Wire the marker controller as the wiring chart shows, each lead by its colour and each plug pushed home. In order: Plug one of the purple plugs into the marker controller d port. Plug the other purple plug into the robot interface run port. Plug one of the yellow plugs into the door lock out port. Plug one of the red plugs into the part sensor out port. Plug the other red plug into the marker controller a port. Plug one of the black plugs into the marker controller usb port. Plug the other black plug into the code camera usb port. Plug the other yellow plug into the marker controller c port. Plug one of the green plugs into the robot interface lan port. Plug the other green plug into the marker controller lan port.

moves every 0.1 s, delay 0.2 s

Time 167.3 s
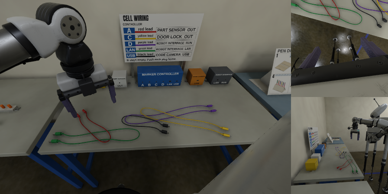C542 R460573313500600501585500552110e413536238 E469542

hold
B501498496
B504494485
B508488470
B513482454
B516477442
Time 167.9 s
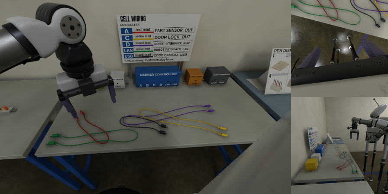C542 R460573314500600501585500552110e413536239 E469542

B518473432
B519470427
B520469424
B519469426
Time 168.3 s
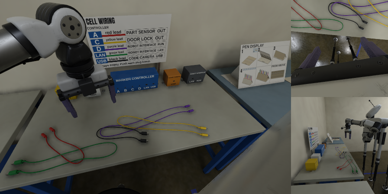C542 R460573314500600501585500552110e413536239 E469542

B518472430
B516475439
B513480450
B509486464
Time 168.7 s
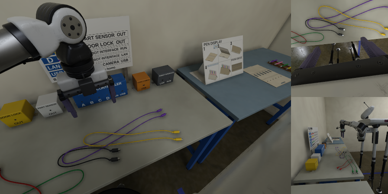C542 R460573313500600501585500552110e412536234 E469542

B505493480
hold
hold
hold
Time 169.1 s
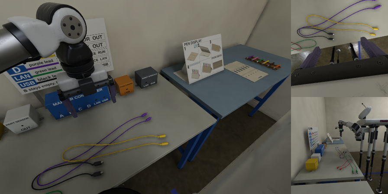C542 R460573313499600501585500552110e413535238 E469542

hold
hold
R500498500
R500492500e500492500
R500484500e500484500
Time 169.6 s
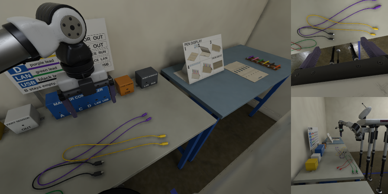C542 R460573313500600501585500552110e413536238 E469542

R500476500e500477500
R500472500e501475500
R500473500e501476500
R500477500e500478500
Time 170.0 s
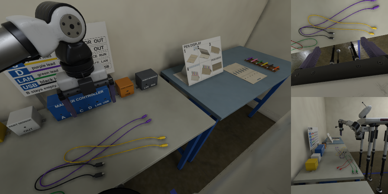C542 R460572313500600501585500552110e413534239 E469542

R500479500e500479500
R500480500e500479500
R500479500e500479500
R500480500e499479500
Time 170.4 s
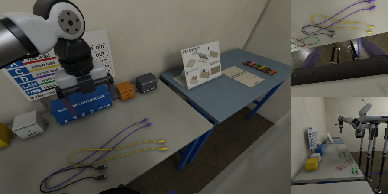C542 R460571314500600501585500552110e414534239 E469542

R500482500e499479500
R500488500e499484499
Re499492499
hold
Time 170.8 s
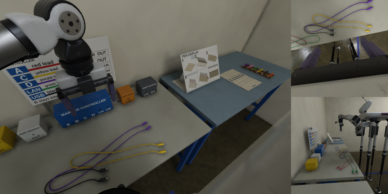C542 R460572314500600501585500552110e413535239 E469542

R500500500
hold
hold
E507500
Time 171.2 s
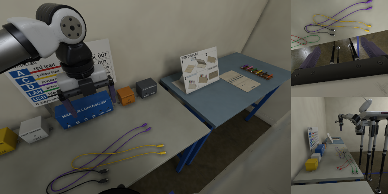C542 R460573313500600501585500552110e413536238 E469542

E529499
E562498
R500500500 E592497
E606496
E598496
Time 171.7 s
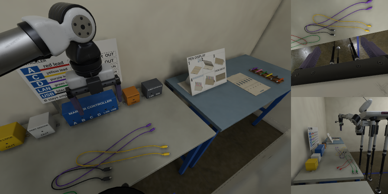C542 R468573317500600501589500545110e415536246 E474542

E569497
hold
hold
hold
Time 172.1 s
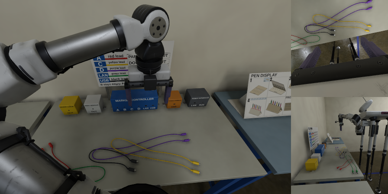C541 R506574322500600501600500507110e429536278 E497541

hold
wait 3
R501501499
R504503498498499498500
R509507495495497494500
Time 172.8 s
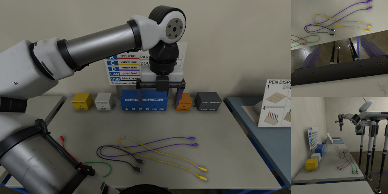C541 R511574322500600501600500501110e432536281 E500541

R514512491492495490500e495509501
R519515486489493487500e494510500
R525516482485491484500e493513501
R532515479481488481500e492518503
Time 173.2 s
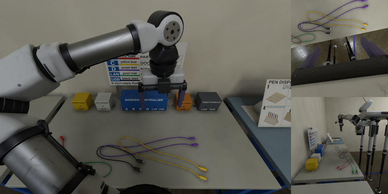C541 R515577319510599494599491506110e431539282 E500541

R537513477477485479500e491522504
R541508475473481477500e490525503
R544500476468478476500e489528503
R545493479462475476500e489532503
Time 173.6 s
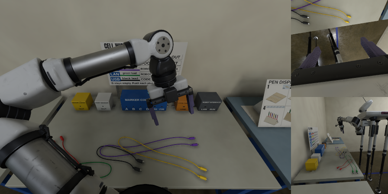C541 R528583311538588472591470529110e428547283 E500541

R544485486457472477500e489534502
R542480495451469479500e490538502
R537477507446468481500e491540501
R532481520440468484500e491542500
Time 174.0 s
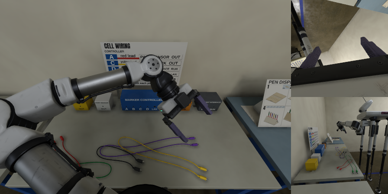C541 R546580304575550456562472573110e424559284 E500541

R525488532436468487500e494544499
R519501541431469490500e495544497
R514518545428472494500
R511538543426475497500
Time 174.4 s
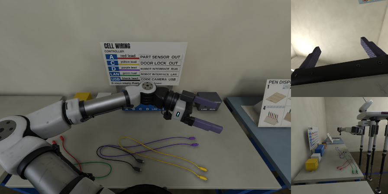C541 R557574311595505470528525593110e422571285 E500541

R508555535425478500500
R506569524425480504500
R501577514429483508500
R494578509436483512500e501513495
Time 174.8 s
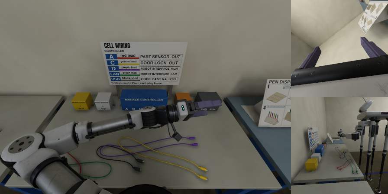C541 R562590329598491517505598522110e421593283 E500541

R483573510444483516500e499503495
R473564511452483519500e497492497
R464554511458483521500e496482499
R459543508463483521500e495477499
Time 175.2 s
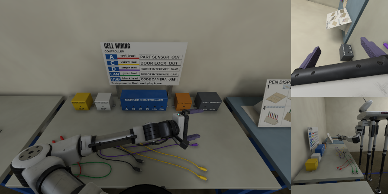C541 R558620333590529533497580440110e420596281 E500541

R458534502467485519500e497477499
R460527496470486517500e497478499
R464520491473488515500e498482499
R468514489477490514500e499484500
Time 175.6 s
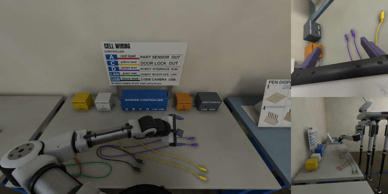C541 R543635335573562529498544410110e419590280 E500541

R473510488481492512500e499486500
R479505489484493509500
R484503491488495507500
R489501494492497505500
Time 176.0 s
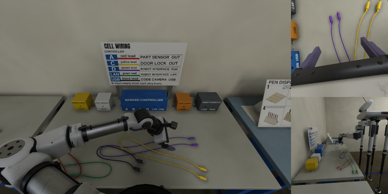C541 R530642330556581514507513401110e418584279 E500541

R494501496495498503500
hold
hold
R502500501500500500460
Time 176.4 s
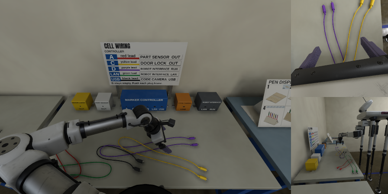C541 R525642327550587506513500401110e418580279 E500541

R509500503500500500460
R518500506500501500460
R532501511
R543501516
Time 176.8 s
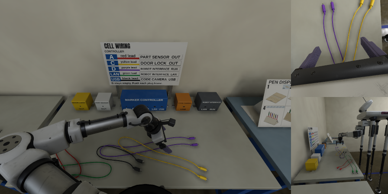C541 R527642328549587506513500401110e420580283 E500541

R551501518501500500460
R553501519501500500460e541501550
R554502519500500500466e543500547
R552505519e546504542
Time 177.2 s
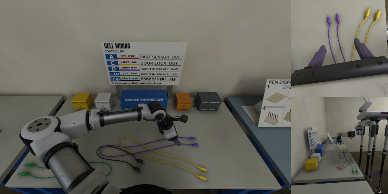C541 R545643334549587506512500401070e433582303 E500541

R546514516e540511533
R536521513e533512524
R520525507
R507520503
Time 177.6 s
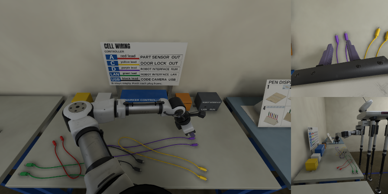C541 R564647342549587505512500401037e450585317 E500541

R500512501
hold
hold
hold
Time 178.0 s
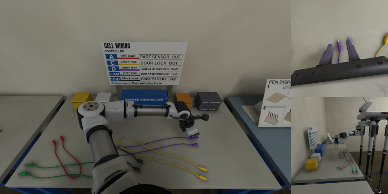C541 R568653343549587506512500401037e452588318 E500541

hold
hold
R499500500
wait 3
R500508501500500500487
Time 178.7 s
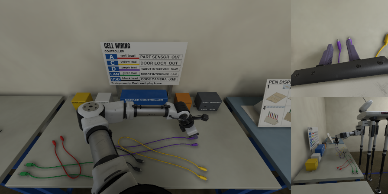C541 R567653343549587506512500401037e452588318 E500541

R499516503
R499524504500499499500
R499525505e501512499
R499522503
R500515502
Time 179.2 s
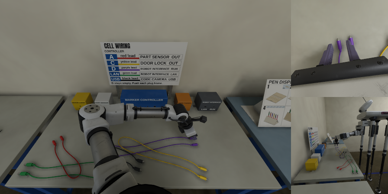C541 R567658344550587506512500401030e452591318 E500541

R500510501
R500507500
R500506499
R500506500
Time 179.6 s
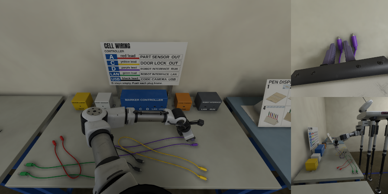C541 R567665345550586506513500401024e453594318 E500541

hold
hold
hold
R501502500500500501477
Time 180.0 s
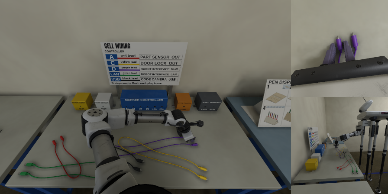C541 R567667345550586507513500401023e453596318 E500541

hold
R501501501
R501501500
hold
hold
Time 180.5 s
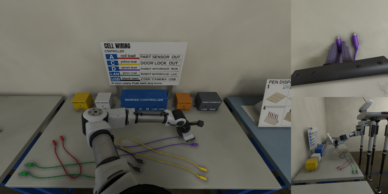C541 R567666345550587507513501401012e453595318 E500541

hold
hold
R501492499
R499482500500499500500
R493472505500495500500
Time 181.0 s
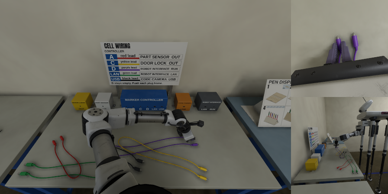C541 R567667345550587507513501401012e453595318 E500541

R485469511500490500500e487481494
R478475516500485500500e481481490
R474485518500482500500
R472492519500480500500
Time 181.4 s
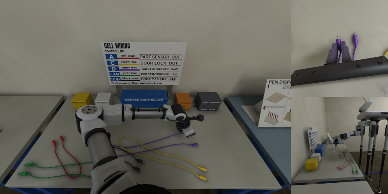C541 R563656348549587511522501402012e450590317 E500541

R471494521500479500500
R470494521500479500500
R470494520500480500500
R471494520500480500500e487495489
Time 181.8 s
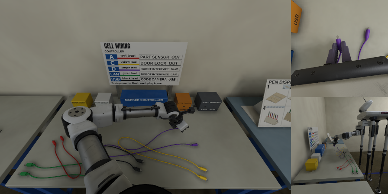C541 R550652356543586526551501414012e441587310 E500541

R471494520500479500500
R471494520500479501500
R471493520500480501500
R471493521500480500500
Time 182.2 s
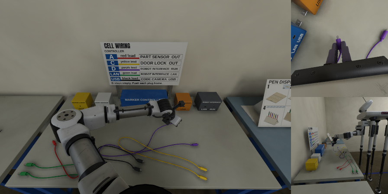C541 R540650363536586536571500429012e437586307 E500541

R471494521500479500500
R471494520500479500500e495497495
R471494520500479501500e496494497
R471493520500480501500
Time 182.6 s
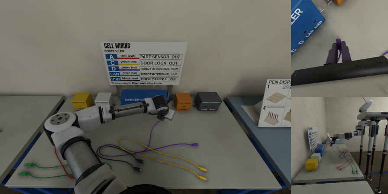C541 R528647371524586544588500452012e435586304 E500541

R471494520500480501500
R471494520500480500500
R472495519500480500500
R476495517500483500500e502497502
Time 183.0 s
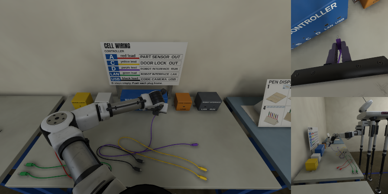C541 R515644380509586550598501481012e434585303 E500541

R482495513501487500500e502496502
R490497507501493501500e502497502
R496500503500497500500e501500501
hold
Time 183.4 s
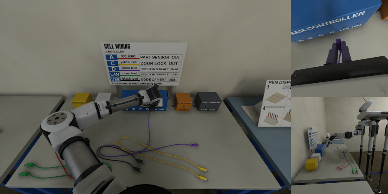C541 R507643385500586551600501499012e434584303 E500541

R500500500500500500500
hold
R498504501
R494512504
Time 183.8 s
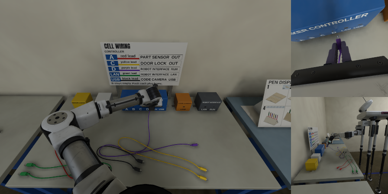C541 R507643385499586551600501501012e434584303 E500541

R490521508
R488526511
R489525513e501510500
R492520513
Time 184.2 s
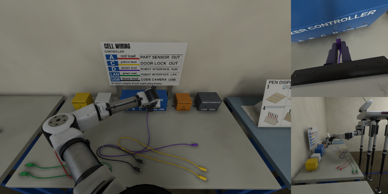C541 R504648387499586551600501501012e434587303 E500541

R496512512
R499508509
R500505507
R500504505
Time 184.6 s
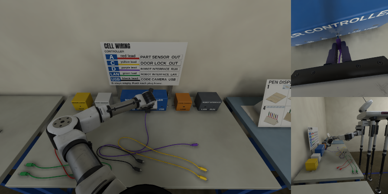C541 R501656392499586551600501501012e435590304 E500541

R500503505
R499501507
R499501506
R499501505
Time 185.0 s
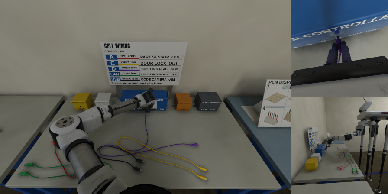C541 R502657394499586551600501500012e436591305 E500541

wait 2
R500499507
R500498509
R500498512
R500498513
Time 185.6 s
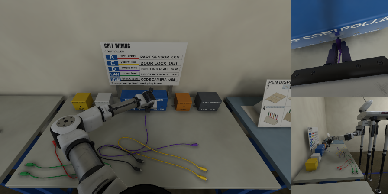C541 R502657395499587550600501501012e437591306 E500541

R500498510
hold
hold
R500498506
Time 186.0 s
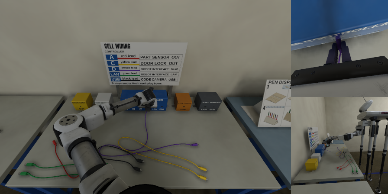C541 R502657396499588548600501501012e438591307 E500541

R500499503
R500499500
R500499497
hold
hold
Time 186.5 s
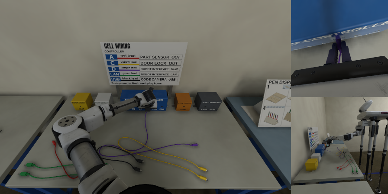C541 R502657395499586550600501501012e437592305 E500541

R501499500
R500499502500500500518e502495503
Re501495502
R500500502500500500500
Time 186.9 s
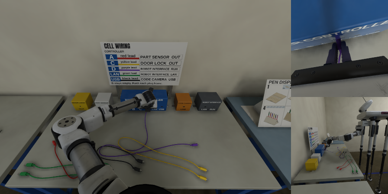C541 R502657396499586551600501501012e437592305 E500541

hold
hold
R500500500
hold
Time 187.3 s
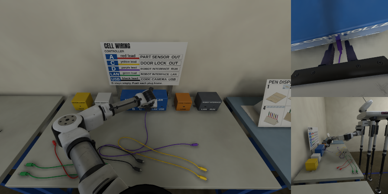C541 R502656396499586551600501501030e437591306 E500541

hold
R500493496
R500486492
R499476489
R500472487
R500474488
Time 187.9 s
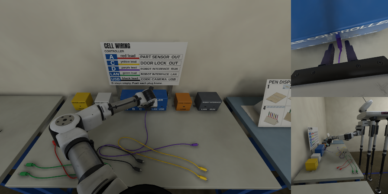C541 R502652393499586551600501501030e435589304 E500541

R500482491
R500491496e499492499
hold
hold
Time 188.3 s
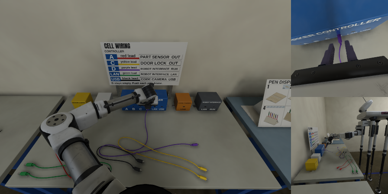C541 R502644390499586551600501501030e433585302 E500541

R500501500
hold
R504499497500502500506
R510500491500507500500
R519500483500512500500
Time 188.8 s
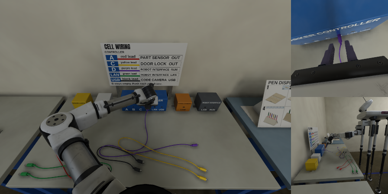C541 R502645390499586551600501501030e433585302 E500541

R526501477500517500500
R531501473500519500500e497498497
R532501472500520500500e498498498
R532501472500520500500e500497500
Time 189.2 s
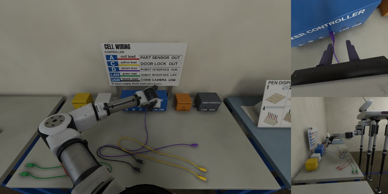C541 R508645384506586550599501486036e432586301 E500541

R533502471499521500500
R533502471499521500500
R532501472499521499500
R532501472500520499500
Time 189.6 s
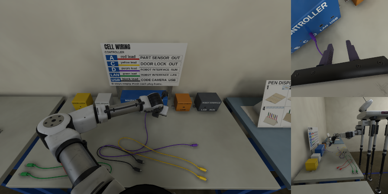C541 R521645373519586547591501460036e432585301 E500541

R532501472500520500500e506498507
R533501471500521500500e508496509
R532501472500521500500e509495510
R532501472499520499500
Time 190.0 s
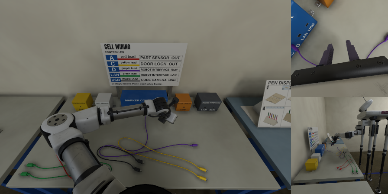C541 R535646362532586539576501436036e434585303 E500541

R532501472499520500500
R532500472500520500500
R532501471500521500500
R532502471500521500500
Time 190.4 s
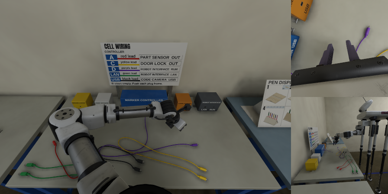C541 R548646351541587528555500417036e438584307 E500541

R532504472499520499500e521501516
R530509474499519499500
R527517477500517500500
R519523483500512500500
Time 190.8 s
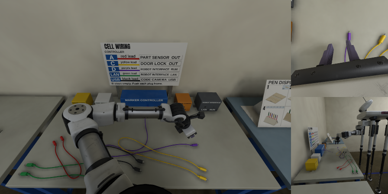C541 R562647339548587513526500404036e447585315 E500541

R510523492500506500500
R502517498
hold
hold
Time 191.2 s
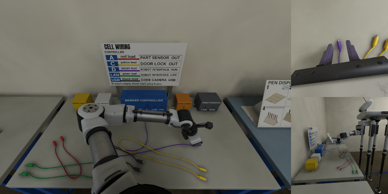C541 R569655333549587506512500401036e451590318 E500541

hold
R500506502500500500487
R500513504
R500520505
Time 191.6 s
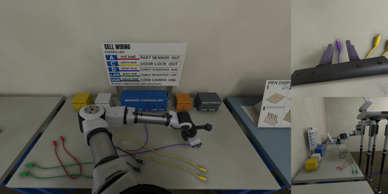C541 R569657333549587506512500401036e452591318 E500541

R500521505e502509500
R500518503e502507500
R500513501e501505500
R500508500
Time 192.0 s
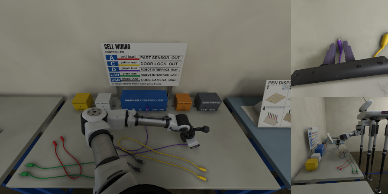C541 R569665335549587506512500401023e452595318 E500541

R500506500
hold
R500502500
hold
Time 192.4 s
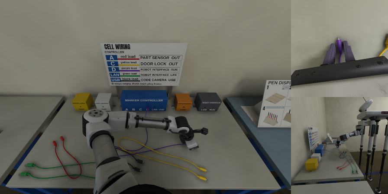C541 R569668335549587506512500401023e453597318 E500541

R500502500500500500477
hold
hold
hold
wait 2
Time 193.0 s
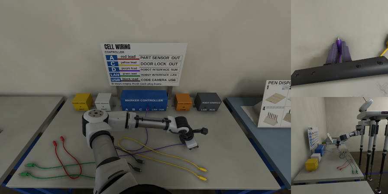C541 R569668336550587507512501401012e453597317 E500541

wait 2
R500492499
R501482500499500500500
R505471507500495500500
R510469513500490500500e507486507
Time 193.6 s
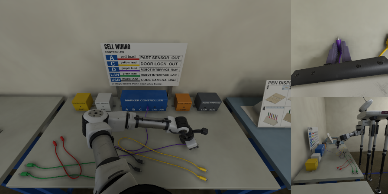C541 R569667335549587506512500401012e453596317 E500541

R515476519500485500500e514490510
R519485523500481500500e520496512
R520491525500479500500e523502512
R520493526500479500500e525503512
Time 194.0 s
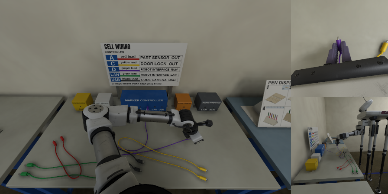C541 R572656340548587512524500403012e455591320 E500541

R520493526500480500500e528502512
R520493526500480500500e530500512
R520493525500479501500
R520493525500479501500
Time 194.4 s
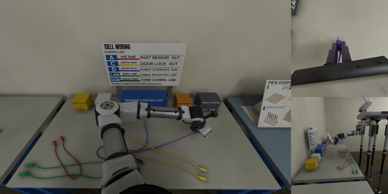C541 R581652351542587526553500415012e468592326 E500541

R520493525501479500500
R519493526501480500500
R519493526500480500500
R520493525500479501500e537496506
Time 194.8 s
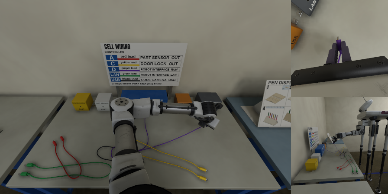C541 R588650360534587536573500431012e478592329 E500541

R520493525500479501500e539493505
R520493525501480501500e540494503
R520493526500480500500e540496501
R520493526500479500500e542496499
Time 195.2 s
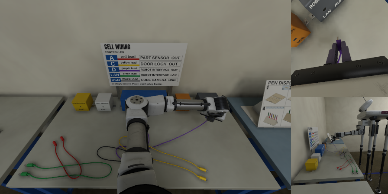C541 R596647370522587544589500455012e493591332 E500541

R520493526501479500500e543495497
R519493524501480500500e544495495
R517493521501483500500e540494494
R513495516500487500500
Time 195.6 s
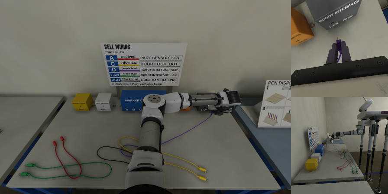C541 R603645381508587548598500482012e510590332 E500541

R507498509500493500500
R502498504
hold
hold
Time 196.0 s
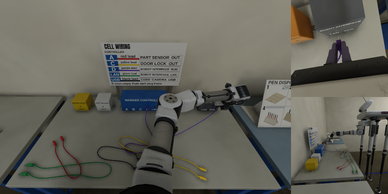C541 R608642387499587549600500501012e523587330 E500541

hold
hold
R505507501
R510514503
R516521504
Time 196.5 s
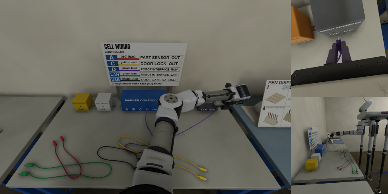C541 R608642388499587549600500501012e523587330 E500541

R518524505
R517523506
R513519508501500500500
R508513508
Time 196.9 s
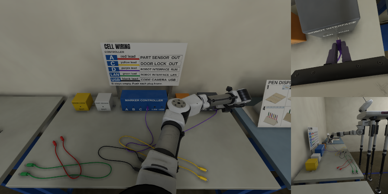C541 R614650390499587549600501501012e530591328 E500541

R504509508
R503505507
R502504505
R502503504
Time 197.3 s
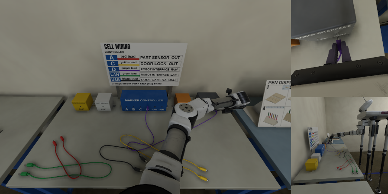C541 R617655393499587550600501501012e537594325 E500541

R501503505
R501502505
R500500505
hold
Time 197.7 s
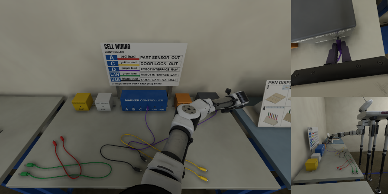C541 R618657395499587550600501501012e540595323 E500541

hold
hold
R500499505
R500499507
R500500509
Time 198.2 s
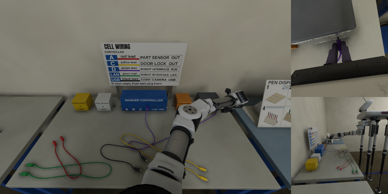C541 R618657395499587549600501500012e540595323 E500541

R500500511
R500500513
R500500513
hold
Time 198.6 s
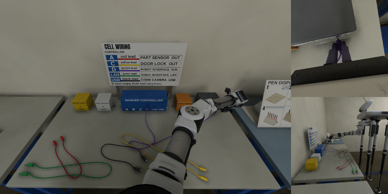C541 R618657397499588548600501501012e543595322 E500541

R499499511
hold
hold
R500500507
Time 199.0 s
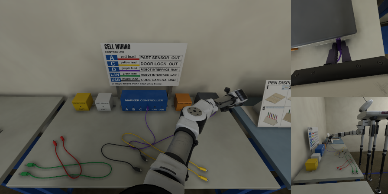C541 R618657398498588547600502501012e544595321 E500541

R500500504
R500500501
R499500498e495497505
hold
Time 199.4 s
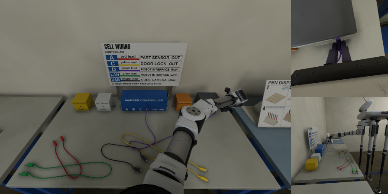C541 R618657397499587549600501501012e543595322 E500541

R499500498
hold
hold
R500500501
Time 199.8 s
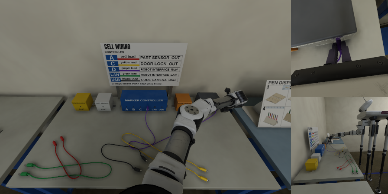C541 R618657397499587550600500500012e541594322 E500541

R500500503499499500518
hold
R500500503500500500500
hold
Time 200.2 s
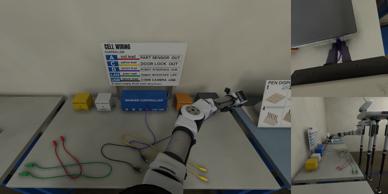C541 R618657398499587549600501501012e542595322 E500541

hold
hold
hold
hold
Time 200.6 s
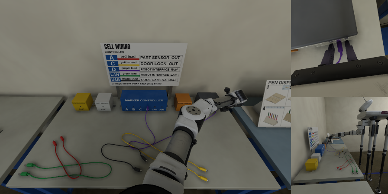C541 R618657398499587549600501501030e543594322 E500541

hold
R500494496
R500486492
R500476489
R499472488
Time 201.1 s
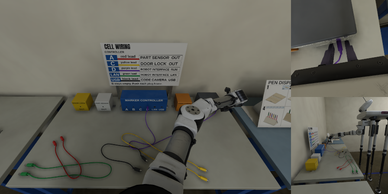C541 R618656397499587550600501501030e542594322 E500541

R500474489
R500481491
R500490495
hold
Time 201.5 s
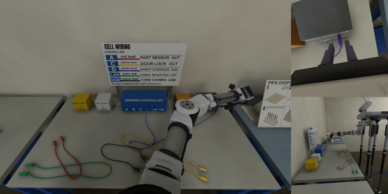C541 R618645392499587550600500501030e537589325 E500541

hold
hold
hold
R496500492500505500506
R491501484500510500500e471497512
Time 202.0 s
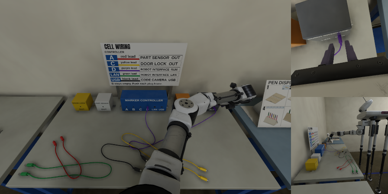C541 R618644392499587550600501501030e536589325 E500541

R485501475500516500500e455500515
R483500470500519500500e453500514
R481500467500521500500
R481502466499521500500
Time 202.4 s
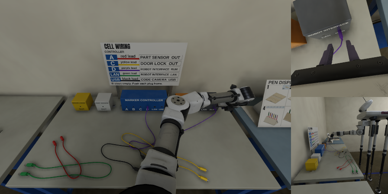C541 R615644386505587550599501489036e527588329 E500541

R481501466499521500500
R481501466499521500500e458501503
R481501466500521500500e459501501
R481501466500521500500e462499500
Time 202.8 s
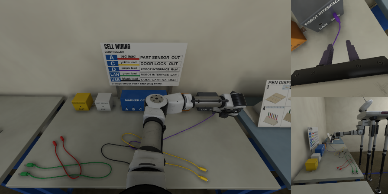C541 R607645371520587546591501458036e504590333 E500541

R482502466499521500500e463502498
R482501467499521500500e465499497
R481500466499521499500
R481501466500521500500
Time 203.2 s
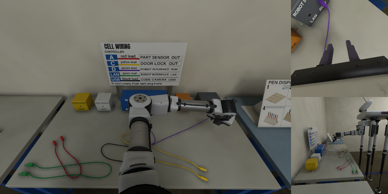C541 R601645360531587539578501437036e492590332 E500541

R481501467500521500500
R482501467500521500500e470499493
R481501467500521500500e470498492
R481501467500521500500e473496492
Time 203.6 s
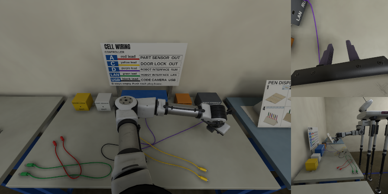C541 R593646344542587527553501415036e476591329 E500541

R482502467499521500500e475497492
R482501467499521500500e476496492
R482501467499521500500e476498491
R481501467500521500500e478496491
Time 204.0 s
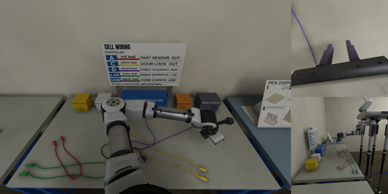C541 R586647333547587516530501405036e468590327 E500541

R481501467500520500500
R481502466500520500500
R482502466499521500500
R482505467499521500500
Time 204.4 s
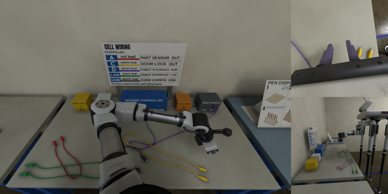C541 R578647318550587500498501400036e458589322 E500541

R483513471500519500500e488504493
R486520475500516499500e492506494
R492524484500510500500e496510497
R497521494e501510499
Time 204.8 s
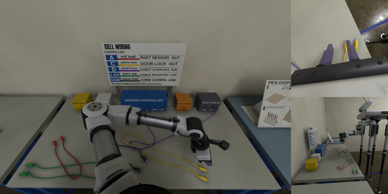C541 R572649306548587487474500403036e454589319 E500541

R500513500
R500505501
hold
hold
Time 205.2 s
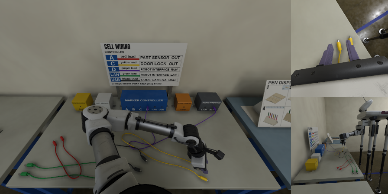C541 R570657302547587483466500406036e453593319 E500541

hold
R500506502500500500487
R500512503
R501518504
R501520504499501500500
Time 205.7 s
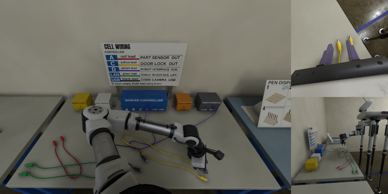C541 R570658303547587483466500406036e453593319 E500541

R500518502
R500513501500500500500
R500508500
R500506500
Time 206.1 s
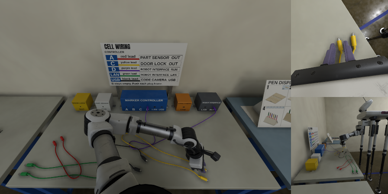C541 R570666304547587482465499406023e454597318 E500541

hold
hold
hold
R500502500500500500477
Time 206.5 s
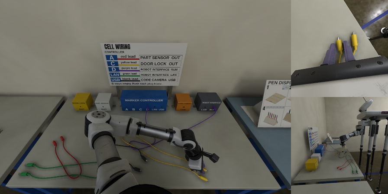C541 R570668304547586483465500406023e454599318 E500541

hold
hold
hold
hold
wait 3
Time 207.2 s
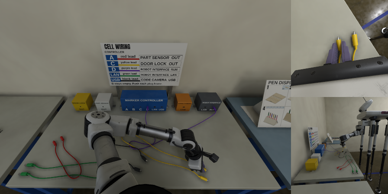C541 R570668304548586483465501406012e454599318 E500541

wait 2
R500493499
R498483500
R490472504500497500500e488480496
R479470509500494500500
R466477516500489500500
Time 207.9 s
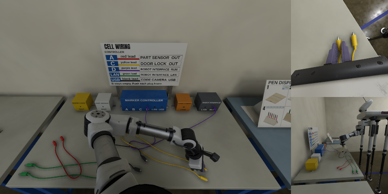C541 R570664304547586483465500406012e452595317 E500541

R456488521500486500500
R450494524500485500500e452488457
R448496525500485500500e454487453
R448496525500484500500e459487451
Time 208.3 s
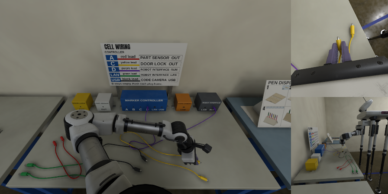C541 R558656310549586489478500402012e440590309 E500541

R449497524500484500500e463489450
R449496524500484500500e471490452
R449496525500484500500e475491453
R449496525500484500500e478490454
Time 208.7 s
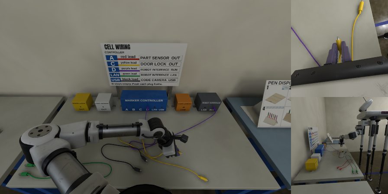C541 R537655319551586500499500400012e424586289 E500541

R448497525501485500500e483494456
R448496525501485500500e486493459
R449497524500484500500e489494463
R449496525500484500500e491494467
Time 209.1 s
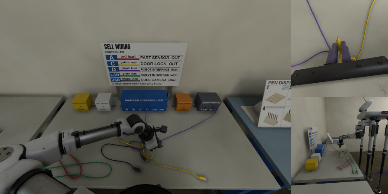C541 R516653328550586511521501402012e415582271 E500541

R449496525500484500500e493497470
R448496525500484500500e495499474
R448496524500484500500e496499478
R448496525501484500500e498497481
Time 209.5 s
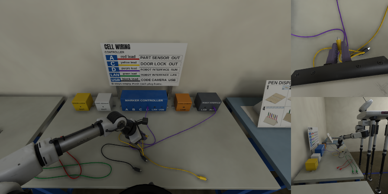C541 R493651339546586523544501410012e411580254 E500541

R449496525501484500500e498498484
R448496525501484500500e499499488
R448496524500484500500e500499494
R448497524500484500500e500499497
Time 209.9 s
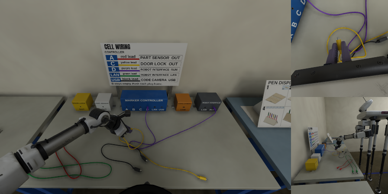C541 R472649348540585533563501422012e411580248 E500541

R449496524500484500500e500499499
R449496524501484500500e500499500
R448496525501484500500e500499503
R448496525500484500500e500499507
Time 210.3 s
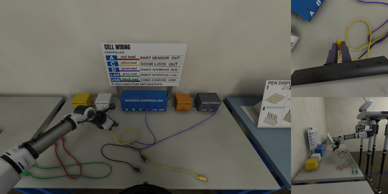C541 R454648356533585540576501436012e411580247 E500541

R448496525500484500500e501499511
R448496524500484500500e501499511
R448496524501484500500e501500514
R448496524501484500500e502499516
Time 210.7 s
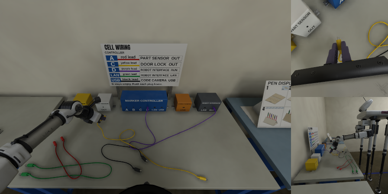C541 R430646367523585548590500456012e411580251 E500541

R448497524500484501500e502500519
R448496524500484501500e503501522
R449495525500485500500e504501524
R453497522501486500500e505501524
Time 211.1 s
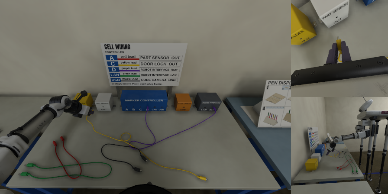C541 R409645376512585552597500477012e412580258 E500541

R459497519500487500500e505500523
R467498515500489501500e505500519
R475498512500492501500e505500517
R486499507
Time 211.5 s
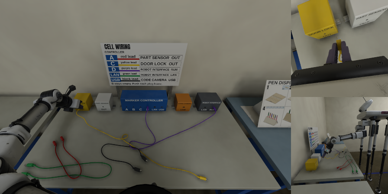C541 R393643383504585553600500493012e413581265 E500541

hold
R500500500500499500500
hold
hold
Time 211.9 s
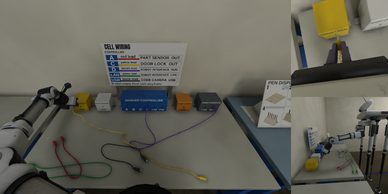C541 R386642386499585553600500500012e415581270 E500541

hold
R497509500
R495518501
R492528503
R492530505
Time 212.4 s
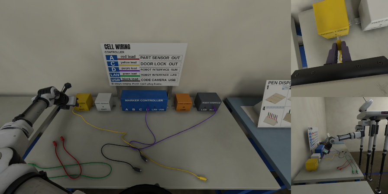C541 R386643386499585553600500501012e415581270 E500541

R494525507
R497517510
R499509510
R500506507
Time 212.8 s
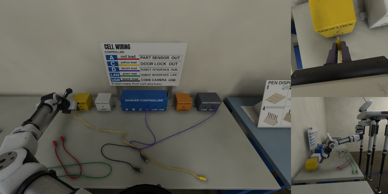C541 R383655388499585553600500501012e417590275 E500541

R500504505
R500503505
R500501506
R501500506
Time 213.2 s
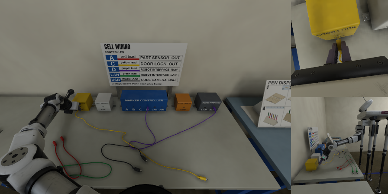C541 R383657391499585553600500501012e418591278 E500541

hold
R499499503
hold
hold
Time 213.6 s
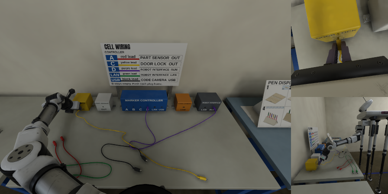C541 R383658393499585553600500501012e420592280 E500541

R500499504e501497502
R500500507e503498506
R500500509e504499509
R500500511
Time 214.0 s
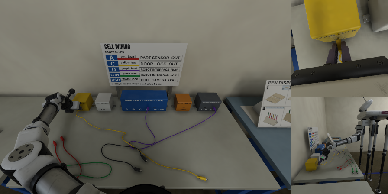C541 R383658393500585553600500501012e420592281 E500541

R500500512
R500500512
hold
hold
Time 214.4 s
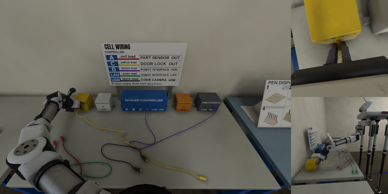C541 R383658395500585552600500501012e421591284 E500541

hold
R500500507
R500500503
R500500500503500501500
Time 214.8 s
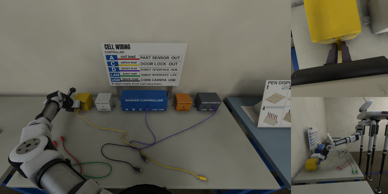C541 R383658395500586551600500501012e421591285 E500541

R500500497
hold
hold
hold
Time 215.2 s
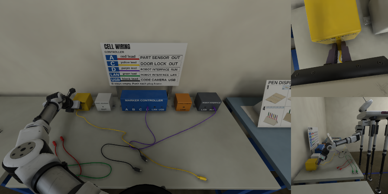C541 R383658394499584554600501501012e420591281 E500541

R500500500
R500501503499500500518
hold
R500501503500500500500
hold
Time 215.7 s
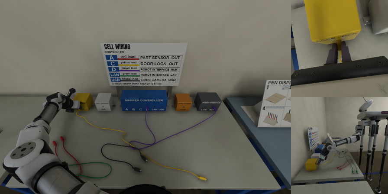C541 R383658395499585553600501501012e420592283 E500541

R500501502
hold
hold
hold
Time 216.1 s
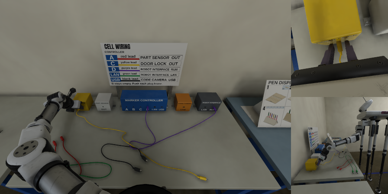C541 R383658395499585553600500501030e421592283 E500541

hold
R500493496
R500486492
R499476488
R500472487e490481483
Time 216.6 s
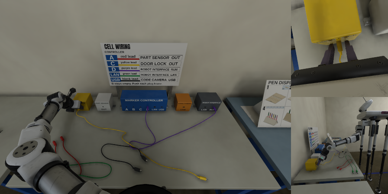C541 R383656394499585553600501501030e419590280 E500541

R500474488e492480483
R500481491
R500491496
hold
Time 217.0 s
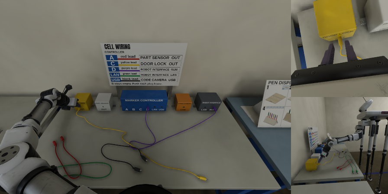C541 R383647389499584554600501501030e416584274 E500541

hold
hold
hold
R499500492500496500506
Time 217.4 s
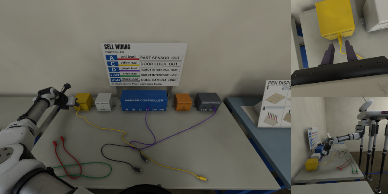C541 R383645389499585553600501501030e416584274 E500541

R498501483500492499500
R495500472499487499500
R495501465499484499500e491479466
R494502461499482500500
R494503460499481499500
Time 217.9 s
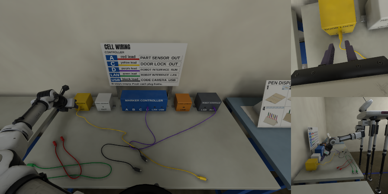C541 R382645381493585553599500514036e413579264 E500541

R494502461499481499500
R494502461499481499500
R494502461499481499500e500478477
R494502461498481499500e501480479
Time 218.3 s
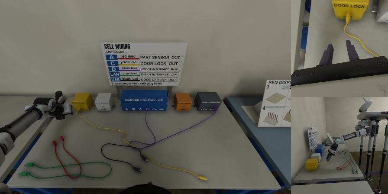C541 R380645365480585548592500539036e412569251 E500541

R494504461498482499500e502481480
R494507463499482499500
R495515468499484499500
R496522475499487499500
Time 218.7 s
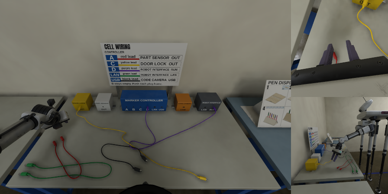C541 R378647352470586542581500558036e412564245 E500541

R498525485
R499520495
R500511500
hold
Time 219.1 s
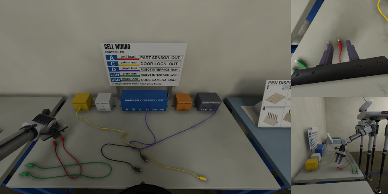C541 R376655341464587535570499572036e412566240 E500541

hold
R499507500500499500487e500500504
R497514500500498500500e499506506
R497520500499497500500
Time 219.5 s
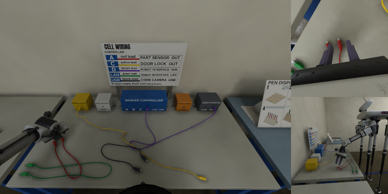C541 R376657341464587535570500572036e412567241 E500541

R497521499
R499517500
R499511500
R500507500
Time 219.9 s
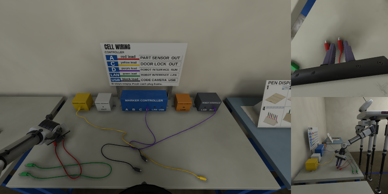C541 R375665341463587533567500574023e411572243 E500541

R500506500
hold
R500502500500500500477
hold
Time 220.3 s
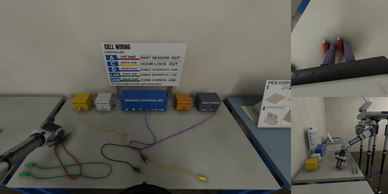C541 R375667341463587533567500574023e411573243 E500541

hold
hold
hold
hold
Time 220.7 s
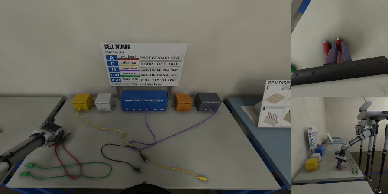C541 R375667341463587533567501574012e411574244 E500541

hold
hold
R501493501
R502483502e501488499
R506471508500504500500e502480501
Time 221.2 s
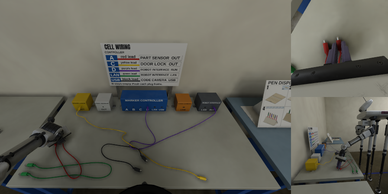C541 R375667341463587533567500574012e411573243 E500541

R514466516500509500500e503478503
R524471526500514500500e503483509
R530481533500518500500e502492515
R533487537500520500500e502496519
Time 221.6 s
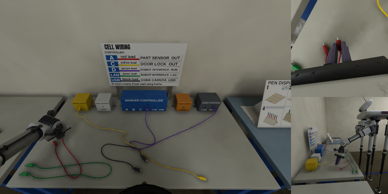C541 R380655347467587537575500566012e412565245 E500541

R534488538501521500500e502498521
R534487538501520500500
R534488538501520500500
R534489538500521500500
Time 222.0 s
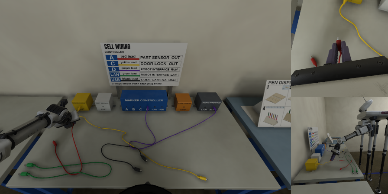C541 R393650362478587545590500543012e413564252 E500541

R533488538500521501500
R533488537501520501500e504507525
R531489534501518500500e505507525
R524491526500514500500
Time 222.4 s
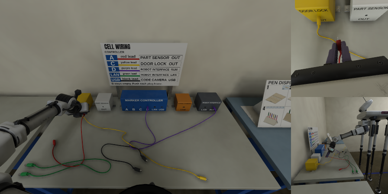C541 R405646375490587549598501519012e413567259 E500541

R517494518500510500500
R509497510
R503499504500502500500
hold
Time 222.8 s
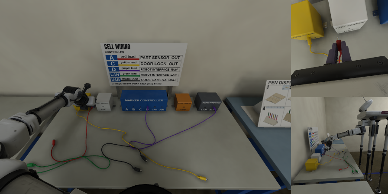C541 R414643385499587550600501501012e415569268 E500541

hold
hold
R505508501
R511516502
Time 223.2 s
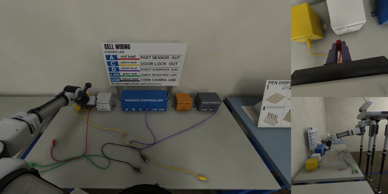C541 R414643386499587550600501501012e415570269 E500541

R517525503e502507508
R518527504e503507510
R516524507e504508513
R511518509
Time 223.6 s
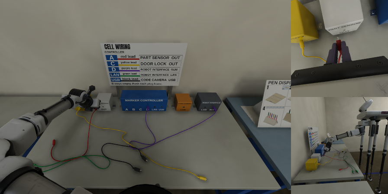C541 R419651387499587550600501501012e416573272 E500541

R505511510
R503508508
R502505506
R502504505
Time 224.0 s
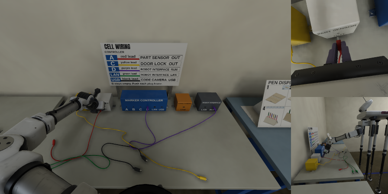C541 R422656390499587550600501501012e417575275 E500541

R501502506
R500500506
hold
hold
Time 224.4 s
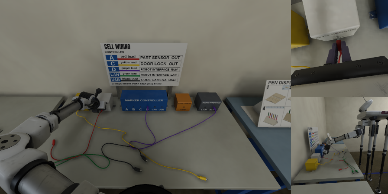C541 R423657393499587550600501501012e418577278 E500541

hold
R500499504
R500500506
R500500509
R500500510
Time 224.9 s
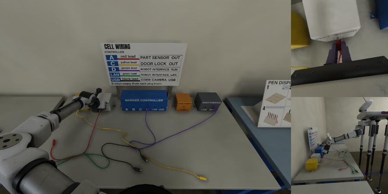C541 R423658393499587549600501501012e418577279 E500541

R500500512
R500500512
R500500509
hold
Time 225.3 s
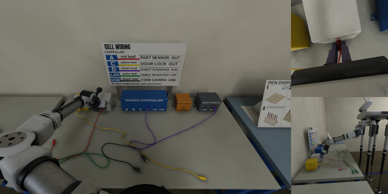C541 R423658395499587549600501501012e419578281 E500541

hold
R500500506
R500500503
R500500500
R500500497e498495495
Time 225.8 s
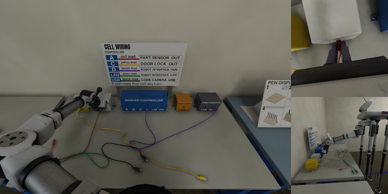C541 R423658395499587548600501501012e419579281 E500541

R500500497
hold
hold
R500500500
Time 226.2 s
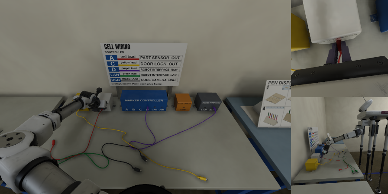C541 R423658395499586550600501501012e419578280 E500541

R500500502499500500518
R500500503
R500500502500500500500
hold
hold
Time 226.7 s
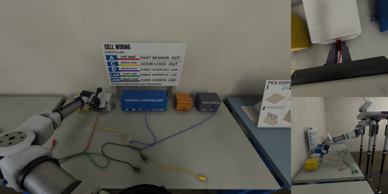C541 R423658396499587550600501501020e419578281 E500541

hold
hold
R500501500
hold
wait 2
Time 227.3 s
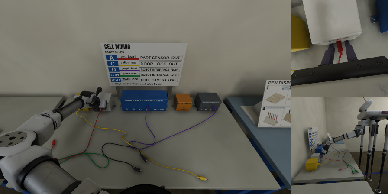C541 R423658396499587550600501501030e419578281 E500541

R500493497
R500486493
R499476488
R499471486
R500473488e496481486
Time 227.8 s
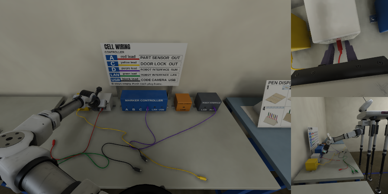C541 R423655394499587550600501501030e418575278 E500541

R500482492e498485490
R500491496
hold
hold
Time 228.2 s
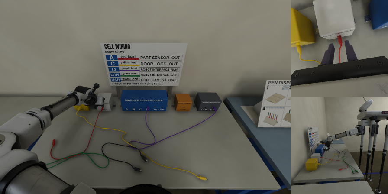C541 R423645390499587550600501501030e417569274 E500541

hold
R494500495500499500506
R486500487500497500500
R475500477500494500500
R467501469500493499500e492494471
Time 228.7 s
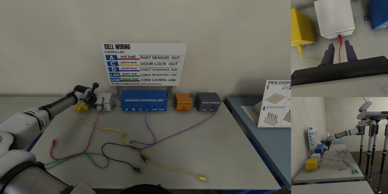C541 R422645389499587550600501501030e417569273 E500541

R462502464500492499500
R459502462500491500500
R459501461500491500500
R459501461500491500500e495498465
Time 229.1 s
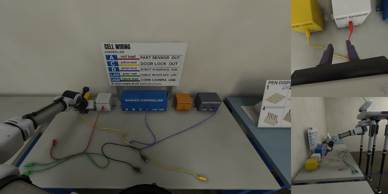C541 R409645376494587550599500512036e413567258 E500541

R459501461500491500500e497497467
R459502462500491500500e499496468
R459502462500491499500e499501471
R459501462500491500500e500501471
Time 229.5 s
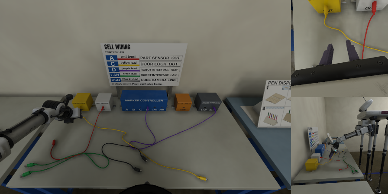C541 R394646362488586549597501522036e412567248 E500541

R458502461500491500500e501501471
R460506462500491500500e501504475
R466514468500492500500e500509482
R474522476500494500500e499515489
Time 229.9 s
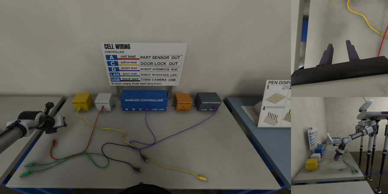C541 R378646346483586547594500534036e412566236 E500541

R485524487e499514495
R494521494e499510500
R500512499e499506502
R500505500e500501501
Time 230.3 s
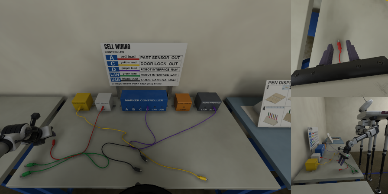C541 R367654335479586546591500542036e412572230 E500541

Re500499501
hold
hold
R499506499500499500487
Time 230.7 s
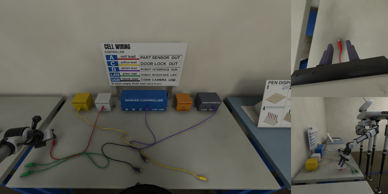C541 R367656335479586546591500542036e412572231 E500541

R498513499
R498519499499499500500
R498521499499499500500
R499518499500499500500
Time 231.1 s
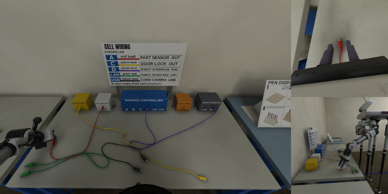C541 R366661335479587545590500543023e411575232 E500541

R499513499
R499507500
R500506500
hold
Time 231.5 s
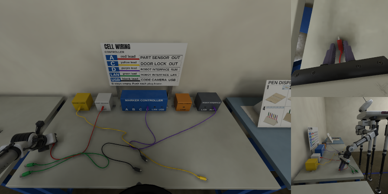C541 R366666335478587545590500544023e411578232 E500541

hold
hold
R500500500500500500477
hold
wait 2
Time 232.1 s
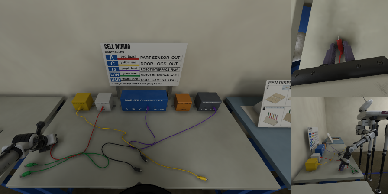C541 R366667335478587545590500544023e411579232 E500541

hold
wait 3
R500491500
R502481501e501486497
R510470505500501500500e501478499
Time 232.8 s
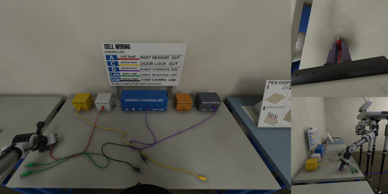C541 R366667335478587545590500544012e411579233 E500541

R522468512500503500500e501476503
R536475520500505500500e501480507
R546486526500507500500e501484512
R551492529500508500500e500490518
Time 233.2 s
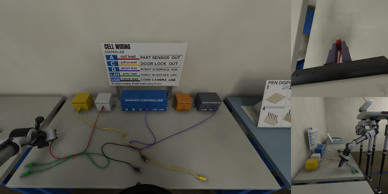C541 R370657337479587545591500543012e412572232 E500541

R551493529500508499500e500491520
R551492528500507499500e500493520
R552493528500507500500e501493523
R552493529500507500500e502493525
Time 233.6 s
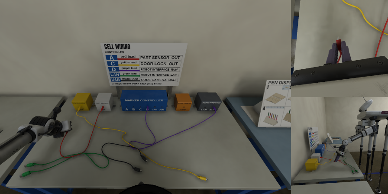C541 R389653348483587547594500533012e412567238 E500541

R552493529500508500500e503493528
R551492528500508500500e503495528
R551492528500508500500e504497530
R551492529501507499500e505498531
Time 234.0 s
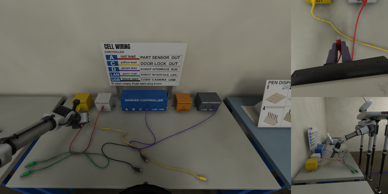C541 R409650360488587549597500524012e412564248 E500541

R552493529501507499500
R552493528500507500500
R551493528500507500500e510499536
R548492527500507500500e512498536
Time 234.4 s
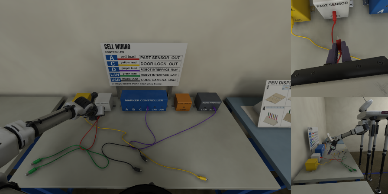C541 R432647373494586550599499513012e415563264 E500541

R544493525500507500500e512499532
R535494519500505500500e510501525
R524496513501504500500e507501517
R512498507
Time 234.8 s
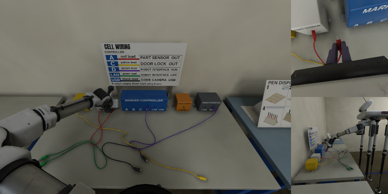C541 R451643384499586550600500503012e419563277 E500541

hold
hold
hold
hold
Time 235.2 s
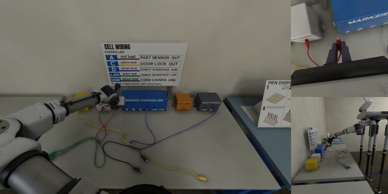C541 R455643387500586551600500501012e420563279 E500541

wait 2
R505507501
R511515502
R517524504
R518527505
R516524508e508515519
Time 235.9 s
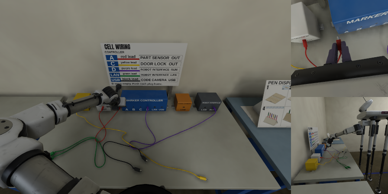C541 R458647387500586551600500501012e421566282 E500541

R511517510
R506511510
R503508508
R502505506
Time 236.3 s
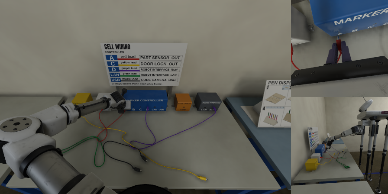C541 R463655390500586551600500501012e423571287 E500541

R502504505
R501501506
R500500506
R500499504500500500500
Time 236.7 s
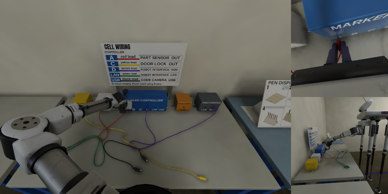C541 R464658393500586551600500501012e424573290 E500541

R500499503
hold
hold
R500499505
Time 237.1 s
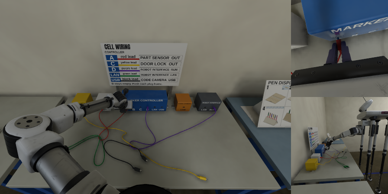C541 R464658394500586550600500501012e425574291 E500541

R500499507
R500500509
R500500511
R500500513
R500500512
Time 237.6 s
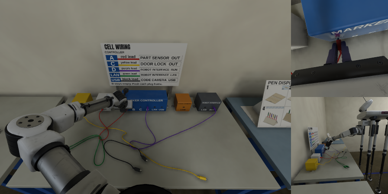C541 R464658395500587550600500501012e425574292 E500541

hold
hold
R500500507e501498501
R500500504
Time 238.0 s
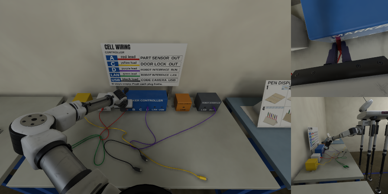C541 R464658396500587549600500501012e426574293 E500541

R500500500
R500499498
R500499497
hold
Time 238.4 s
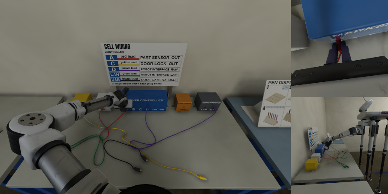C541 R464657395499586550600500501012e425573291 E500541

hold
R500499500
R500500502499500500518
R500500503
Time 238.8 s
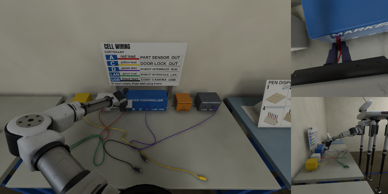C541 R464657395500586551600500501012e425573291 E500541

hold
hold
hold
hold
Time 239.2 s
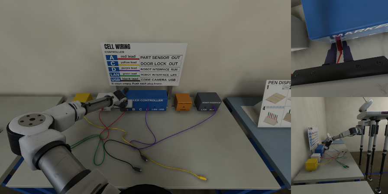C541 R464657396500586550600500501030e426573292 E500541

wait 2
R500493496
R500486492
R500476488
R500472487e495478487
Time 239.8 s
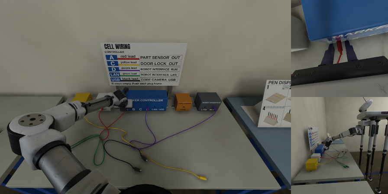C541 R464656395500586551600500501030e425572290 E500541

R499474489
R500481492
R500491495
hold
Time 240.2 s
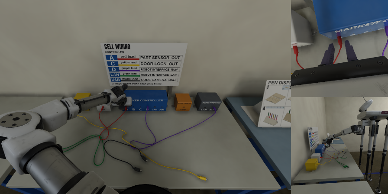C541 R464647391499586551600500501030e423566287 E500541

hold
hold
R503500492499505499506
R505500483498511498500
R507500474497516498500e490498480
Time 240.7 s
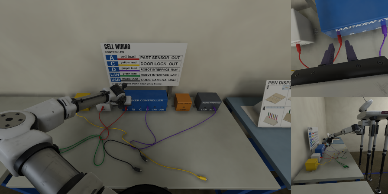C541 R464645390500586551600500501030e423564285 E500541

R509501470496519497500e490500479
R509501468496520497500e490502478
R509501467495520497500e489506477
R509501467495520497500e490509479
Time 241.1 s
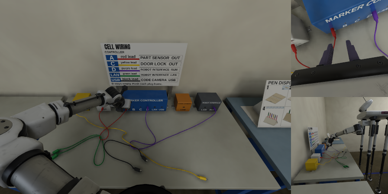C541 R467645379513588545598496478036e419564276 E500541

R509501467495521497500e491510480
R510502467496521496500
R510501468496521496500
R509501468495520497500
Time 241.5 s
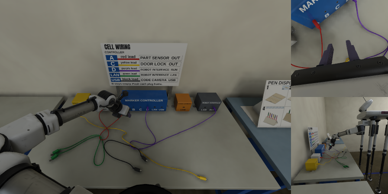C541 R471645366528590533587490453036e415568268 E500541

R509501467495520497500e496510489
R509501467495520497500e497509491
R509501467495521497500e497507491
R510501467495521497500
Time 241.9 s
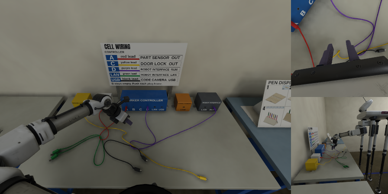C541 R475646353540590518571483431036e413573263 E500541

R509501467495521497500
R509501467495520497500
R509501467496520497500e499506497
R510501467496520497500e500502500
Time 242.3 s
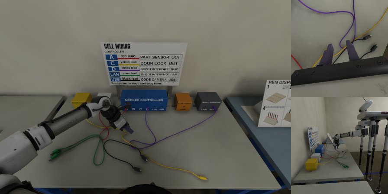C541 R479646340546589500547475415036e412576260 E500541

R509501467495521497500
R509502467495521497500
R509501467495520497500
R510501467495520497500e501502504
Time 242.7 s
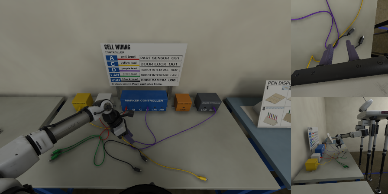C541 R483647327547586481521468407036e412579260 E500541

R509501467495520497500e500500507
R509503467495521497500
R509504468495520497500
R509513470496518497500
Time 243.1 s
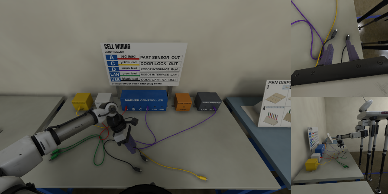C541 R486647315544583465497463407036e413579262 E500541

R507520475497516498500
R504523484498510499500e504512510
R502521494e502508506
R500513500
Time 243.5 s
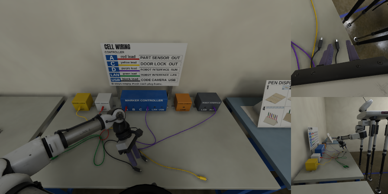C541 R490652304536579451472459413036e413584264 E500541

hold
R500500501500500500500
R500500500
hold
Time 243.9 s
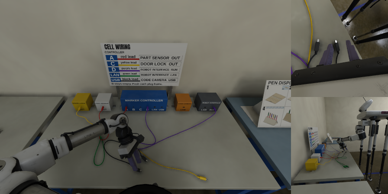C541 R490658302535578449469458415036e414586266 E500541

R499504501500498500482
R499511504500496500500
R499516505500495500500
R499518504500496500500
R499515502
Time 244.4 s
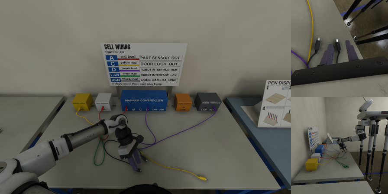C541 R490660303536578450472458414026e414587266 E500541

R500511501500499500500
R500506499
R499503496
R498504493
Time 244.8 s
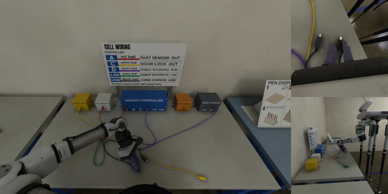C541 R490665304538578451475457413018e414591265 E500541

R498505492501500500500
R498505493505500499500
R499505496510500497500e495499478
R499503496514500496500e494497470
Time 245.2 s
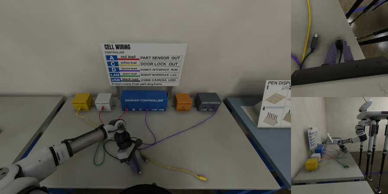C541 R489666301538578451475457413019e414591264 E500541

R499502495516500495500
R499503495517500495500
R499503497518500494500
R499503497516500495500
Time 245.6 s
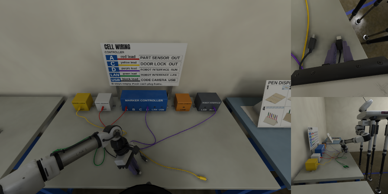C541 R488667300542584466473476407018e412591253 E500541

R500503498513499496500
R500502499509499498500
R500501500504500499500
R500501500
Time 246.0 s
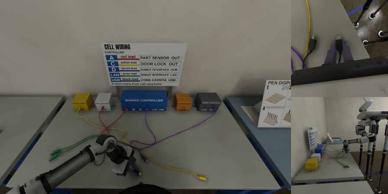C541 R488668299548587484472498404018e412594237 E500541

hold
R500501500500500500482
hold
hold
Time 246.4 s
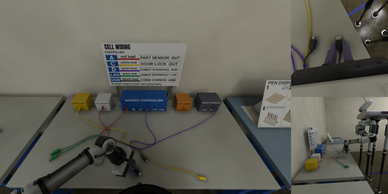C541 R488668299548587486472500404018e412594234 E500541

hold
hold
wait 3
R500492500
R500482501500499500500
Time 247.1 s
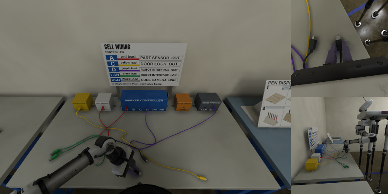C541 R488668298548587486472500404015e412594234 E500541

R503472508500495500500e498487501
R506470516500490500500e498488505
R509477525500485499500e498491510
R510487530500482499500e499499513
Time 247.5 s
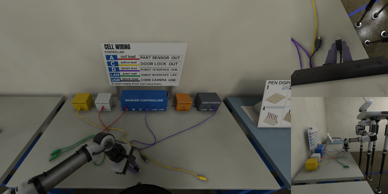C541 R489660301548587488476500403015e412591233 E500541

R512493533500480499500e500503518
R512494534500479499500
R512495534500480499500
R512495534500480500500
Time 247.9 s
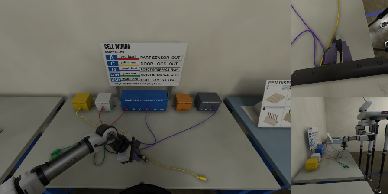C541 R493655312550586501501500400015e411589239 E500541

R511495534500480500500
R511495534501479500500
R511495533501479499500e503498524
R512494533500480500500e503499527
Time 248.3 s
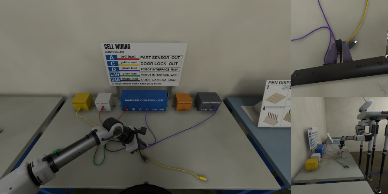C541 R498652328548586516532500405015e411590250 E500541

R512495533500480500500e505499530
R512495534500479500500
R512495534501479499500
R511494533501479499500
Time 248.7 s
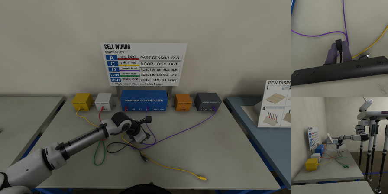C541 R502651340543586528554500416015e413590259 E500541

R512495533500480500500
R511495533500480500500
R512495534500480500500
R511495533500479500500
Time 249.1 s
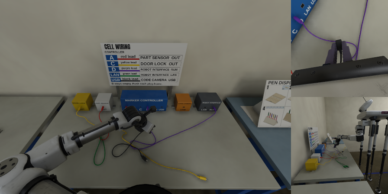C541 R507648355532586540578500437015e417593275 E500541

R512495534500479500500e519502537
R511496534501479500500
R512495534501480500500
R512495533500480500500
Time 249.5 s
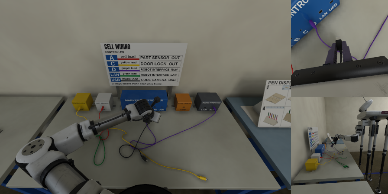C541 R511647367521585547591500459015e423595286 E500541

R512495533500480500500
R511495532500480500500e527498532
R509496527501483500500
R507496521501487500500
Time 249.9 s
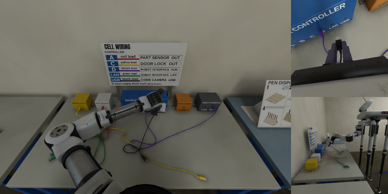C541 R516644382506585552599500489015e436596303 E500541

R504498511
hold
R500500501500500500500
R500500500
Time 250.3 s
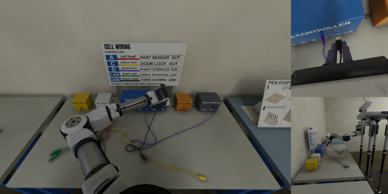C541 R517643387500585553600500500015e441595308 E500541

hold
hold
R505507501
R511516503
R517524505
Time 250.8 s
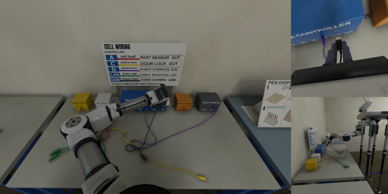C541 R517643387500585553600500500015e441596308 E500541

R519527506e516511510
R517524507
R511518510
R506512510
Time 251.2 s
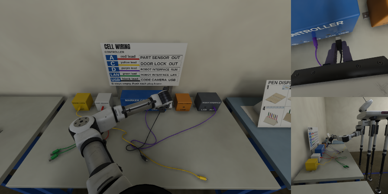C541 R524653390500585553600500500015e447600313 E500541

R504508509
R502505507
R502503506
R501501505
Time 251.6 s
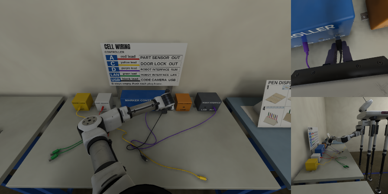C541 R527657393500585553600500500015e450603314 E500541

R500500505
R500500505
hold
R500500504
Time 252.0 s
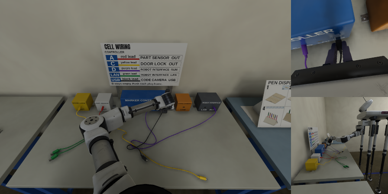C541 R527658395500585552600500500015e451603315 E500541

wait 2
R500499507
R500499510
R500498512
R500499514
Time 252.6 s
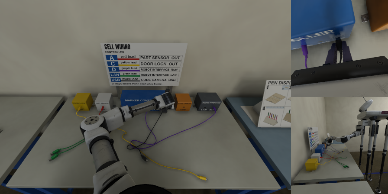C541 R527658395500586552600500500015e452603315 E500541

hold
hold
R500499507e499497500
R500500503
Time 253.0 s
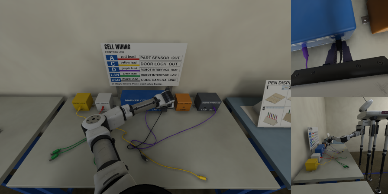C541 R527658397500586550600500500015e453603317 E500541

R500500500
R500500498
R500500497
hold
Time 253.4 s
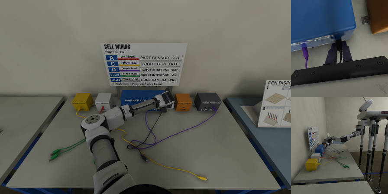C541 R527658396500585552600500500015e452602315 E500541

hold
R500500500
R501500503499500500515
hold
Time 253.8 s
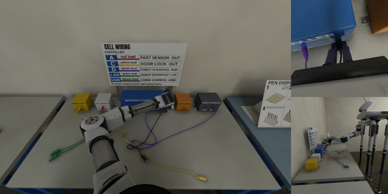C541 R527658396500585553600500500015e451603315 E500541

hold
hold
hold
hold
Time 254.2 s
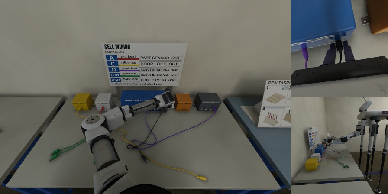C541 R527658397500585553600500500029e452603315 E500541

R499500500
hold
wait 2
R500493496
R500486492
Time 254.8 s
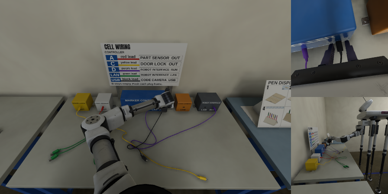C541 R527658397500585553600500500030e452603315 E500541

R500476488e493488499
R500472487e492485499
R500474489e493486499
R500482492
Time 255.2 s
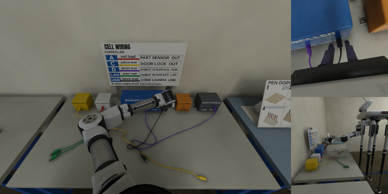C541 R527650393500585553600500500030e450598315 E500541

R500491495
hold
hold
hold
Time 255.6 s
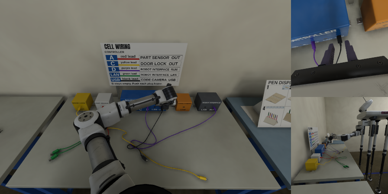C541 R527645391500585553600500500030e449596315 E500541

R498500495500505499506
R496500489499510498500
R493500483498515497500
R492500480498518497500
R492500479498520497500e475499477
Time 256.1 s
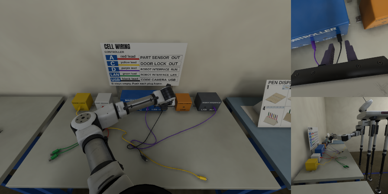C541 R526645389504585552600499494030e446597312 E500541

R492501479498520497500e475498476
R492500479498520497500
R491501478497520497500
R492500478497520497500
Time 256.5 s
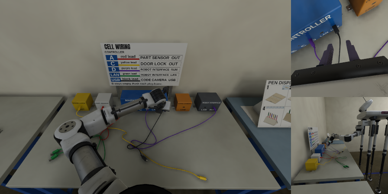C541 R523645381520586547595495469036e436597303 E500541

R491501479498519497500
R492501479498519497500
R492501479497520497500e488502482
R492500479497520497500e490502484
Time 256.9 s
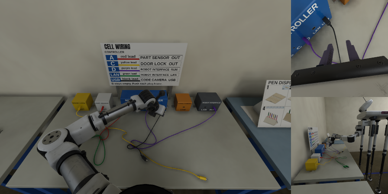C541 R519645371537586535581489442036e427599292 E500541

R491500479497520497500e492502486
R491501478497520497500e493504487
R492500479497520498500
R492501479497520499500
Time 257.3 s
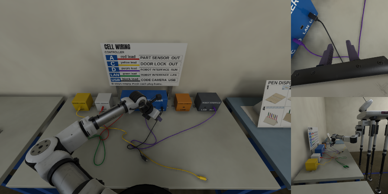C541 R517646363547586522564484425036e425599287 E500541

R492500479497520499500
R491501478497520499500
R491501478497520499500
R491501479496520500500e500498501
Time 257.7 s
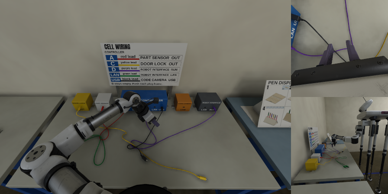C541 R513646353553585502538479410036e423601284 E500541

R492501479496520500500e500495503
R492501479496520500500
R492501479497520501500
R492500479497520501500
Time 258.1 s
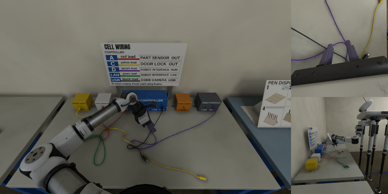C541 R510646345551584483512474404036e423601284 E500541

R492500478496520501500
R491501478496519501500
R492501479496519502500e503493508
R492501479496520502500e503493508
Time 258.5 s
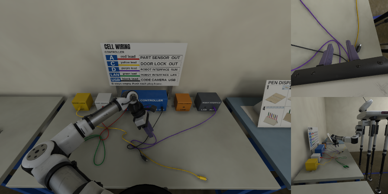C541 R507646337545584468489470405036e424600286 E500541

R492501478496520501500e503495507
R491502478496520501500e503497506
R491502479497520501500e503494507
R492503479497520502500e503487509
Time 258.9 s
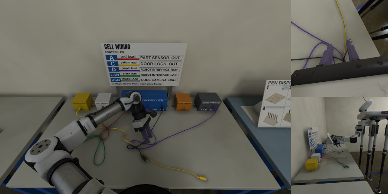C541 R503647327531582452462464415036e425598289 E500541

R492506479496520501500e503483510
R492513480496518501500e504488509
R494519483497515501500e504492508
R497522490499509501500e504490508
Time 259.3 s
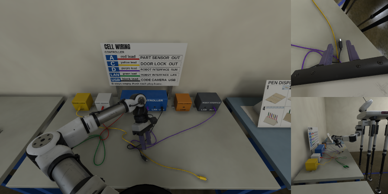C541 R500649319515580441441460430036e426593292 E500541

R498520497e503493506
R499512500500500500500e501498502
Re501504500
hold
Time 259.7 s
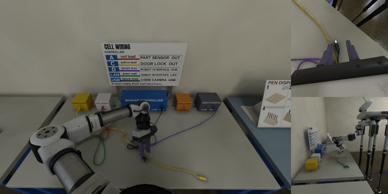C541 R499656316507579439434458438036e427591294 E500541

hold
hold
R500508503500497500482
R500515505500494500500
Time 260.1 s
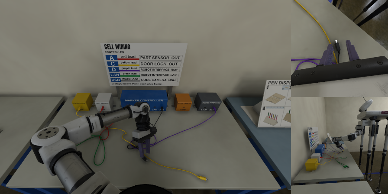C541 R499657316508578438434458438036e428592294 E500541

R500519504500494500500
R500517503500496500500
R500513501
R499508500e500500500
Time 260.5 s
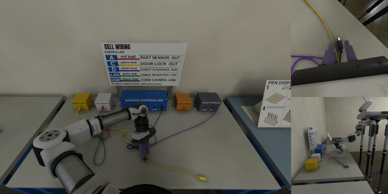C541 R499664317512578439438458434018e428596293 E500541

R498504498
R496503496
R495504494501500500500
R494505494502500499500
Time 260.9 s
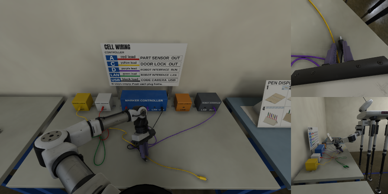C541 R499665317512578439439458433018e428596293 E500541

R495505495505499496500
R496505496509499493500
R497505497512500489500
R497505497514500488500
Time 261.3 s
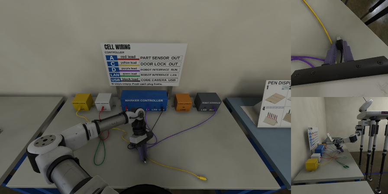C541 R497666315515580442438462431018e425596290 E500541

R497505497514500487500
R497505497513500488500
R497505497511500490500
R498505498509500493500e493506474
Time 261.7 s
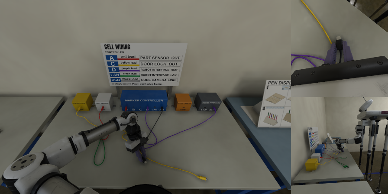C541 R496667314529586458433487427018e419599276 E500541

R498504498505500496500e496502485
R499503499501500499491
R499503499499500500491
R499503499499500501491
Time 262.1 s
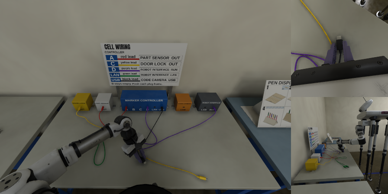C541 R495667313538587467433501426019e416602265 E500541

hold
R499503499500500501492
R499503499500500501492
R499503499499500501492
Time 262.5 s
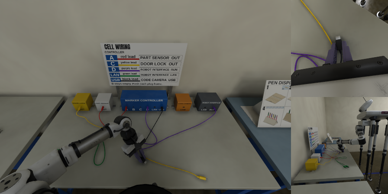C541 R495667313538586467433501426015e416602264 E500541

hold
hold
hold
hold
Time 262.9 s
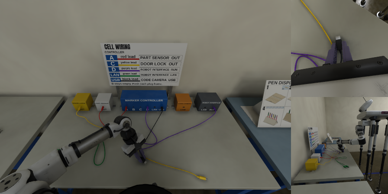C541 R495667313538586467433501426015e416602264 E500541

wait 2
R499493499
R500484500
R504474505500495501500
R510471511500490500500
R515477517500484500500e500492506
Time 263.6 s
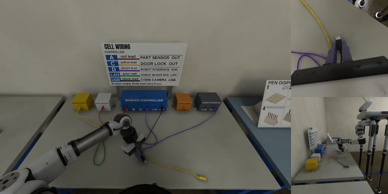C541 R495663313537587466433500426015e416601265 E500541

R518487521500481500500e502496509
R519493523500480500500e503501509
R519495523500479499500e504505508
R519495523500479499500e504503509
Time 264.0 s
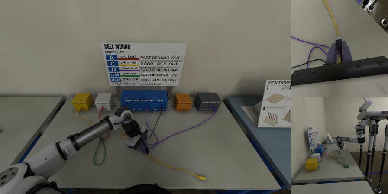C541 R501656321543587476451500413015e416598267 E500541

R519496522500479500500e504502510
R519496523500480500500e504500512
R520496522500480500500
R519496523500479500500
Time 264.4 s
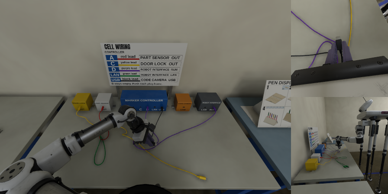C541 R509654330548587489478500402015e417599271 E500541

R520495523501479500500
R519496523501479500500
R519496522500480500500
R519496522500480500500
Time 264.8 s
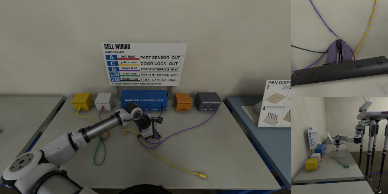C541 R517652339549587503506500400015e419599277 E500541

R520496523500479500500e510496521
R520496522500479500500e511495522
R519496522500479500500
R519496523500480500500
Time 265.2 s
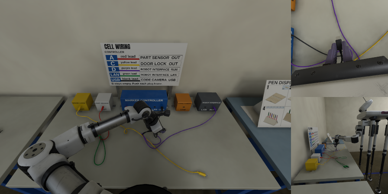C541 R524650348546587517534500406015e423598284 E500541

R519495523500480500500
R519496523500479500500
R519496523500479500500
R519496523500479500500
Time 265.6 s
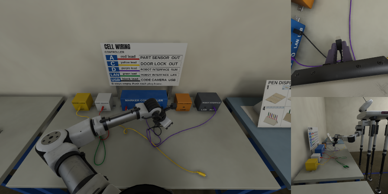C541 R533648359539587531562500421015e431598297 E500541

R519496523500479500500
R519496522500480500500
R519496522500480501500e530497527
R519496523500479501500e532496527
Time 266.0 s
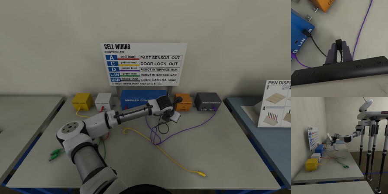C541 R540647368529587540582500442015e441599307 E500541

R520496523501479500500e533497525
R520496523501479500500
R519495523500480500500
R519496523500480501500
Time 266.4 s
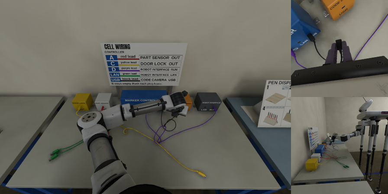C541 R547645376517587547593500464015e450598315 E500541

R518496522500480501500
R516496518500483500500
R512497514500487500500
R507499508501493500500
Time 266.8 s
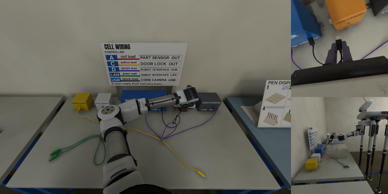C541 R555643386502587549600501494015e469598325 E500541

Re506496503
R500500501
hold
hold
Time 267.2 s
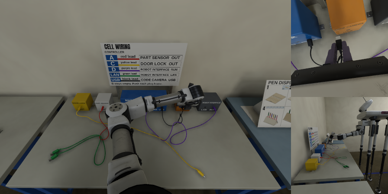C541 R557643388499587550600501500015e473596327 E500541

hold
hold
hold
hold
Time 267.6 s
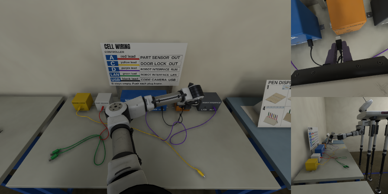C541 R557643388499587550600501500015e473596327 E500541

hold
hold
hold
hold
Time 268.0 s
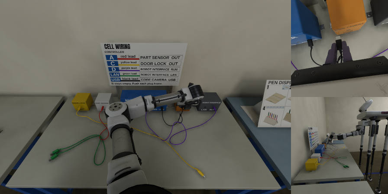C541 R557643388499587550600501500015e473596327 E500541

R506507501
R511516503
R517524504
R519526506
R516523508e519507503
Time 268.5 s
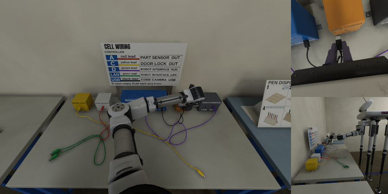C541 R559647389499587550600501500015e475598327 E500541

R511518510
R506511510
R503508508
R502505506
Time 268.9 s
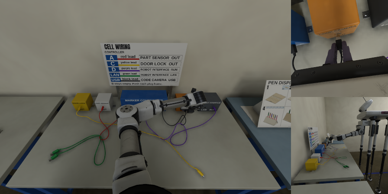C541 R565656393499587550600501500015e482602329 E500541

R502504505
R501501505
R500501506
R500501507
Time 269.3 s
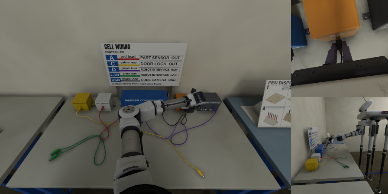C541 R566657395499587550600501500015e484603329 E500541

hold
hold
R500501504
hold
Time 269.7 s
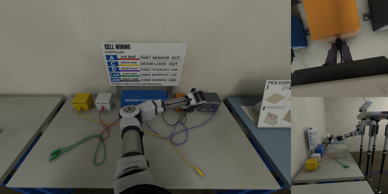C541 R566657395499587549600501500015e484603329 E500541

R500500506
R500500509
R501500512
R501500514
R501499511
R500500512502500499500
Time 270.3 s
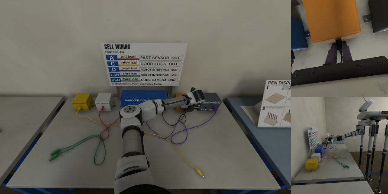C541 R566657397499588548600501500015e485602329 E500541

hold
hold
R500500507
R500500504
R501500500
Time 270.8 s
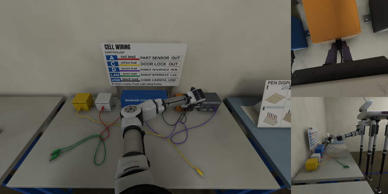C541 R566657397498588547600502501015e486603330 E500541

R500500498
R500500497
hold
hold
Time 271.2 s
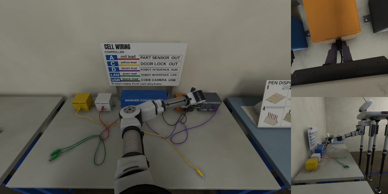C541 R566657396499587550600501501015e485603329 E500541

R500500500e502495502
R500500503499500500515e503496502
hold
hold
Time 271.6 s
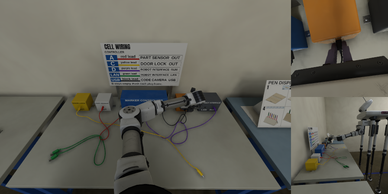C541 R566657396499586550600501500015e484603329 E500541

hold
R500500500
hold
hold
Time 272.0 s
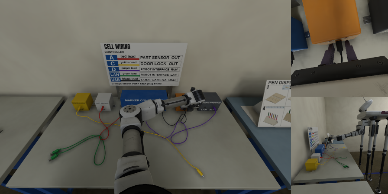C541 R566657397499587550600501500030e485602329 E500541

R500494497
R500486492
R500476488
R499471487
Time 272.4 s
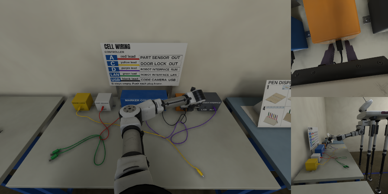C541 R566656396499587550600501500030e485602329 E500541

R500474489e495486502
R500482491
R500490496
hold
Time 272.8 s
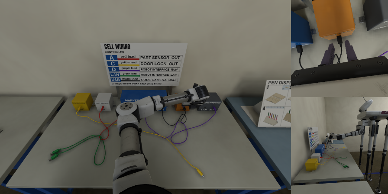C541 R566645391499587550600501500030e482597330 E500541

hold
hold
hold
R500501493500505500506
R500501485500511500500
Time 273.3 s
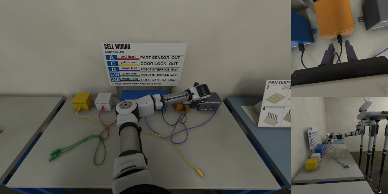C541 R566644391499587550600501500030e482596330 E500541

R499501478500517500500
R499500475500520500500
R499501474500521500500e475501492
R500501474500521500500e476499492
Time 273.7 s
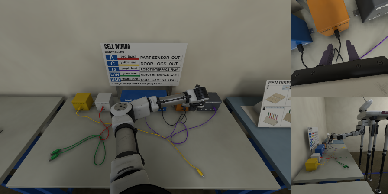C541 R566644385507587549599501484036e477597328 E500541

R500501474500521500500e478499492
R499500473500521500500e478501491
R499500473500521499500e478501490
R499501473500521499500
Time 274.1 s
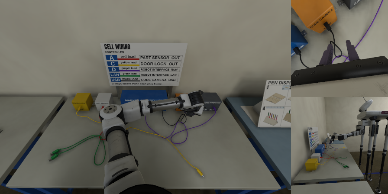C541 R566645375521587545590501456036e467598325 E500541

R500501474500521500500
R500501474500521500500
R500501473499521500500
R499501473499521500500
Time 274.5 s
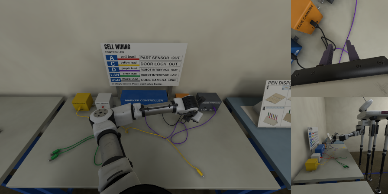C541 R566645363535587536571501429036e458598320 E500541

R500501474500521500500e487498493
R499501474500521500500e486496493
R499501473500521500500e489497494
R499500473500521499500e491497494
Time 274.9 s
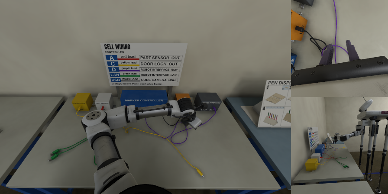C541 R566646353542587526551501414036e454598317 E500541

R500501474500521499500e493498495
R500501474500521500500e494500496
R500501473499521500500e496502497
R499501473499521500500e498500498
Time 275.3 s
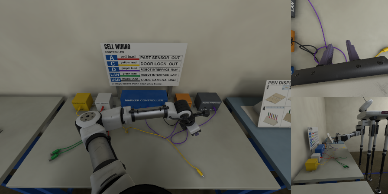C541 R566646343549586513524501403036e449597315 E500541

R499500474500521500500
R499501474500521500500
R500501474500521500500
R499501474500521500500
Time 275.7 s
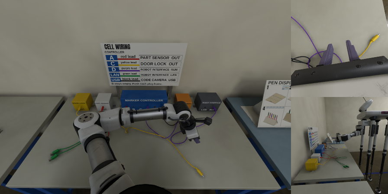C541 R566646332550587498495501400036e448597314 E500541

R500501473500521500500
R499501473500521500500
R500501473500521500500
R499501474500521500500e507500505
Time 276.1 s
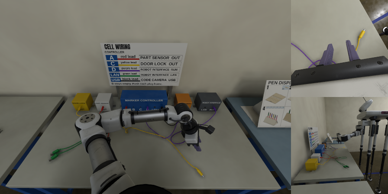C541 R566647320546587482463501407036e449599315 E500541

R500501474499521500500e509498507
R499502474500521500500
R500503473500521500500
R499506473500520500500
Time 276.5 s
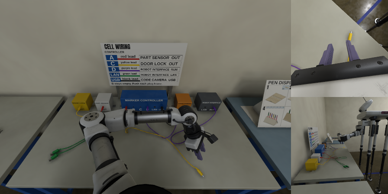C541 R566647310539587469438501422036e453599317 E500541

R499512475499519500500
R499519479500517500500
R500522487500510500500e509508502
R500521495500504500500
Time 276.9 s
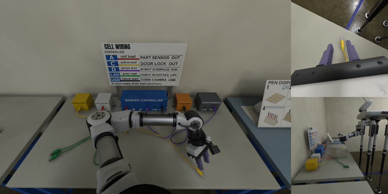C541 R565650301531587460421500439036e456601319 E500541

R500513500
hold
hold
R500500500
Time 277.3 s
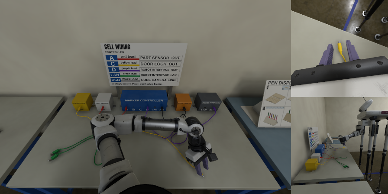C541 R566658298528587459417500444036e459604319 E500541

hold
R500503501500500500487
R500509503500502500500
R500515505
R500520505500503501500
R500519504
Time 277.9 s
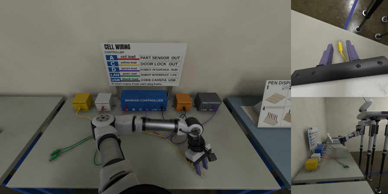C541 R565661299528586458416500445025e459606319 E500541

R501515502
R501511501
R500508500
hold
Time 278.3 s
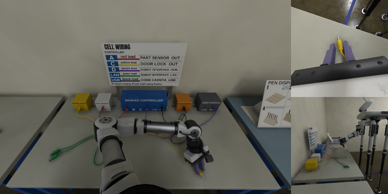C541 R566667301526587458415500447023e460608318 E500541

R500502500
R500501500
R500501500500500500477
hold
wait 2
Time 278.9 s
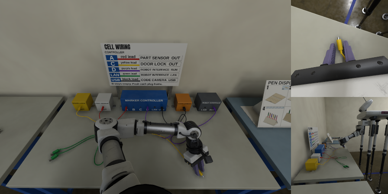C541 R566668301526587458415500447022e460609318 E500541

hold
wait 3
R499492500e500492503
R499482501
R495472506500495500500
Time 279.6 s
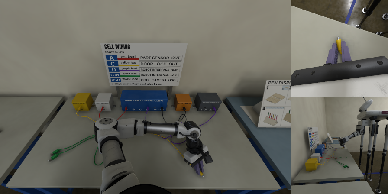C541 R566667301526587458415500447012e460609318 E500541

R490471512500490500500
R485478519500484500500
R483488522500481499500
R481494524499480499500e469495480
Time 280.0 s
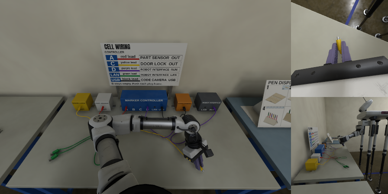C541 R562657305531587462422500437012e454603316 E500541

R480496524499480500500
R481496524500480500500
R481496525500479500500
R481496525500479500500
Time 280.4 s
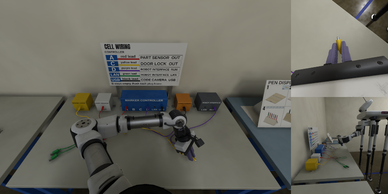C541 R554655314541586471443500418012e442602308 E500541

R480497524500480500500
R481497524500480500500
R481496524500480500500e483495482
R481496525500479500500e483494482
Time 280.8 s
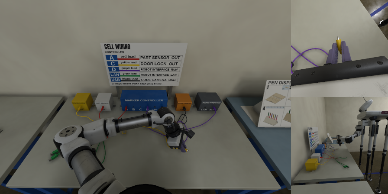C541 R546653324548586484468500405012e434601300 E500541

R481496524500479500500
R481497524500480500500
R481497524500480500500
R480497525500480500500
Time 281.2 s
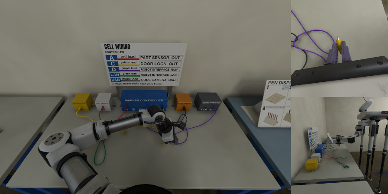C541 R539652332551586496493500400012e429600294 E500541

R480496525500479500500
R481496525500480500500
R481496524500480500500e493495491
R481497524500480500500e494495492
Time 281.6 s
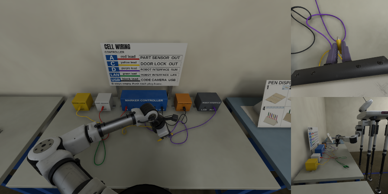C541 R530650343549586512525500403012e425600288 E500541

R481497524500479500500
R481496524500479500500
R480496525501479500500
R480496525501480500500
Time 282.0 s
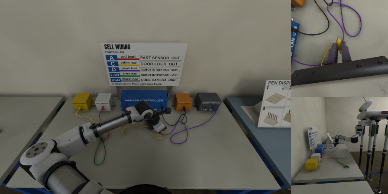C541 R523649352544586526551500414012e423599285 E500541

R481497524500480500500
R481497524500480500500
R481497524500479500500e502498504
R481496525500479500500e502498505
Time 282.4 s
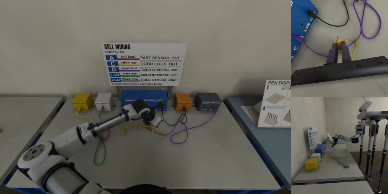C541 R516648361537586536570500429012e423599284 E500541

R481496524500480500500e503498506
R481496524501480500500e504499507
R480497524500480501500
R480497525500479501500
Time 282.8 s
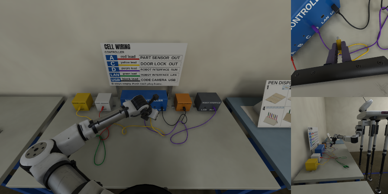C541 R508646370525586545587500451012e423599286 E500541

R481496524500479500500
R481497524501480500500
R481497523501481500500
R484497520500483500500
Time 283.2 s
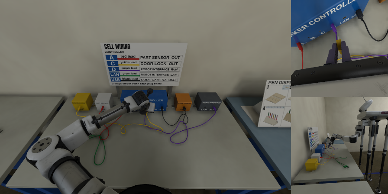C541 R499644381510585551598500482012e426598290 E500541

R488497516500486500500e506496510
R493498509
hold
R499501500500500500500
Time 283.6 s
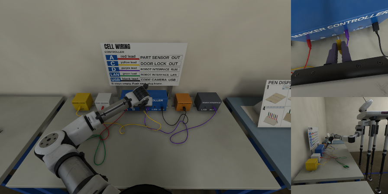C541 R494643388500585552600500501012e429598294 E500541

hold
R500500500
hold
R500501500
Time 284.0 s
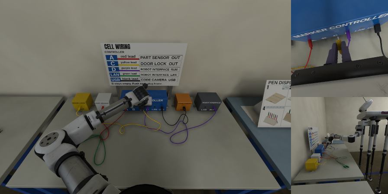C541 R493643388500585552600500501012e429598294 E500541

R497509501498500500500
R493517503497500500500
R490524505496500500500
R489527507496500500500
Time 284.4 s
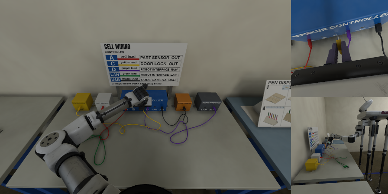C541 R492646388500586551600500500012e429599294 E500541

R493523509e504506503
R496517510
R498509510
R499507508
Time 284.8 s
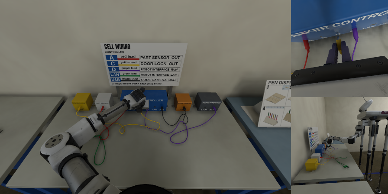C541 R489655391500588547600500500012e430602294 E500541

R501504506
R500503505
R500502506
R500501507
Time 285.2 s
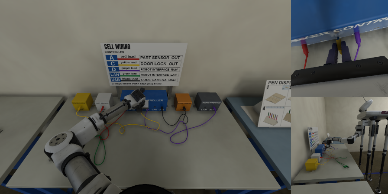C541 R489657394500588547600500500012e431603296 E500541

hold
hold
hold
R500500507
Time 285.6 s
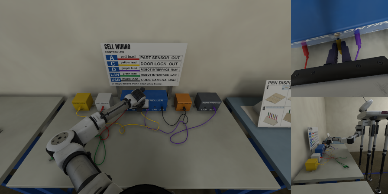C541 R489657395500588547600500500012e432603297 E500541

R500500510
R500500513
R500500513
R500499512
hold
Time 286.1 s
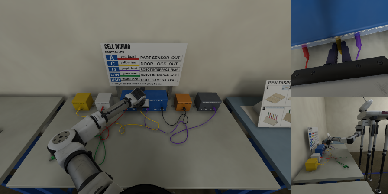C541 R489658396500589545600500501012e434603299 E500541

hold
hold
R500499507
R500499504
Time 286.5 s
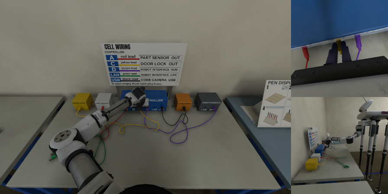C541 R489658397500590544600500501012e434603299 E500541

R500500500
R500500498
hold
R501500498
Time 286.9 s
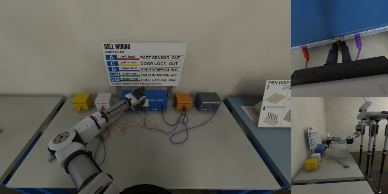C541 R489658396500588547600500501012e433603298 E500541

hold
hold
R500500500499500500500e500495502
R500500502499500500518
R500500503
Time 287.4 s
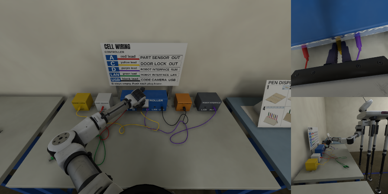C541 R489658396500588548600500501012e433604297 E500541

hold
hold
R500501502
hold
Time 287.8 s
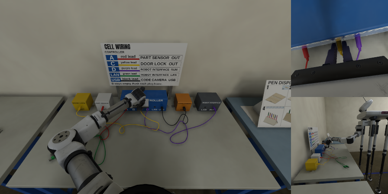C541 R489658397500588547600500501029e433602298 E500541

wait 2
R500494496
R500486492
R499476488
R500471487
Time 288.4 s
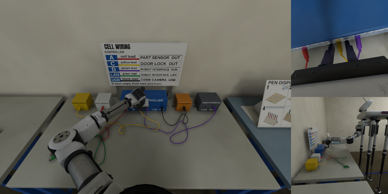C541 R489657396500588547600500501030e432602297 E500541

R500474488
R500482492e495489497
R500491496
hold
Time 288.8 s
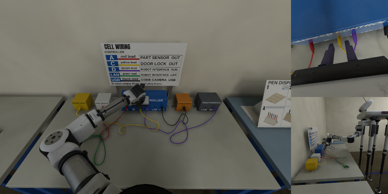C541 R489646391500588547600500501030e430598295 E500541

hold
hold
R492500495500495499506
R483500489501490498500
R473500484502485498500
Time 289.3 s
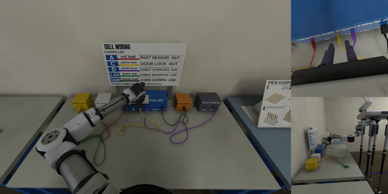C541 R489645391500588547600500501030e429597295 E500541

R469501481502482497500e486506476
R467501480502480497500e486505475
R466501479502479497500e487507474
R466501479502479497500e489507475
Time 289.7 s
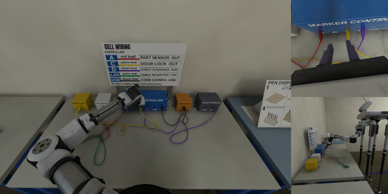C541 R479645384493587549597496522036e424599285 E500541

R466501479502479497500
R466501479502480497500
R466501479502480497500
R466501479502480497500
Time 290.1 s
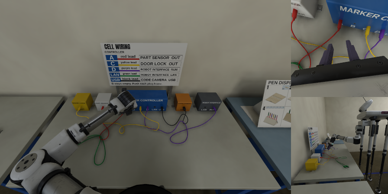C541 R467645376483586548588491546036e420602277 E500541

R466500480502479497500e494506477
R466501479502479497500e494505476
R466501479502480497500e495506475
R466501479502480497500e497508476
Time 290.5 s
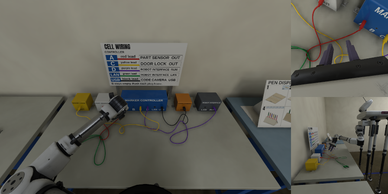C541 R452645367473585545569485571036e417606265 E500541

R466500480503480498500e498507478
R466501480503479498500e498507479
R466501479503479498500e499507479
R465500479503479499500e499505480
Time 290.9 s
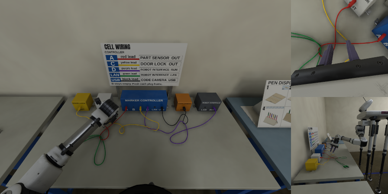C541 R438646358464585539547480586036e416609255 E500541

R466500479503480500500
R466501479503480501500
R466501480504480501500
R466501479504479501500e501505484
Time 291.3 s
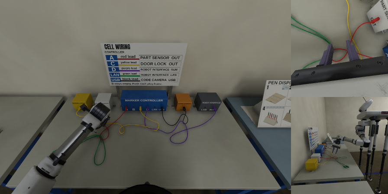C541 R426646350457584533523475594036e416611249 E500541

R466501479504479501500
R466500479503479501500
R466501480503480501500
R466501480504480501500e502504490
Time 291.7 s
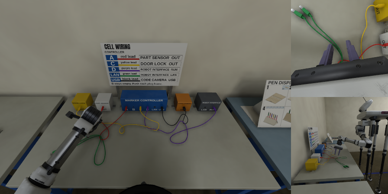C541 R413646342448582524497470595036e417614243 E500541

R466501479504480501500e502504490
R466500479504480501500e502504491
R466501479504480501500e502503494
R466502479503479501500e502503495
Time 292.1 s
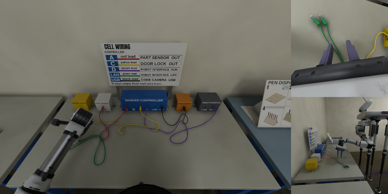C541 R399647333442580512471465589036e418616238 E500541

R467504479503480501500e502504496
R470512482503482501500e503507496
R475520485503485501500e505510496
R485524491502490501500e506511498
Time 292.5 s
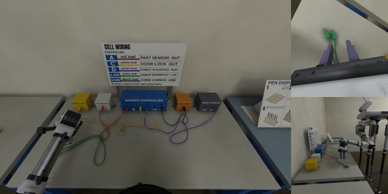C541 R385648323439579498446460574036e419618236 E500541

R494521496e505509498
R499513499
hold
hold
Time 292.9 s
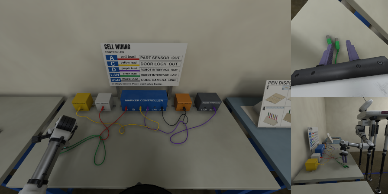C541 R379657320439579492438458566036e421622235 E500541

hold
hold
R499502502496501497500
R498504503492502493500
R496506504488503490500
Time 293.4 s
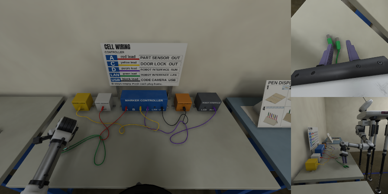C541 R379657320439579492438459567036e421622236 E500541

R496507504486503489500
R495507505485503488500
R496507505486503488500
R497506505488502489500
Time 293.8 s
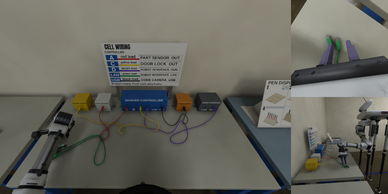C541 R378659322449584481436478574036e419619242 E500541

R498505503491502492500e497489520
R498506502495501495500
R499507500
R500508500
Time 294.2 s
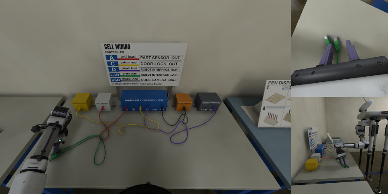C541 R377662323461587469437499577036e418614252 E500541

R500508500
R500508500
R501507499
R503508496
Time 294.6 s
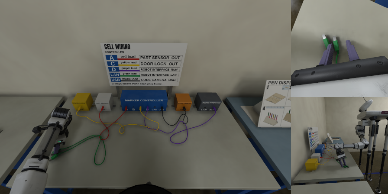C541 R376664323462587468437500577036e418615253 E500541

R506508493500500500500
R508509490
R509508489
R506504491e499500489
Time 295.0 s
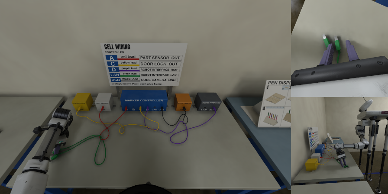C541 R378664322461586468437500578034e418616252 E500541

R504500495e497494493
R500495498e495489496
R499490501501500500482e495488498
R499490501504500503500e497494492
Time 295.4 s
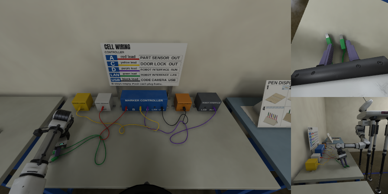C541 R379664320461586468437500577036e418615249 E500541

R500494500508500506500e499500485
R500498499512500509500
R500498499514500511500
R500498499515500512500
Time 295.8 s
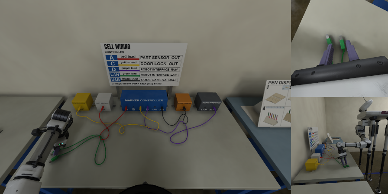C541 R379661320456586474437491577027e417612246 E500541

R500498499515500512500
R500498500513500510500
R500498500510500508500
hold
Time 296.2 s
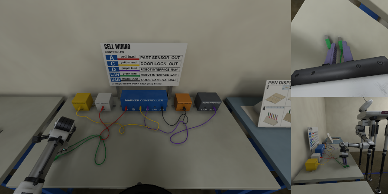C541 R379660319442581491441466573018e419617236 E500541

R500500499502500501500
hold
R500500500
hold
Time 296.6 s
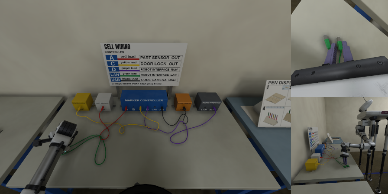C541 R379660319438579497443458570018e420619231 E500541

R500503500e499498500
R499507500
R499510500
R500511500
R500509500
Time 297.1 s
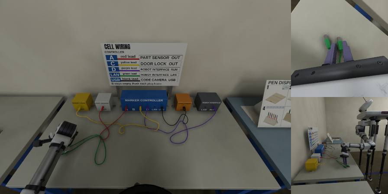C541 R379661319438579497443458570018e420619231 E500541

R500507500
R499505501
R498504503
R496504506
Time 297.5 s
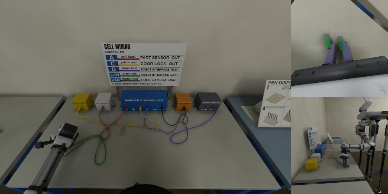C541 R379664319438579497443458570017e421621231 E500541

R495505507
R496505506497500497500
R497505504493500494500
R498504503489500491500e493488523
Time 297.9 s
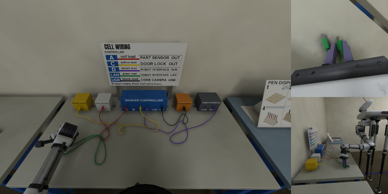C541 R377665322438578497443458570019e421621234 E500541

R497503503486500490500e492484527
R497503503485500489500
R497503503485500488500
R498503503487500489500
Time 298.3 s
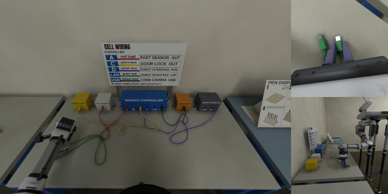C541 R376666323448584484438477575018e418616244 E500541

R498503502490500492500
R499503501494500495500
hold
R500502501499500499500
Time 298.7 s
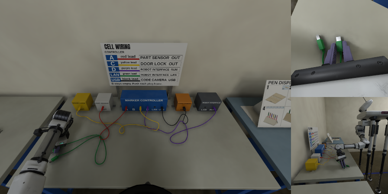C541 R375667324460587469436498577018e417613253 E500541

hold
R500502500500500500491
R500502500501501500491
R500502500501501500491
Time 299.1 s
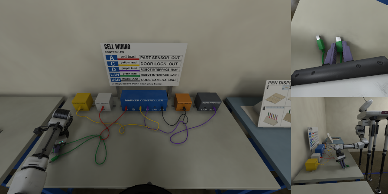C541 R375667324462587468436501577017e417613255 E500541

hold
R500502500500500501492
R500502501500500501492
R500502501500500500492
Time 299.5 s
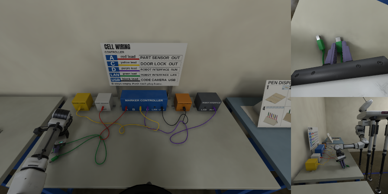C541 R376667324462587468437500577015e417613254 E500541

hold
hold
hold
hold
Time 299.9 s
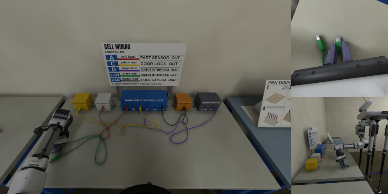C541 R376667324462587468437500577015e417613254 E500541

R499493500
R499482500
R499466500e491475499
R502456500e487458497
R509451502500502500500e486446497
R519455505500505500500e489445497
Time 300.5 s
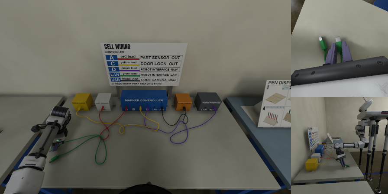C541 R376661324462587468437500578015e416609254 E500541

R535469509500510500500e493449500
R548484512500514499500e496452504
R556495514499516499500
R557500515499516499500
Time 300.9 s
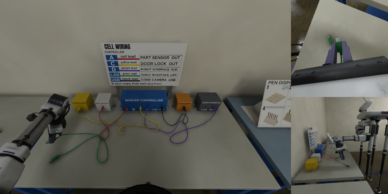C541 R385643326458586473445499583015e411584253 E500541

R557501516500516499500
R556501516500516499500e503478517
R556500515500517499500e505468522
R556499515500517500500e506475524
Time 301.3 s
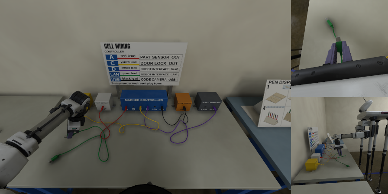C541 R407642333453587482465500593015e412579258 E500541

R557502514500517499500e507497525
R556500515500516500500e508500528
R556500515500516499500e509501529
R556500516500516499500e512502533
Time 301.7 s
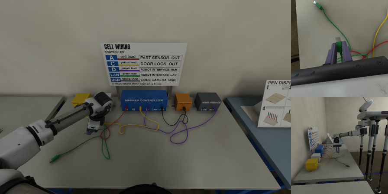C541 R430642339450587493487500599015e415574268 E500541

R556500516500517499500e514503534
R556500515500517500500e516502535
R556500515500517500500e517502535
R556500515500516500500e522502538
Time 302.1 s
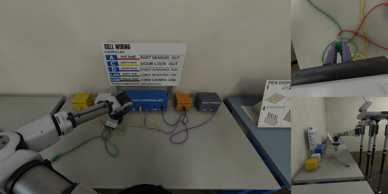C541 R449642345451587503507500600015e418574278 E500541

R556500515500516500500e524502538
R555501515500516500500e525503536
R555499516500517499500e528502535
R556500515500517499500e530502534
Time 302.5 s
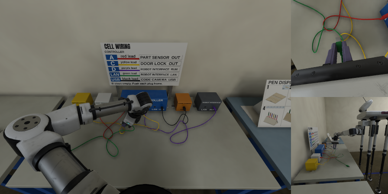C541 R474642352453587516532501595015e429575297 E500541

R556500515500517500500e530502532
R556500515500517500500e533502531
R556500516500517500500e536502530
R556499515500516499500e535501527
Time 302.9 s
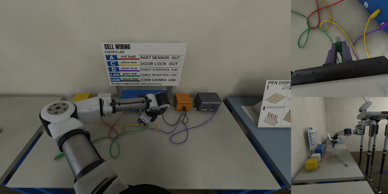C541 R494642358457587525551501586015e438575307 E500541

R556500515500516499500e537501525
R556500515501517499500e536501522
R556501515501517500500e539501521
R554500515500517500500e536502518
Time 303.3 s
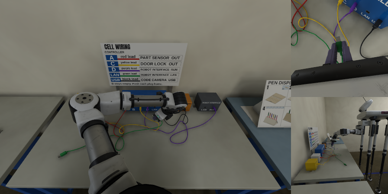C541 R516642365464587533569501573015e452576319 E500541

R545500512500517499500e527501512
R533500509500516499500
R518500505501510499500
hold
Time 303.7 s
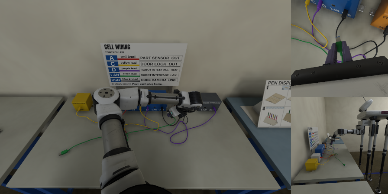C541 R537643371472587541584501555015e466577326 E500541

hold
R499500500500500500500
hold
hold
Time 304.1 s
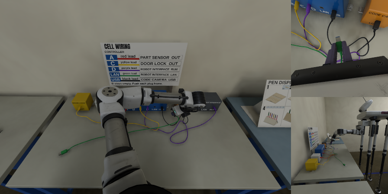C541 R542642372477587544588500547015e468577327 E500541

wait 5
R509500502500502500500
R519500505500505500500
R529500508500508500500e521499507
R533500510500509500500e524499507
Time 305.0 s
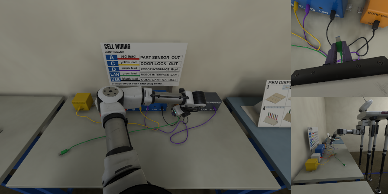C541 R544642373477587544589500545015e469577327 E500541

R537499510500510500500e528500508
R538500509500510500500e529502507
R538499510500510500500e529500506
R537502510500510500500e528505505
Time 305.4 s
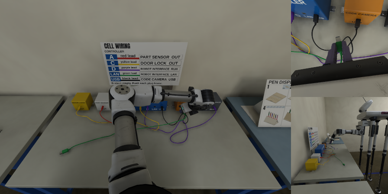C541 R557642376483587546594501534015e478578330 E500541

R537499511500510499500e526502503
R537500510500510499500e527503503
R537501509500510499500e526505502
R538498511501510499500e528502502
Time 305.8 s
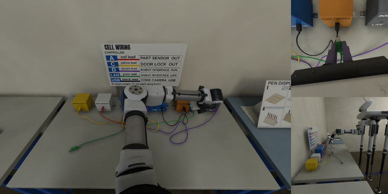C541 R572642381489587548598501521015e490577333 E500541

R537501510501510500500e529502500
R536500510501509500500e527501499
R530500508500508500500
R522498506500506499500
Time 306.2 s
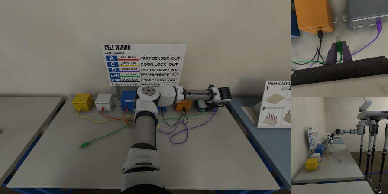C541 R588643386496587549600501506015e504580333 E500541

R512499503
hold
hold
hold
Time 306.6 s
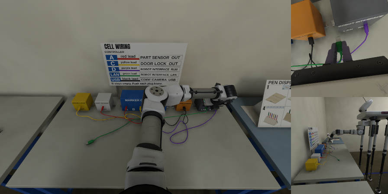C541 R594642387500587549600500501015e509580333 E500541

R505507502498500500500
R511514503496500501500
R517522505494500501500
R519524506494501500500
R516522508495501499500
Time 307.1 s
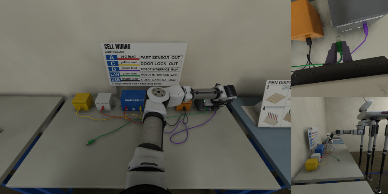C541 R596645388499588547600501501015e511582333 E500541

R511518509497500500500e521508495
R507512510
R504508509
R502506507
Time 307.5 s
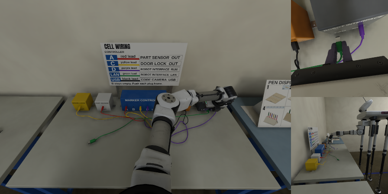C541 R602654391499592540600501500015e521587331 E500541

R502504506
R502502505
R501501505
R500500506
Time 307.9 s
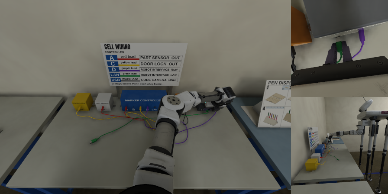C541 R603657394499592540600501500015e525589329 E500541

R500500506
R500498505
R500498504501500499500
hold
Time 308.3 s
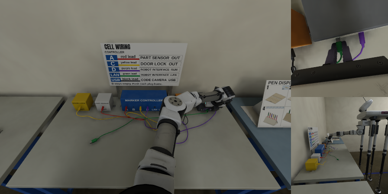C541 R603657396499592539600501500015e526590329 E500541

hold
R500498507
R500497511
R500497514
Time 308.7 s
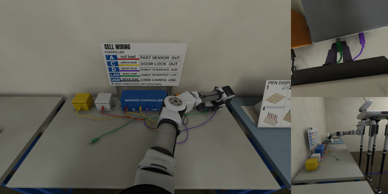C541 R603657396499592539600501500015e526590329 E500541

R500497515
hold
hold
R500498513
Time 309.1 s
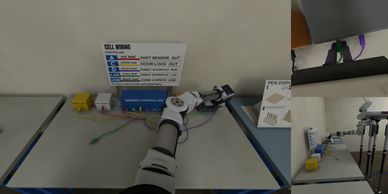C541 R603657397499593537600501501015e528590329 E500541

hold
hold
R500498509
R500499505
R500499501
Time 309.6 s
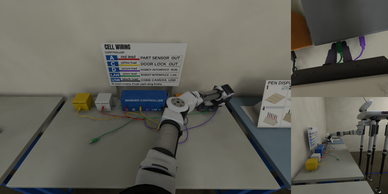C541 R603657398499593537600501500015e528590329 E500541

R500500498
hold
hold
R500499498
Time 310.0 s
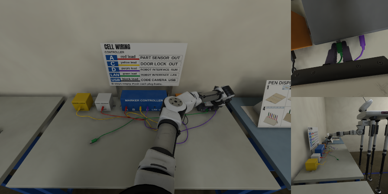C541 R603657397499592540600501500015e526590329 E500541

hold
hold
R500500500
R500500503499500500515
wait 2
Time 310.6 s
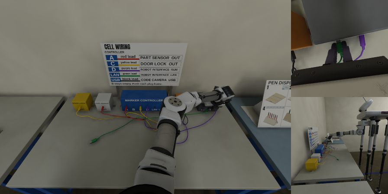C541 R603657397499592540600501500015e526590329 E500541

R500501502
hold
hold
R500493496
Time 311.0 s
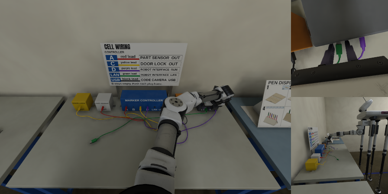C541 R603657398499592540600501500030e527590329 E500541

R500486492e493489503
R500476489e490483504
R499472487
R500474488
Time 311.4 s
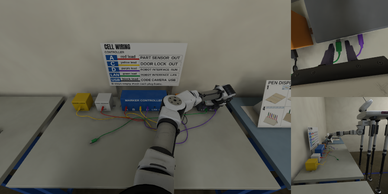C541 R603652395499592540600501500030e525587330 E500541

R500481491
R499491496
hold
hold
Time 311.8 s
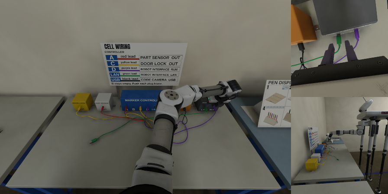C541 R603644392499592540600501500030e522583331 E500541

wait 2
R500508502503500500500
R500516504506500499500
R499523505508500499500
R499523506507500499500
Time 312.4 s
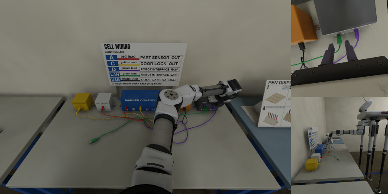C541 R603646392499591542600501500030e521584331 E500541

R499521505505500500500e500508499
R500517505e502506498
R501514504e504505498
R502511502
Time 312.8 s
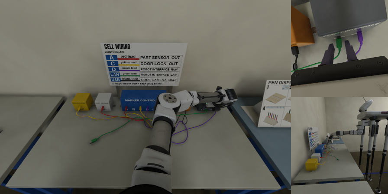C541 R603654394500587549600500500030e521587331 E500541

R502506501
hold
hold
R500500500500500500470
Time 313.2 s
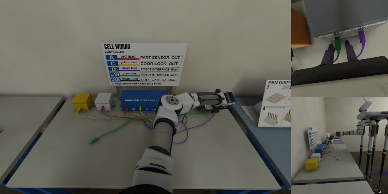C541 R603658395500587550600500500030e523589330 E500541

hold
hold
hold
hold
hold
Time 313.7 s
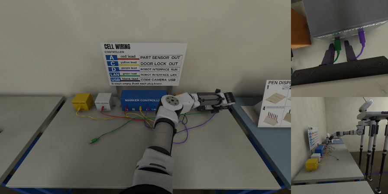C541 R603658395500587550600500500020e523589330 E500541

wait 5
R501500500
hold
hold
R501500503
R501500505
R501500508
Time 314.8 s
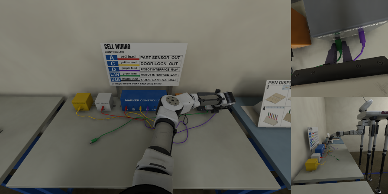C541 R604658395499587550600500501015e523589330 E500541

R501500509501500499500
R502500511
R502500513
hold
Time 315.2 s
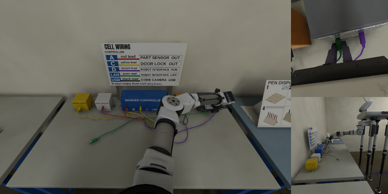C541 R604658396499587548600500501015e524590330 E500541

hold
hold
R502500510
R502500511
hold
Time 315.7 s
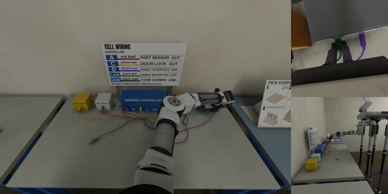C541 R604658397499588548600500501015e525590330 E500541

hold
R502500508
R502500504
R501500500
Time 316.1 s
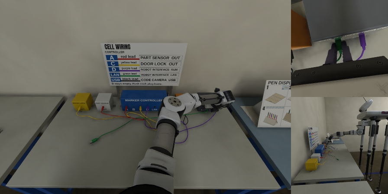C541 R604658398499588548600501502015e525590330 E500541

R501500498
R501499497
hold
hold
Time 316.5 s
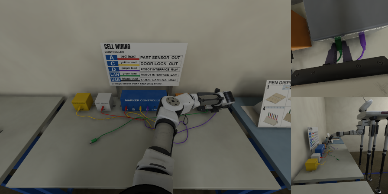C541 R603658397500587550600500501015e523590330 E500541

R502500500
R502500502500500500515
R502500503
hold
hold
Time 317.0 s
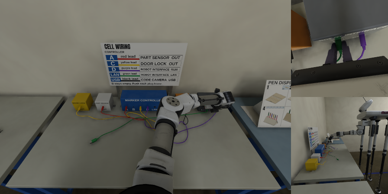C541 R604658397499587550600500501015e524590330 E500541

hold
hold
hold
hold
R499500500
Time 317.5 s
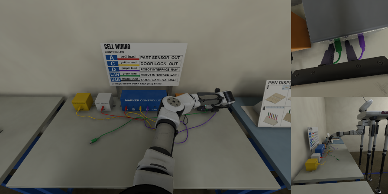C541 R604658398500586550600500501030e524590330 E500541

hold
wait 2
R500493496
R500483491e494487503
R500469486e490479504
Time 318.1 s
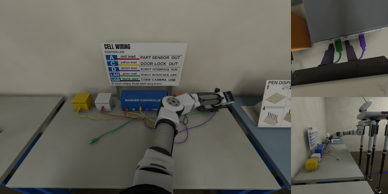C541 R604658398500587550600500501030e524590330 E500541

R496461483500499500506e487477505
R481466483500494500500e478479506
R464478484499488501500e469485506
R450489486499483501500e463490505
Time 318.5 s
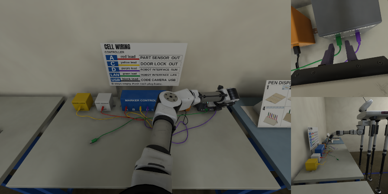C541 R603648393500586550600499501030e520584331 E500541

R446497485499480500500e463493504
R443500485500479500500
R443501484500479500500
R443501484499480501500e462498499
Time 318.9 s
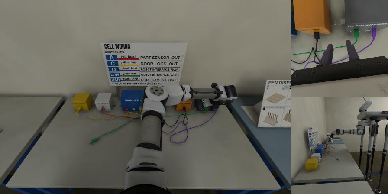C541 R587642386490587549598500521036e506579333 E500541

R443501485499480501500e464499498
R443500485499479501500
R443500484500479500500
R443502484500479500500
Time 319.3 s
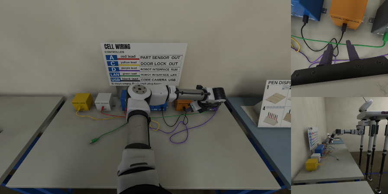C541 R562643379475586544587500550036e487580332 E500541

R443501485500480501500
R444501485499480501500
R444500484499480500500e467476488
R443500484499479500500e466471486
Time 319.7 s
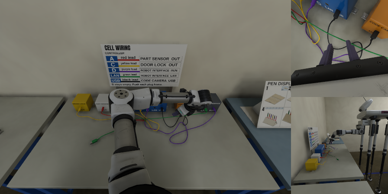C541 R542644373466586537572499569036e475582329 E500541

R443499484500479501500e466480484
R444500484499479500500e462494481
R444501485499480500500e467484480
R444500485499480500500e468481478
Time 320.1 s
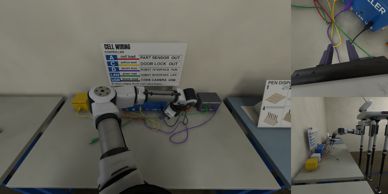C541 R517642366456586525548499588036e457573322 E500541

R444500484500480501500e467488476
R444499484500480500500e465496473
R444500484499480500500e465499471
R444500485499480500500e469498471
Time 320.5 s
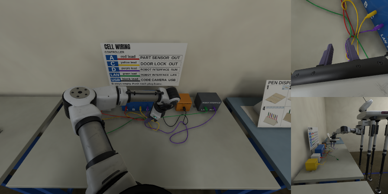C541 R495642359451586511522499598036e444568312 E500541

R445500485500480501500
R445500485500480501500
R444500484500480500500e474500468
R444500485500480500500e476498467
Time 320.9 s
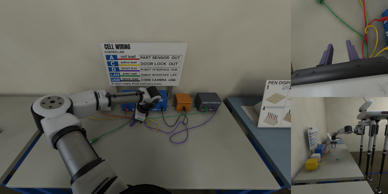C541 R475642353450587499498500600036e434568302 E500541

R444500485500480500500e479497468
R445500485500480500500e481498468
R445500485500480500500e484499471
R446504485499481501500e486504474
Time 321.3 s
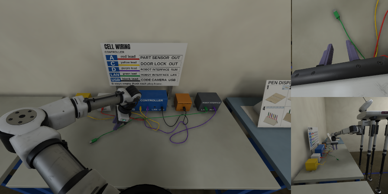C541 R453642347452587485470500596036e424567289 E500541

R448510486499482501500e488507477
R461524489500487500500e491513484
R476535493500492500500e495519494
R490534497500496500500e498520500
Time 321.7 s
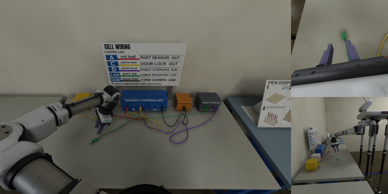C541 R429645340459586472444500583036e418570276 E500541

R497525500e500513502
R500513500
hold
hold
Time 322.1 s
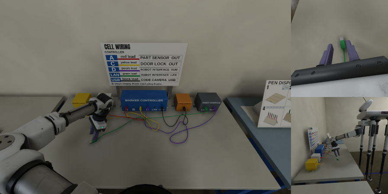C541 R425656338461587469439500579036e417575277 E500541

hold
hold
hold
R501499500
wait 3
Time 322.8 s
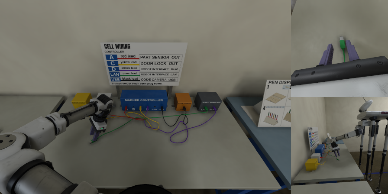C541 R425656338460587470439500580036e417575277 E500541

R498506501500502500491
R496513502500503500500
R496519502500503500500
R496521501500503500500
R498518500
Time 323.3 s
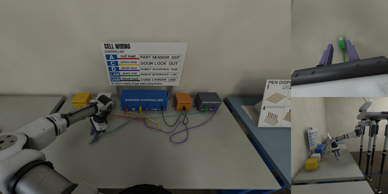C541 R425659339460587471441500581032e417576277 E500541

R499513500
R499509500
R500507500
hold
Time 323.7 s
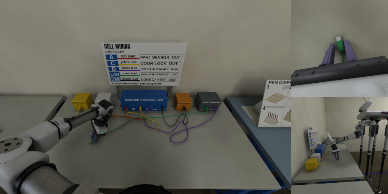C541 R424666339459587471443500582027e418581278 E500541

hold
hold
R500503500500500500473
hold
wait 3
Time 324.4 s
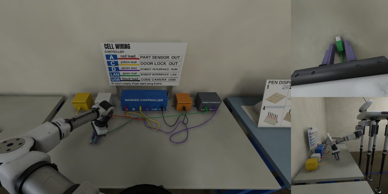C541 R423667339458586471443500582027e418581278 E500541

R500503500
hold
hold
hold
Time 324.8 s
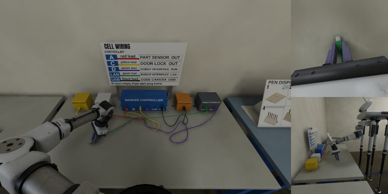C541 R424667339458586472443500582015e418581278 E500541

hold
R500494500e499493499
R500482500e499487497
R499466501e498477494
R500456500500501500500
R505453503500504500500
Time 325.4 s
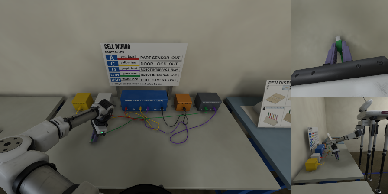C541 R424663339459586472443500582015e418580277 E500541

R512458506500509500500
R519471511500514500500e505481506
R524484514500518500500e506487510
R527494515500520500500e507492513
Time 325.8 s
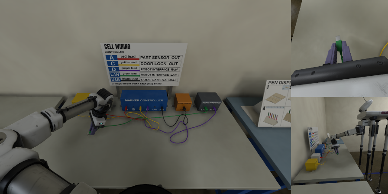C541 R428644341456587477453499588015e418568276 E500541

R527498515500521500500e506494511
R527499515500521500500
R528500515500521500500
R528500516501521500500
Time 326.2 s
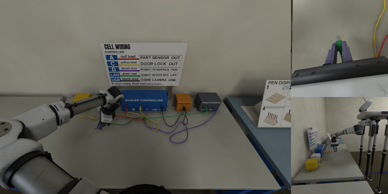C541 R437643347451586488476499597015e420566280 E500541

R527501515501521500500
R527500515501520500500e507496511
R527500515500520500500
R527500515500521500500
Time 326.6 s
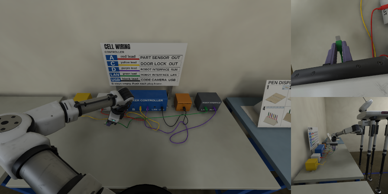C541 R448643353450586503505499600015e422565284 E500541

R527500515501521500500
R527500515501521500500
R528500515501521500500e507498510
R528501516500521500500e508496511
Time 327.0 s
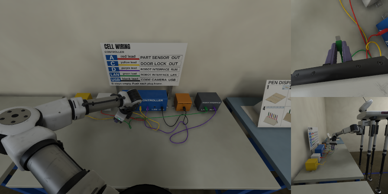C541 R460643360453586520536499593015e425564289 E500541

R527500515500521500500
R527500515500520500500
R527500515501520500500
R527500516501521500500e506500508
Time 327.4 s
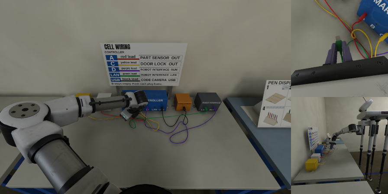C541 R471643366460586532561499579015e428564293 E500541

R527500515501521500500e506498507
R527500515501521500500e506498507
R528501515500521500500
R527500516500521500500
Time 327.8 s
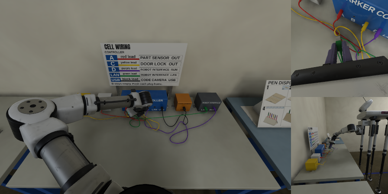C541 R480643372469585542579499562015e430564296 E500541

R527500515501520500500
R527500515501520500500e507501508
R527500515500521500500e507500508
R527499516500521500500e507500508
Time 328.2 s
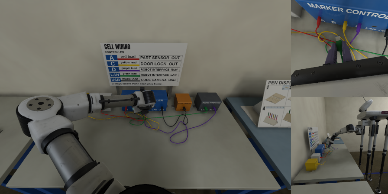C541 R492643379483585550594499534015e433565300 E500541

R527499515501520499500e506502507
R523500512501517499500
R518500509500513500500
R510500506500508500500
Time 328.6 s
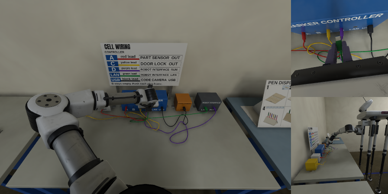C541 R502643385496585552600499510015e435564302 E500541

hold
R500500500
hold
hold
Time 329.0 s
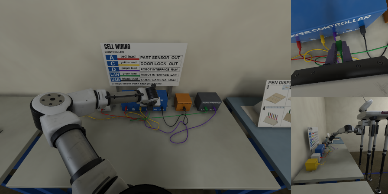C541 R505643387501585552600499500015e436565304 E500541

R505507501
R510514502
R516522504
R517525506e514517516
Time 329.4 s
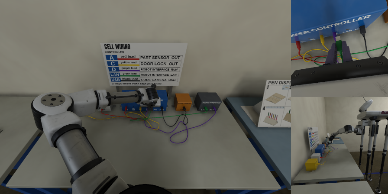C541 R506644387501585552600499500015e436566304 E500541

R516524507e516513516
R512518509e514510513
R507513509e510509509
R504508510e505508505
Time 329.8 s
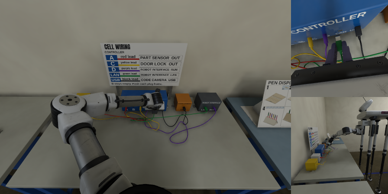C541 R513654390501585552600499500015e443573311 E500541

R502505508
R502503506
R501502505
R500502505
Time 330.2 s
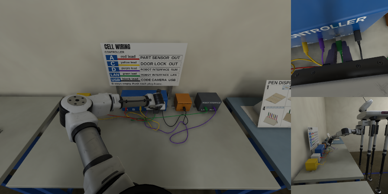C541 R514657393501585552600499500015e445576313 E500541

R500501506
R500499506
hold
hold
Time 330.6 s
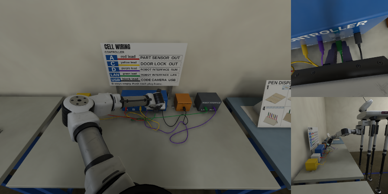C541 R514658395501585552600499500015e445576314 E500541

hold
R500500504
R500500507
R500500509
R500500511
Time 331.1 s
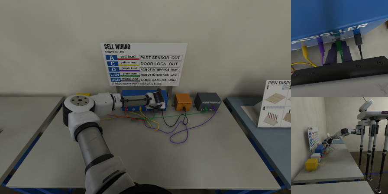C541 R514658396501585552600499500015e446576314 E500541

R500500513
R500500512
hold
hold
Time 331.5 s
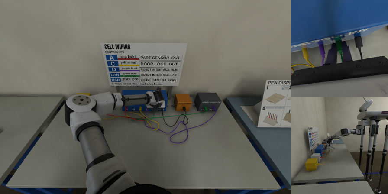C541 R514658397501586551600499500015e447577315 E500541

R499500507
R499500504
R500500500e499498499
R500500497
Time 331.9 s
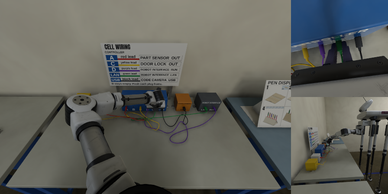C541 R514658397501586551600499500015e447577315 E500541

hold
R500499497
hold
hold
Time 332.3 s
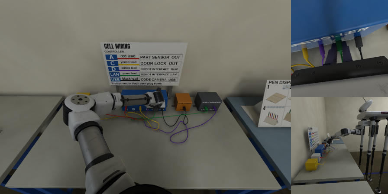C541 R514657397501585553600499500015e446576314 E500541

R500499500
R500500502500500500515
R500500503
hold
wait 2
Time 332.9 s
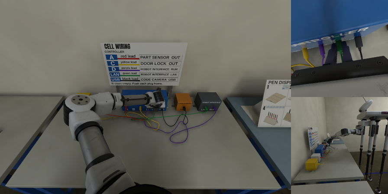C541 R514657397501585553600499500017e446576315 E500541

hold
R500492495
R500483490
R499470484e491478491
R499463478499500500530e489472488
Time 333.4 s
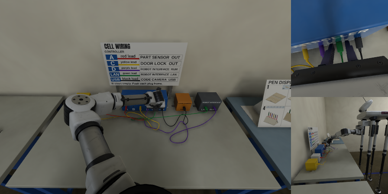C541 R514655396501585553600499500030e445574314 E500541

R499460469e488470485
R500464461e485472481
R500468457e485474479
R499472459e487477480
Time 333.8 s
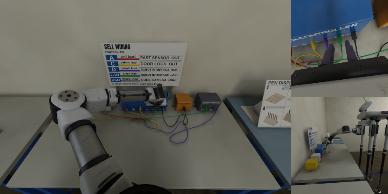C541 R514642386501585552600499500038e440564308 E500541

R500479468
R500485478
R500493489
hold
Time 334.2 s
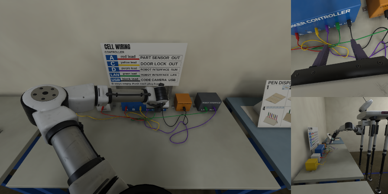C541 R514632373501585553600499500060e437557302 E500541

hold
hold
hold
hold
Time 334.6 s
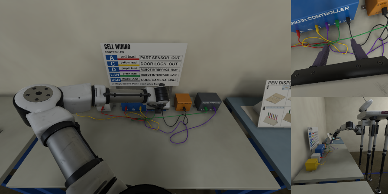C541 R514630370501585552600499500060e436556300 E500541

hold
hold
hold
hold
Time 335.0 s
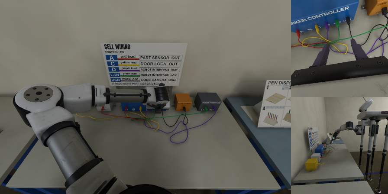C541 R514630370501585552600499500060e436556300 E500541

hold
hold
hold
hold
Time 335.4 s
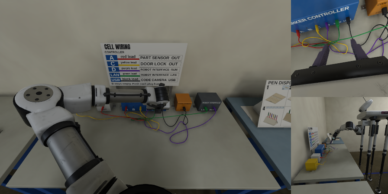C541 R514630370501585552600499500060e436556300 E500541

done
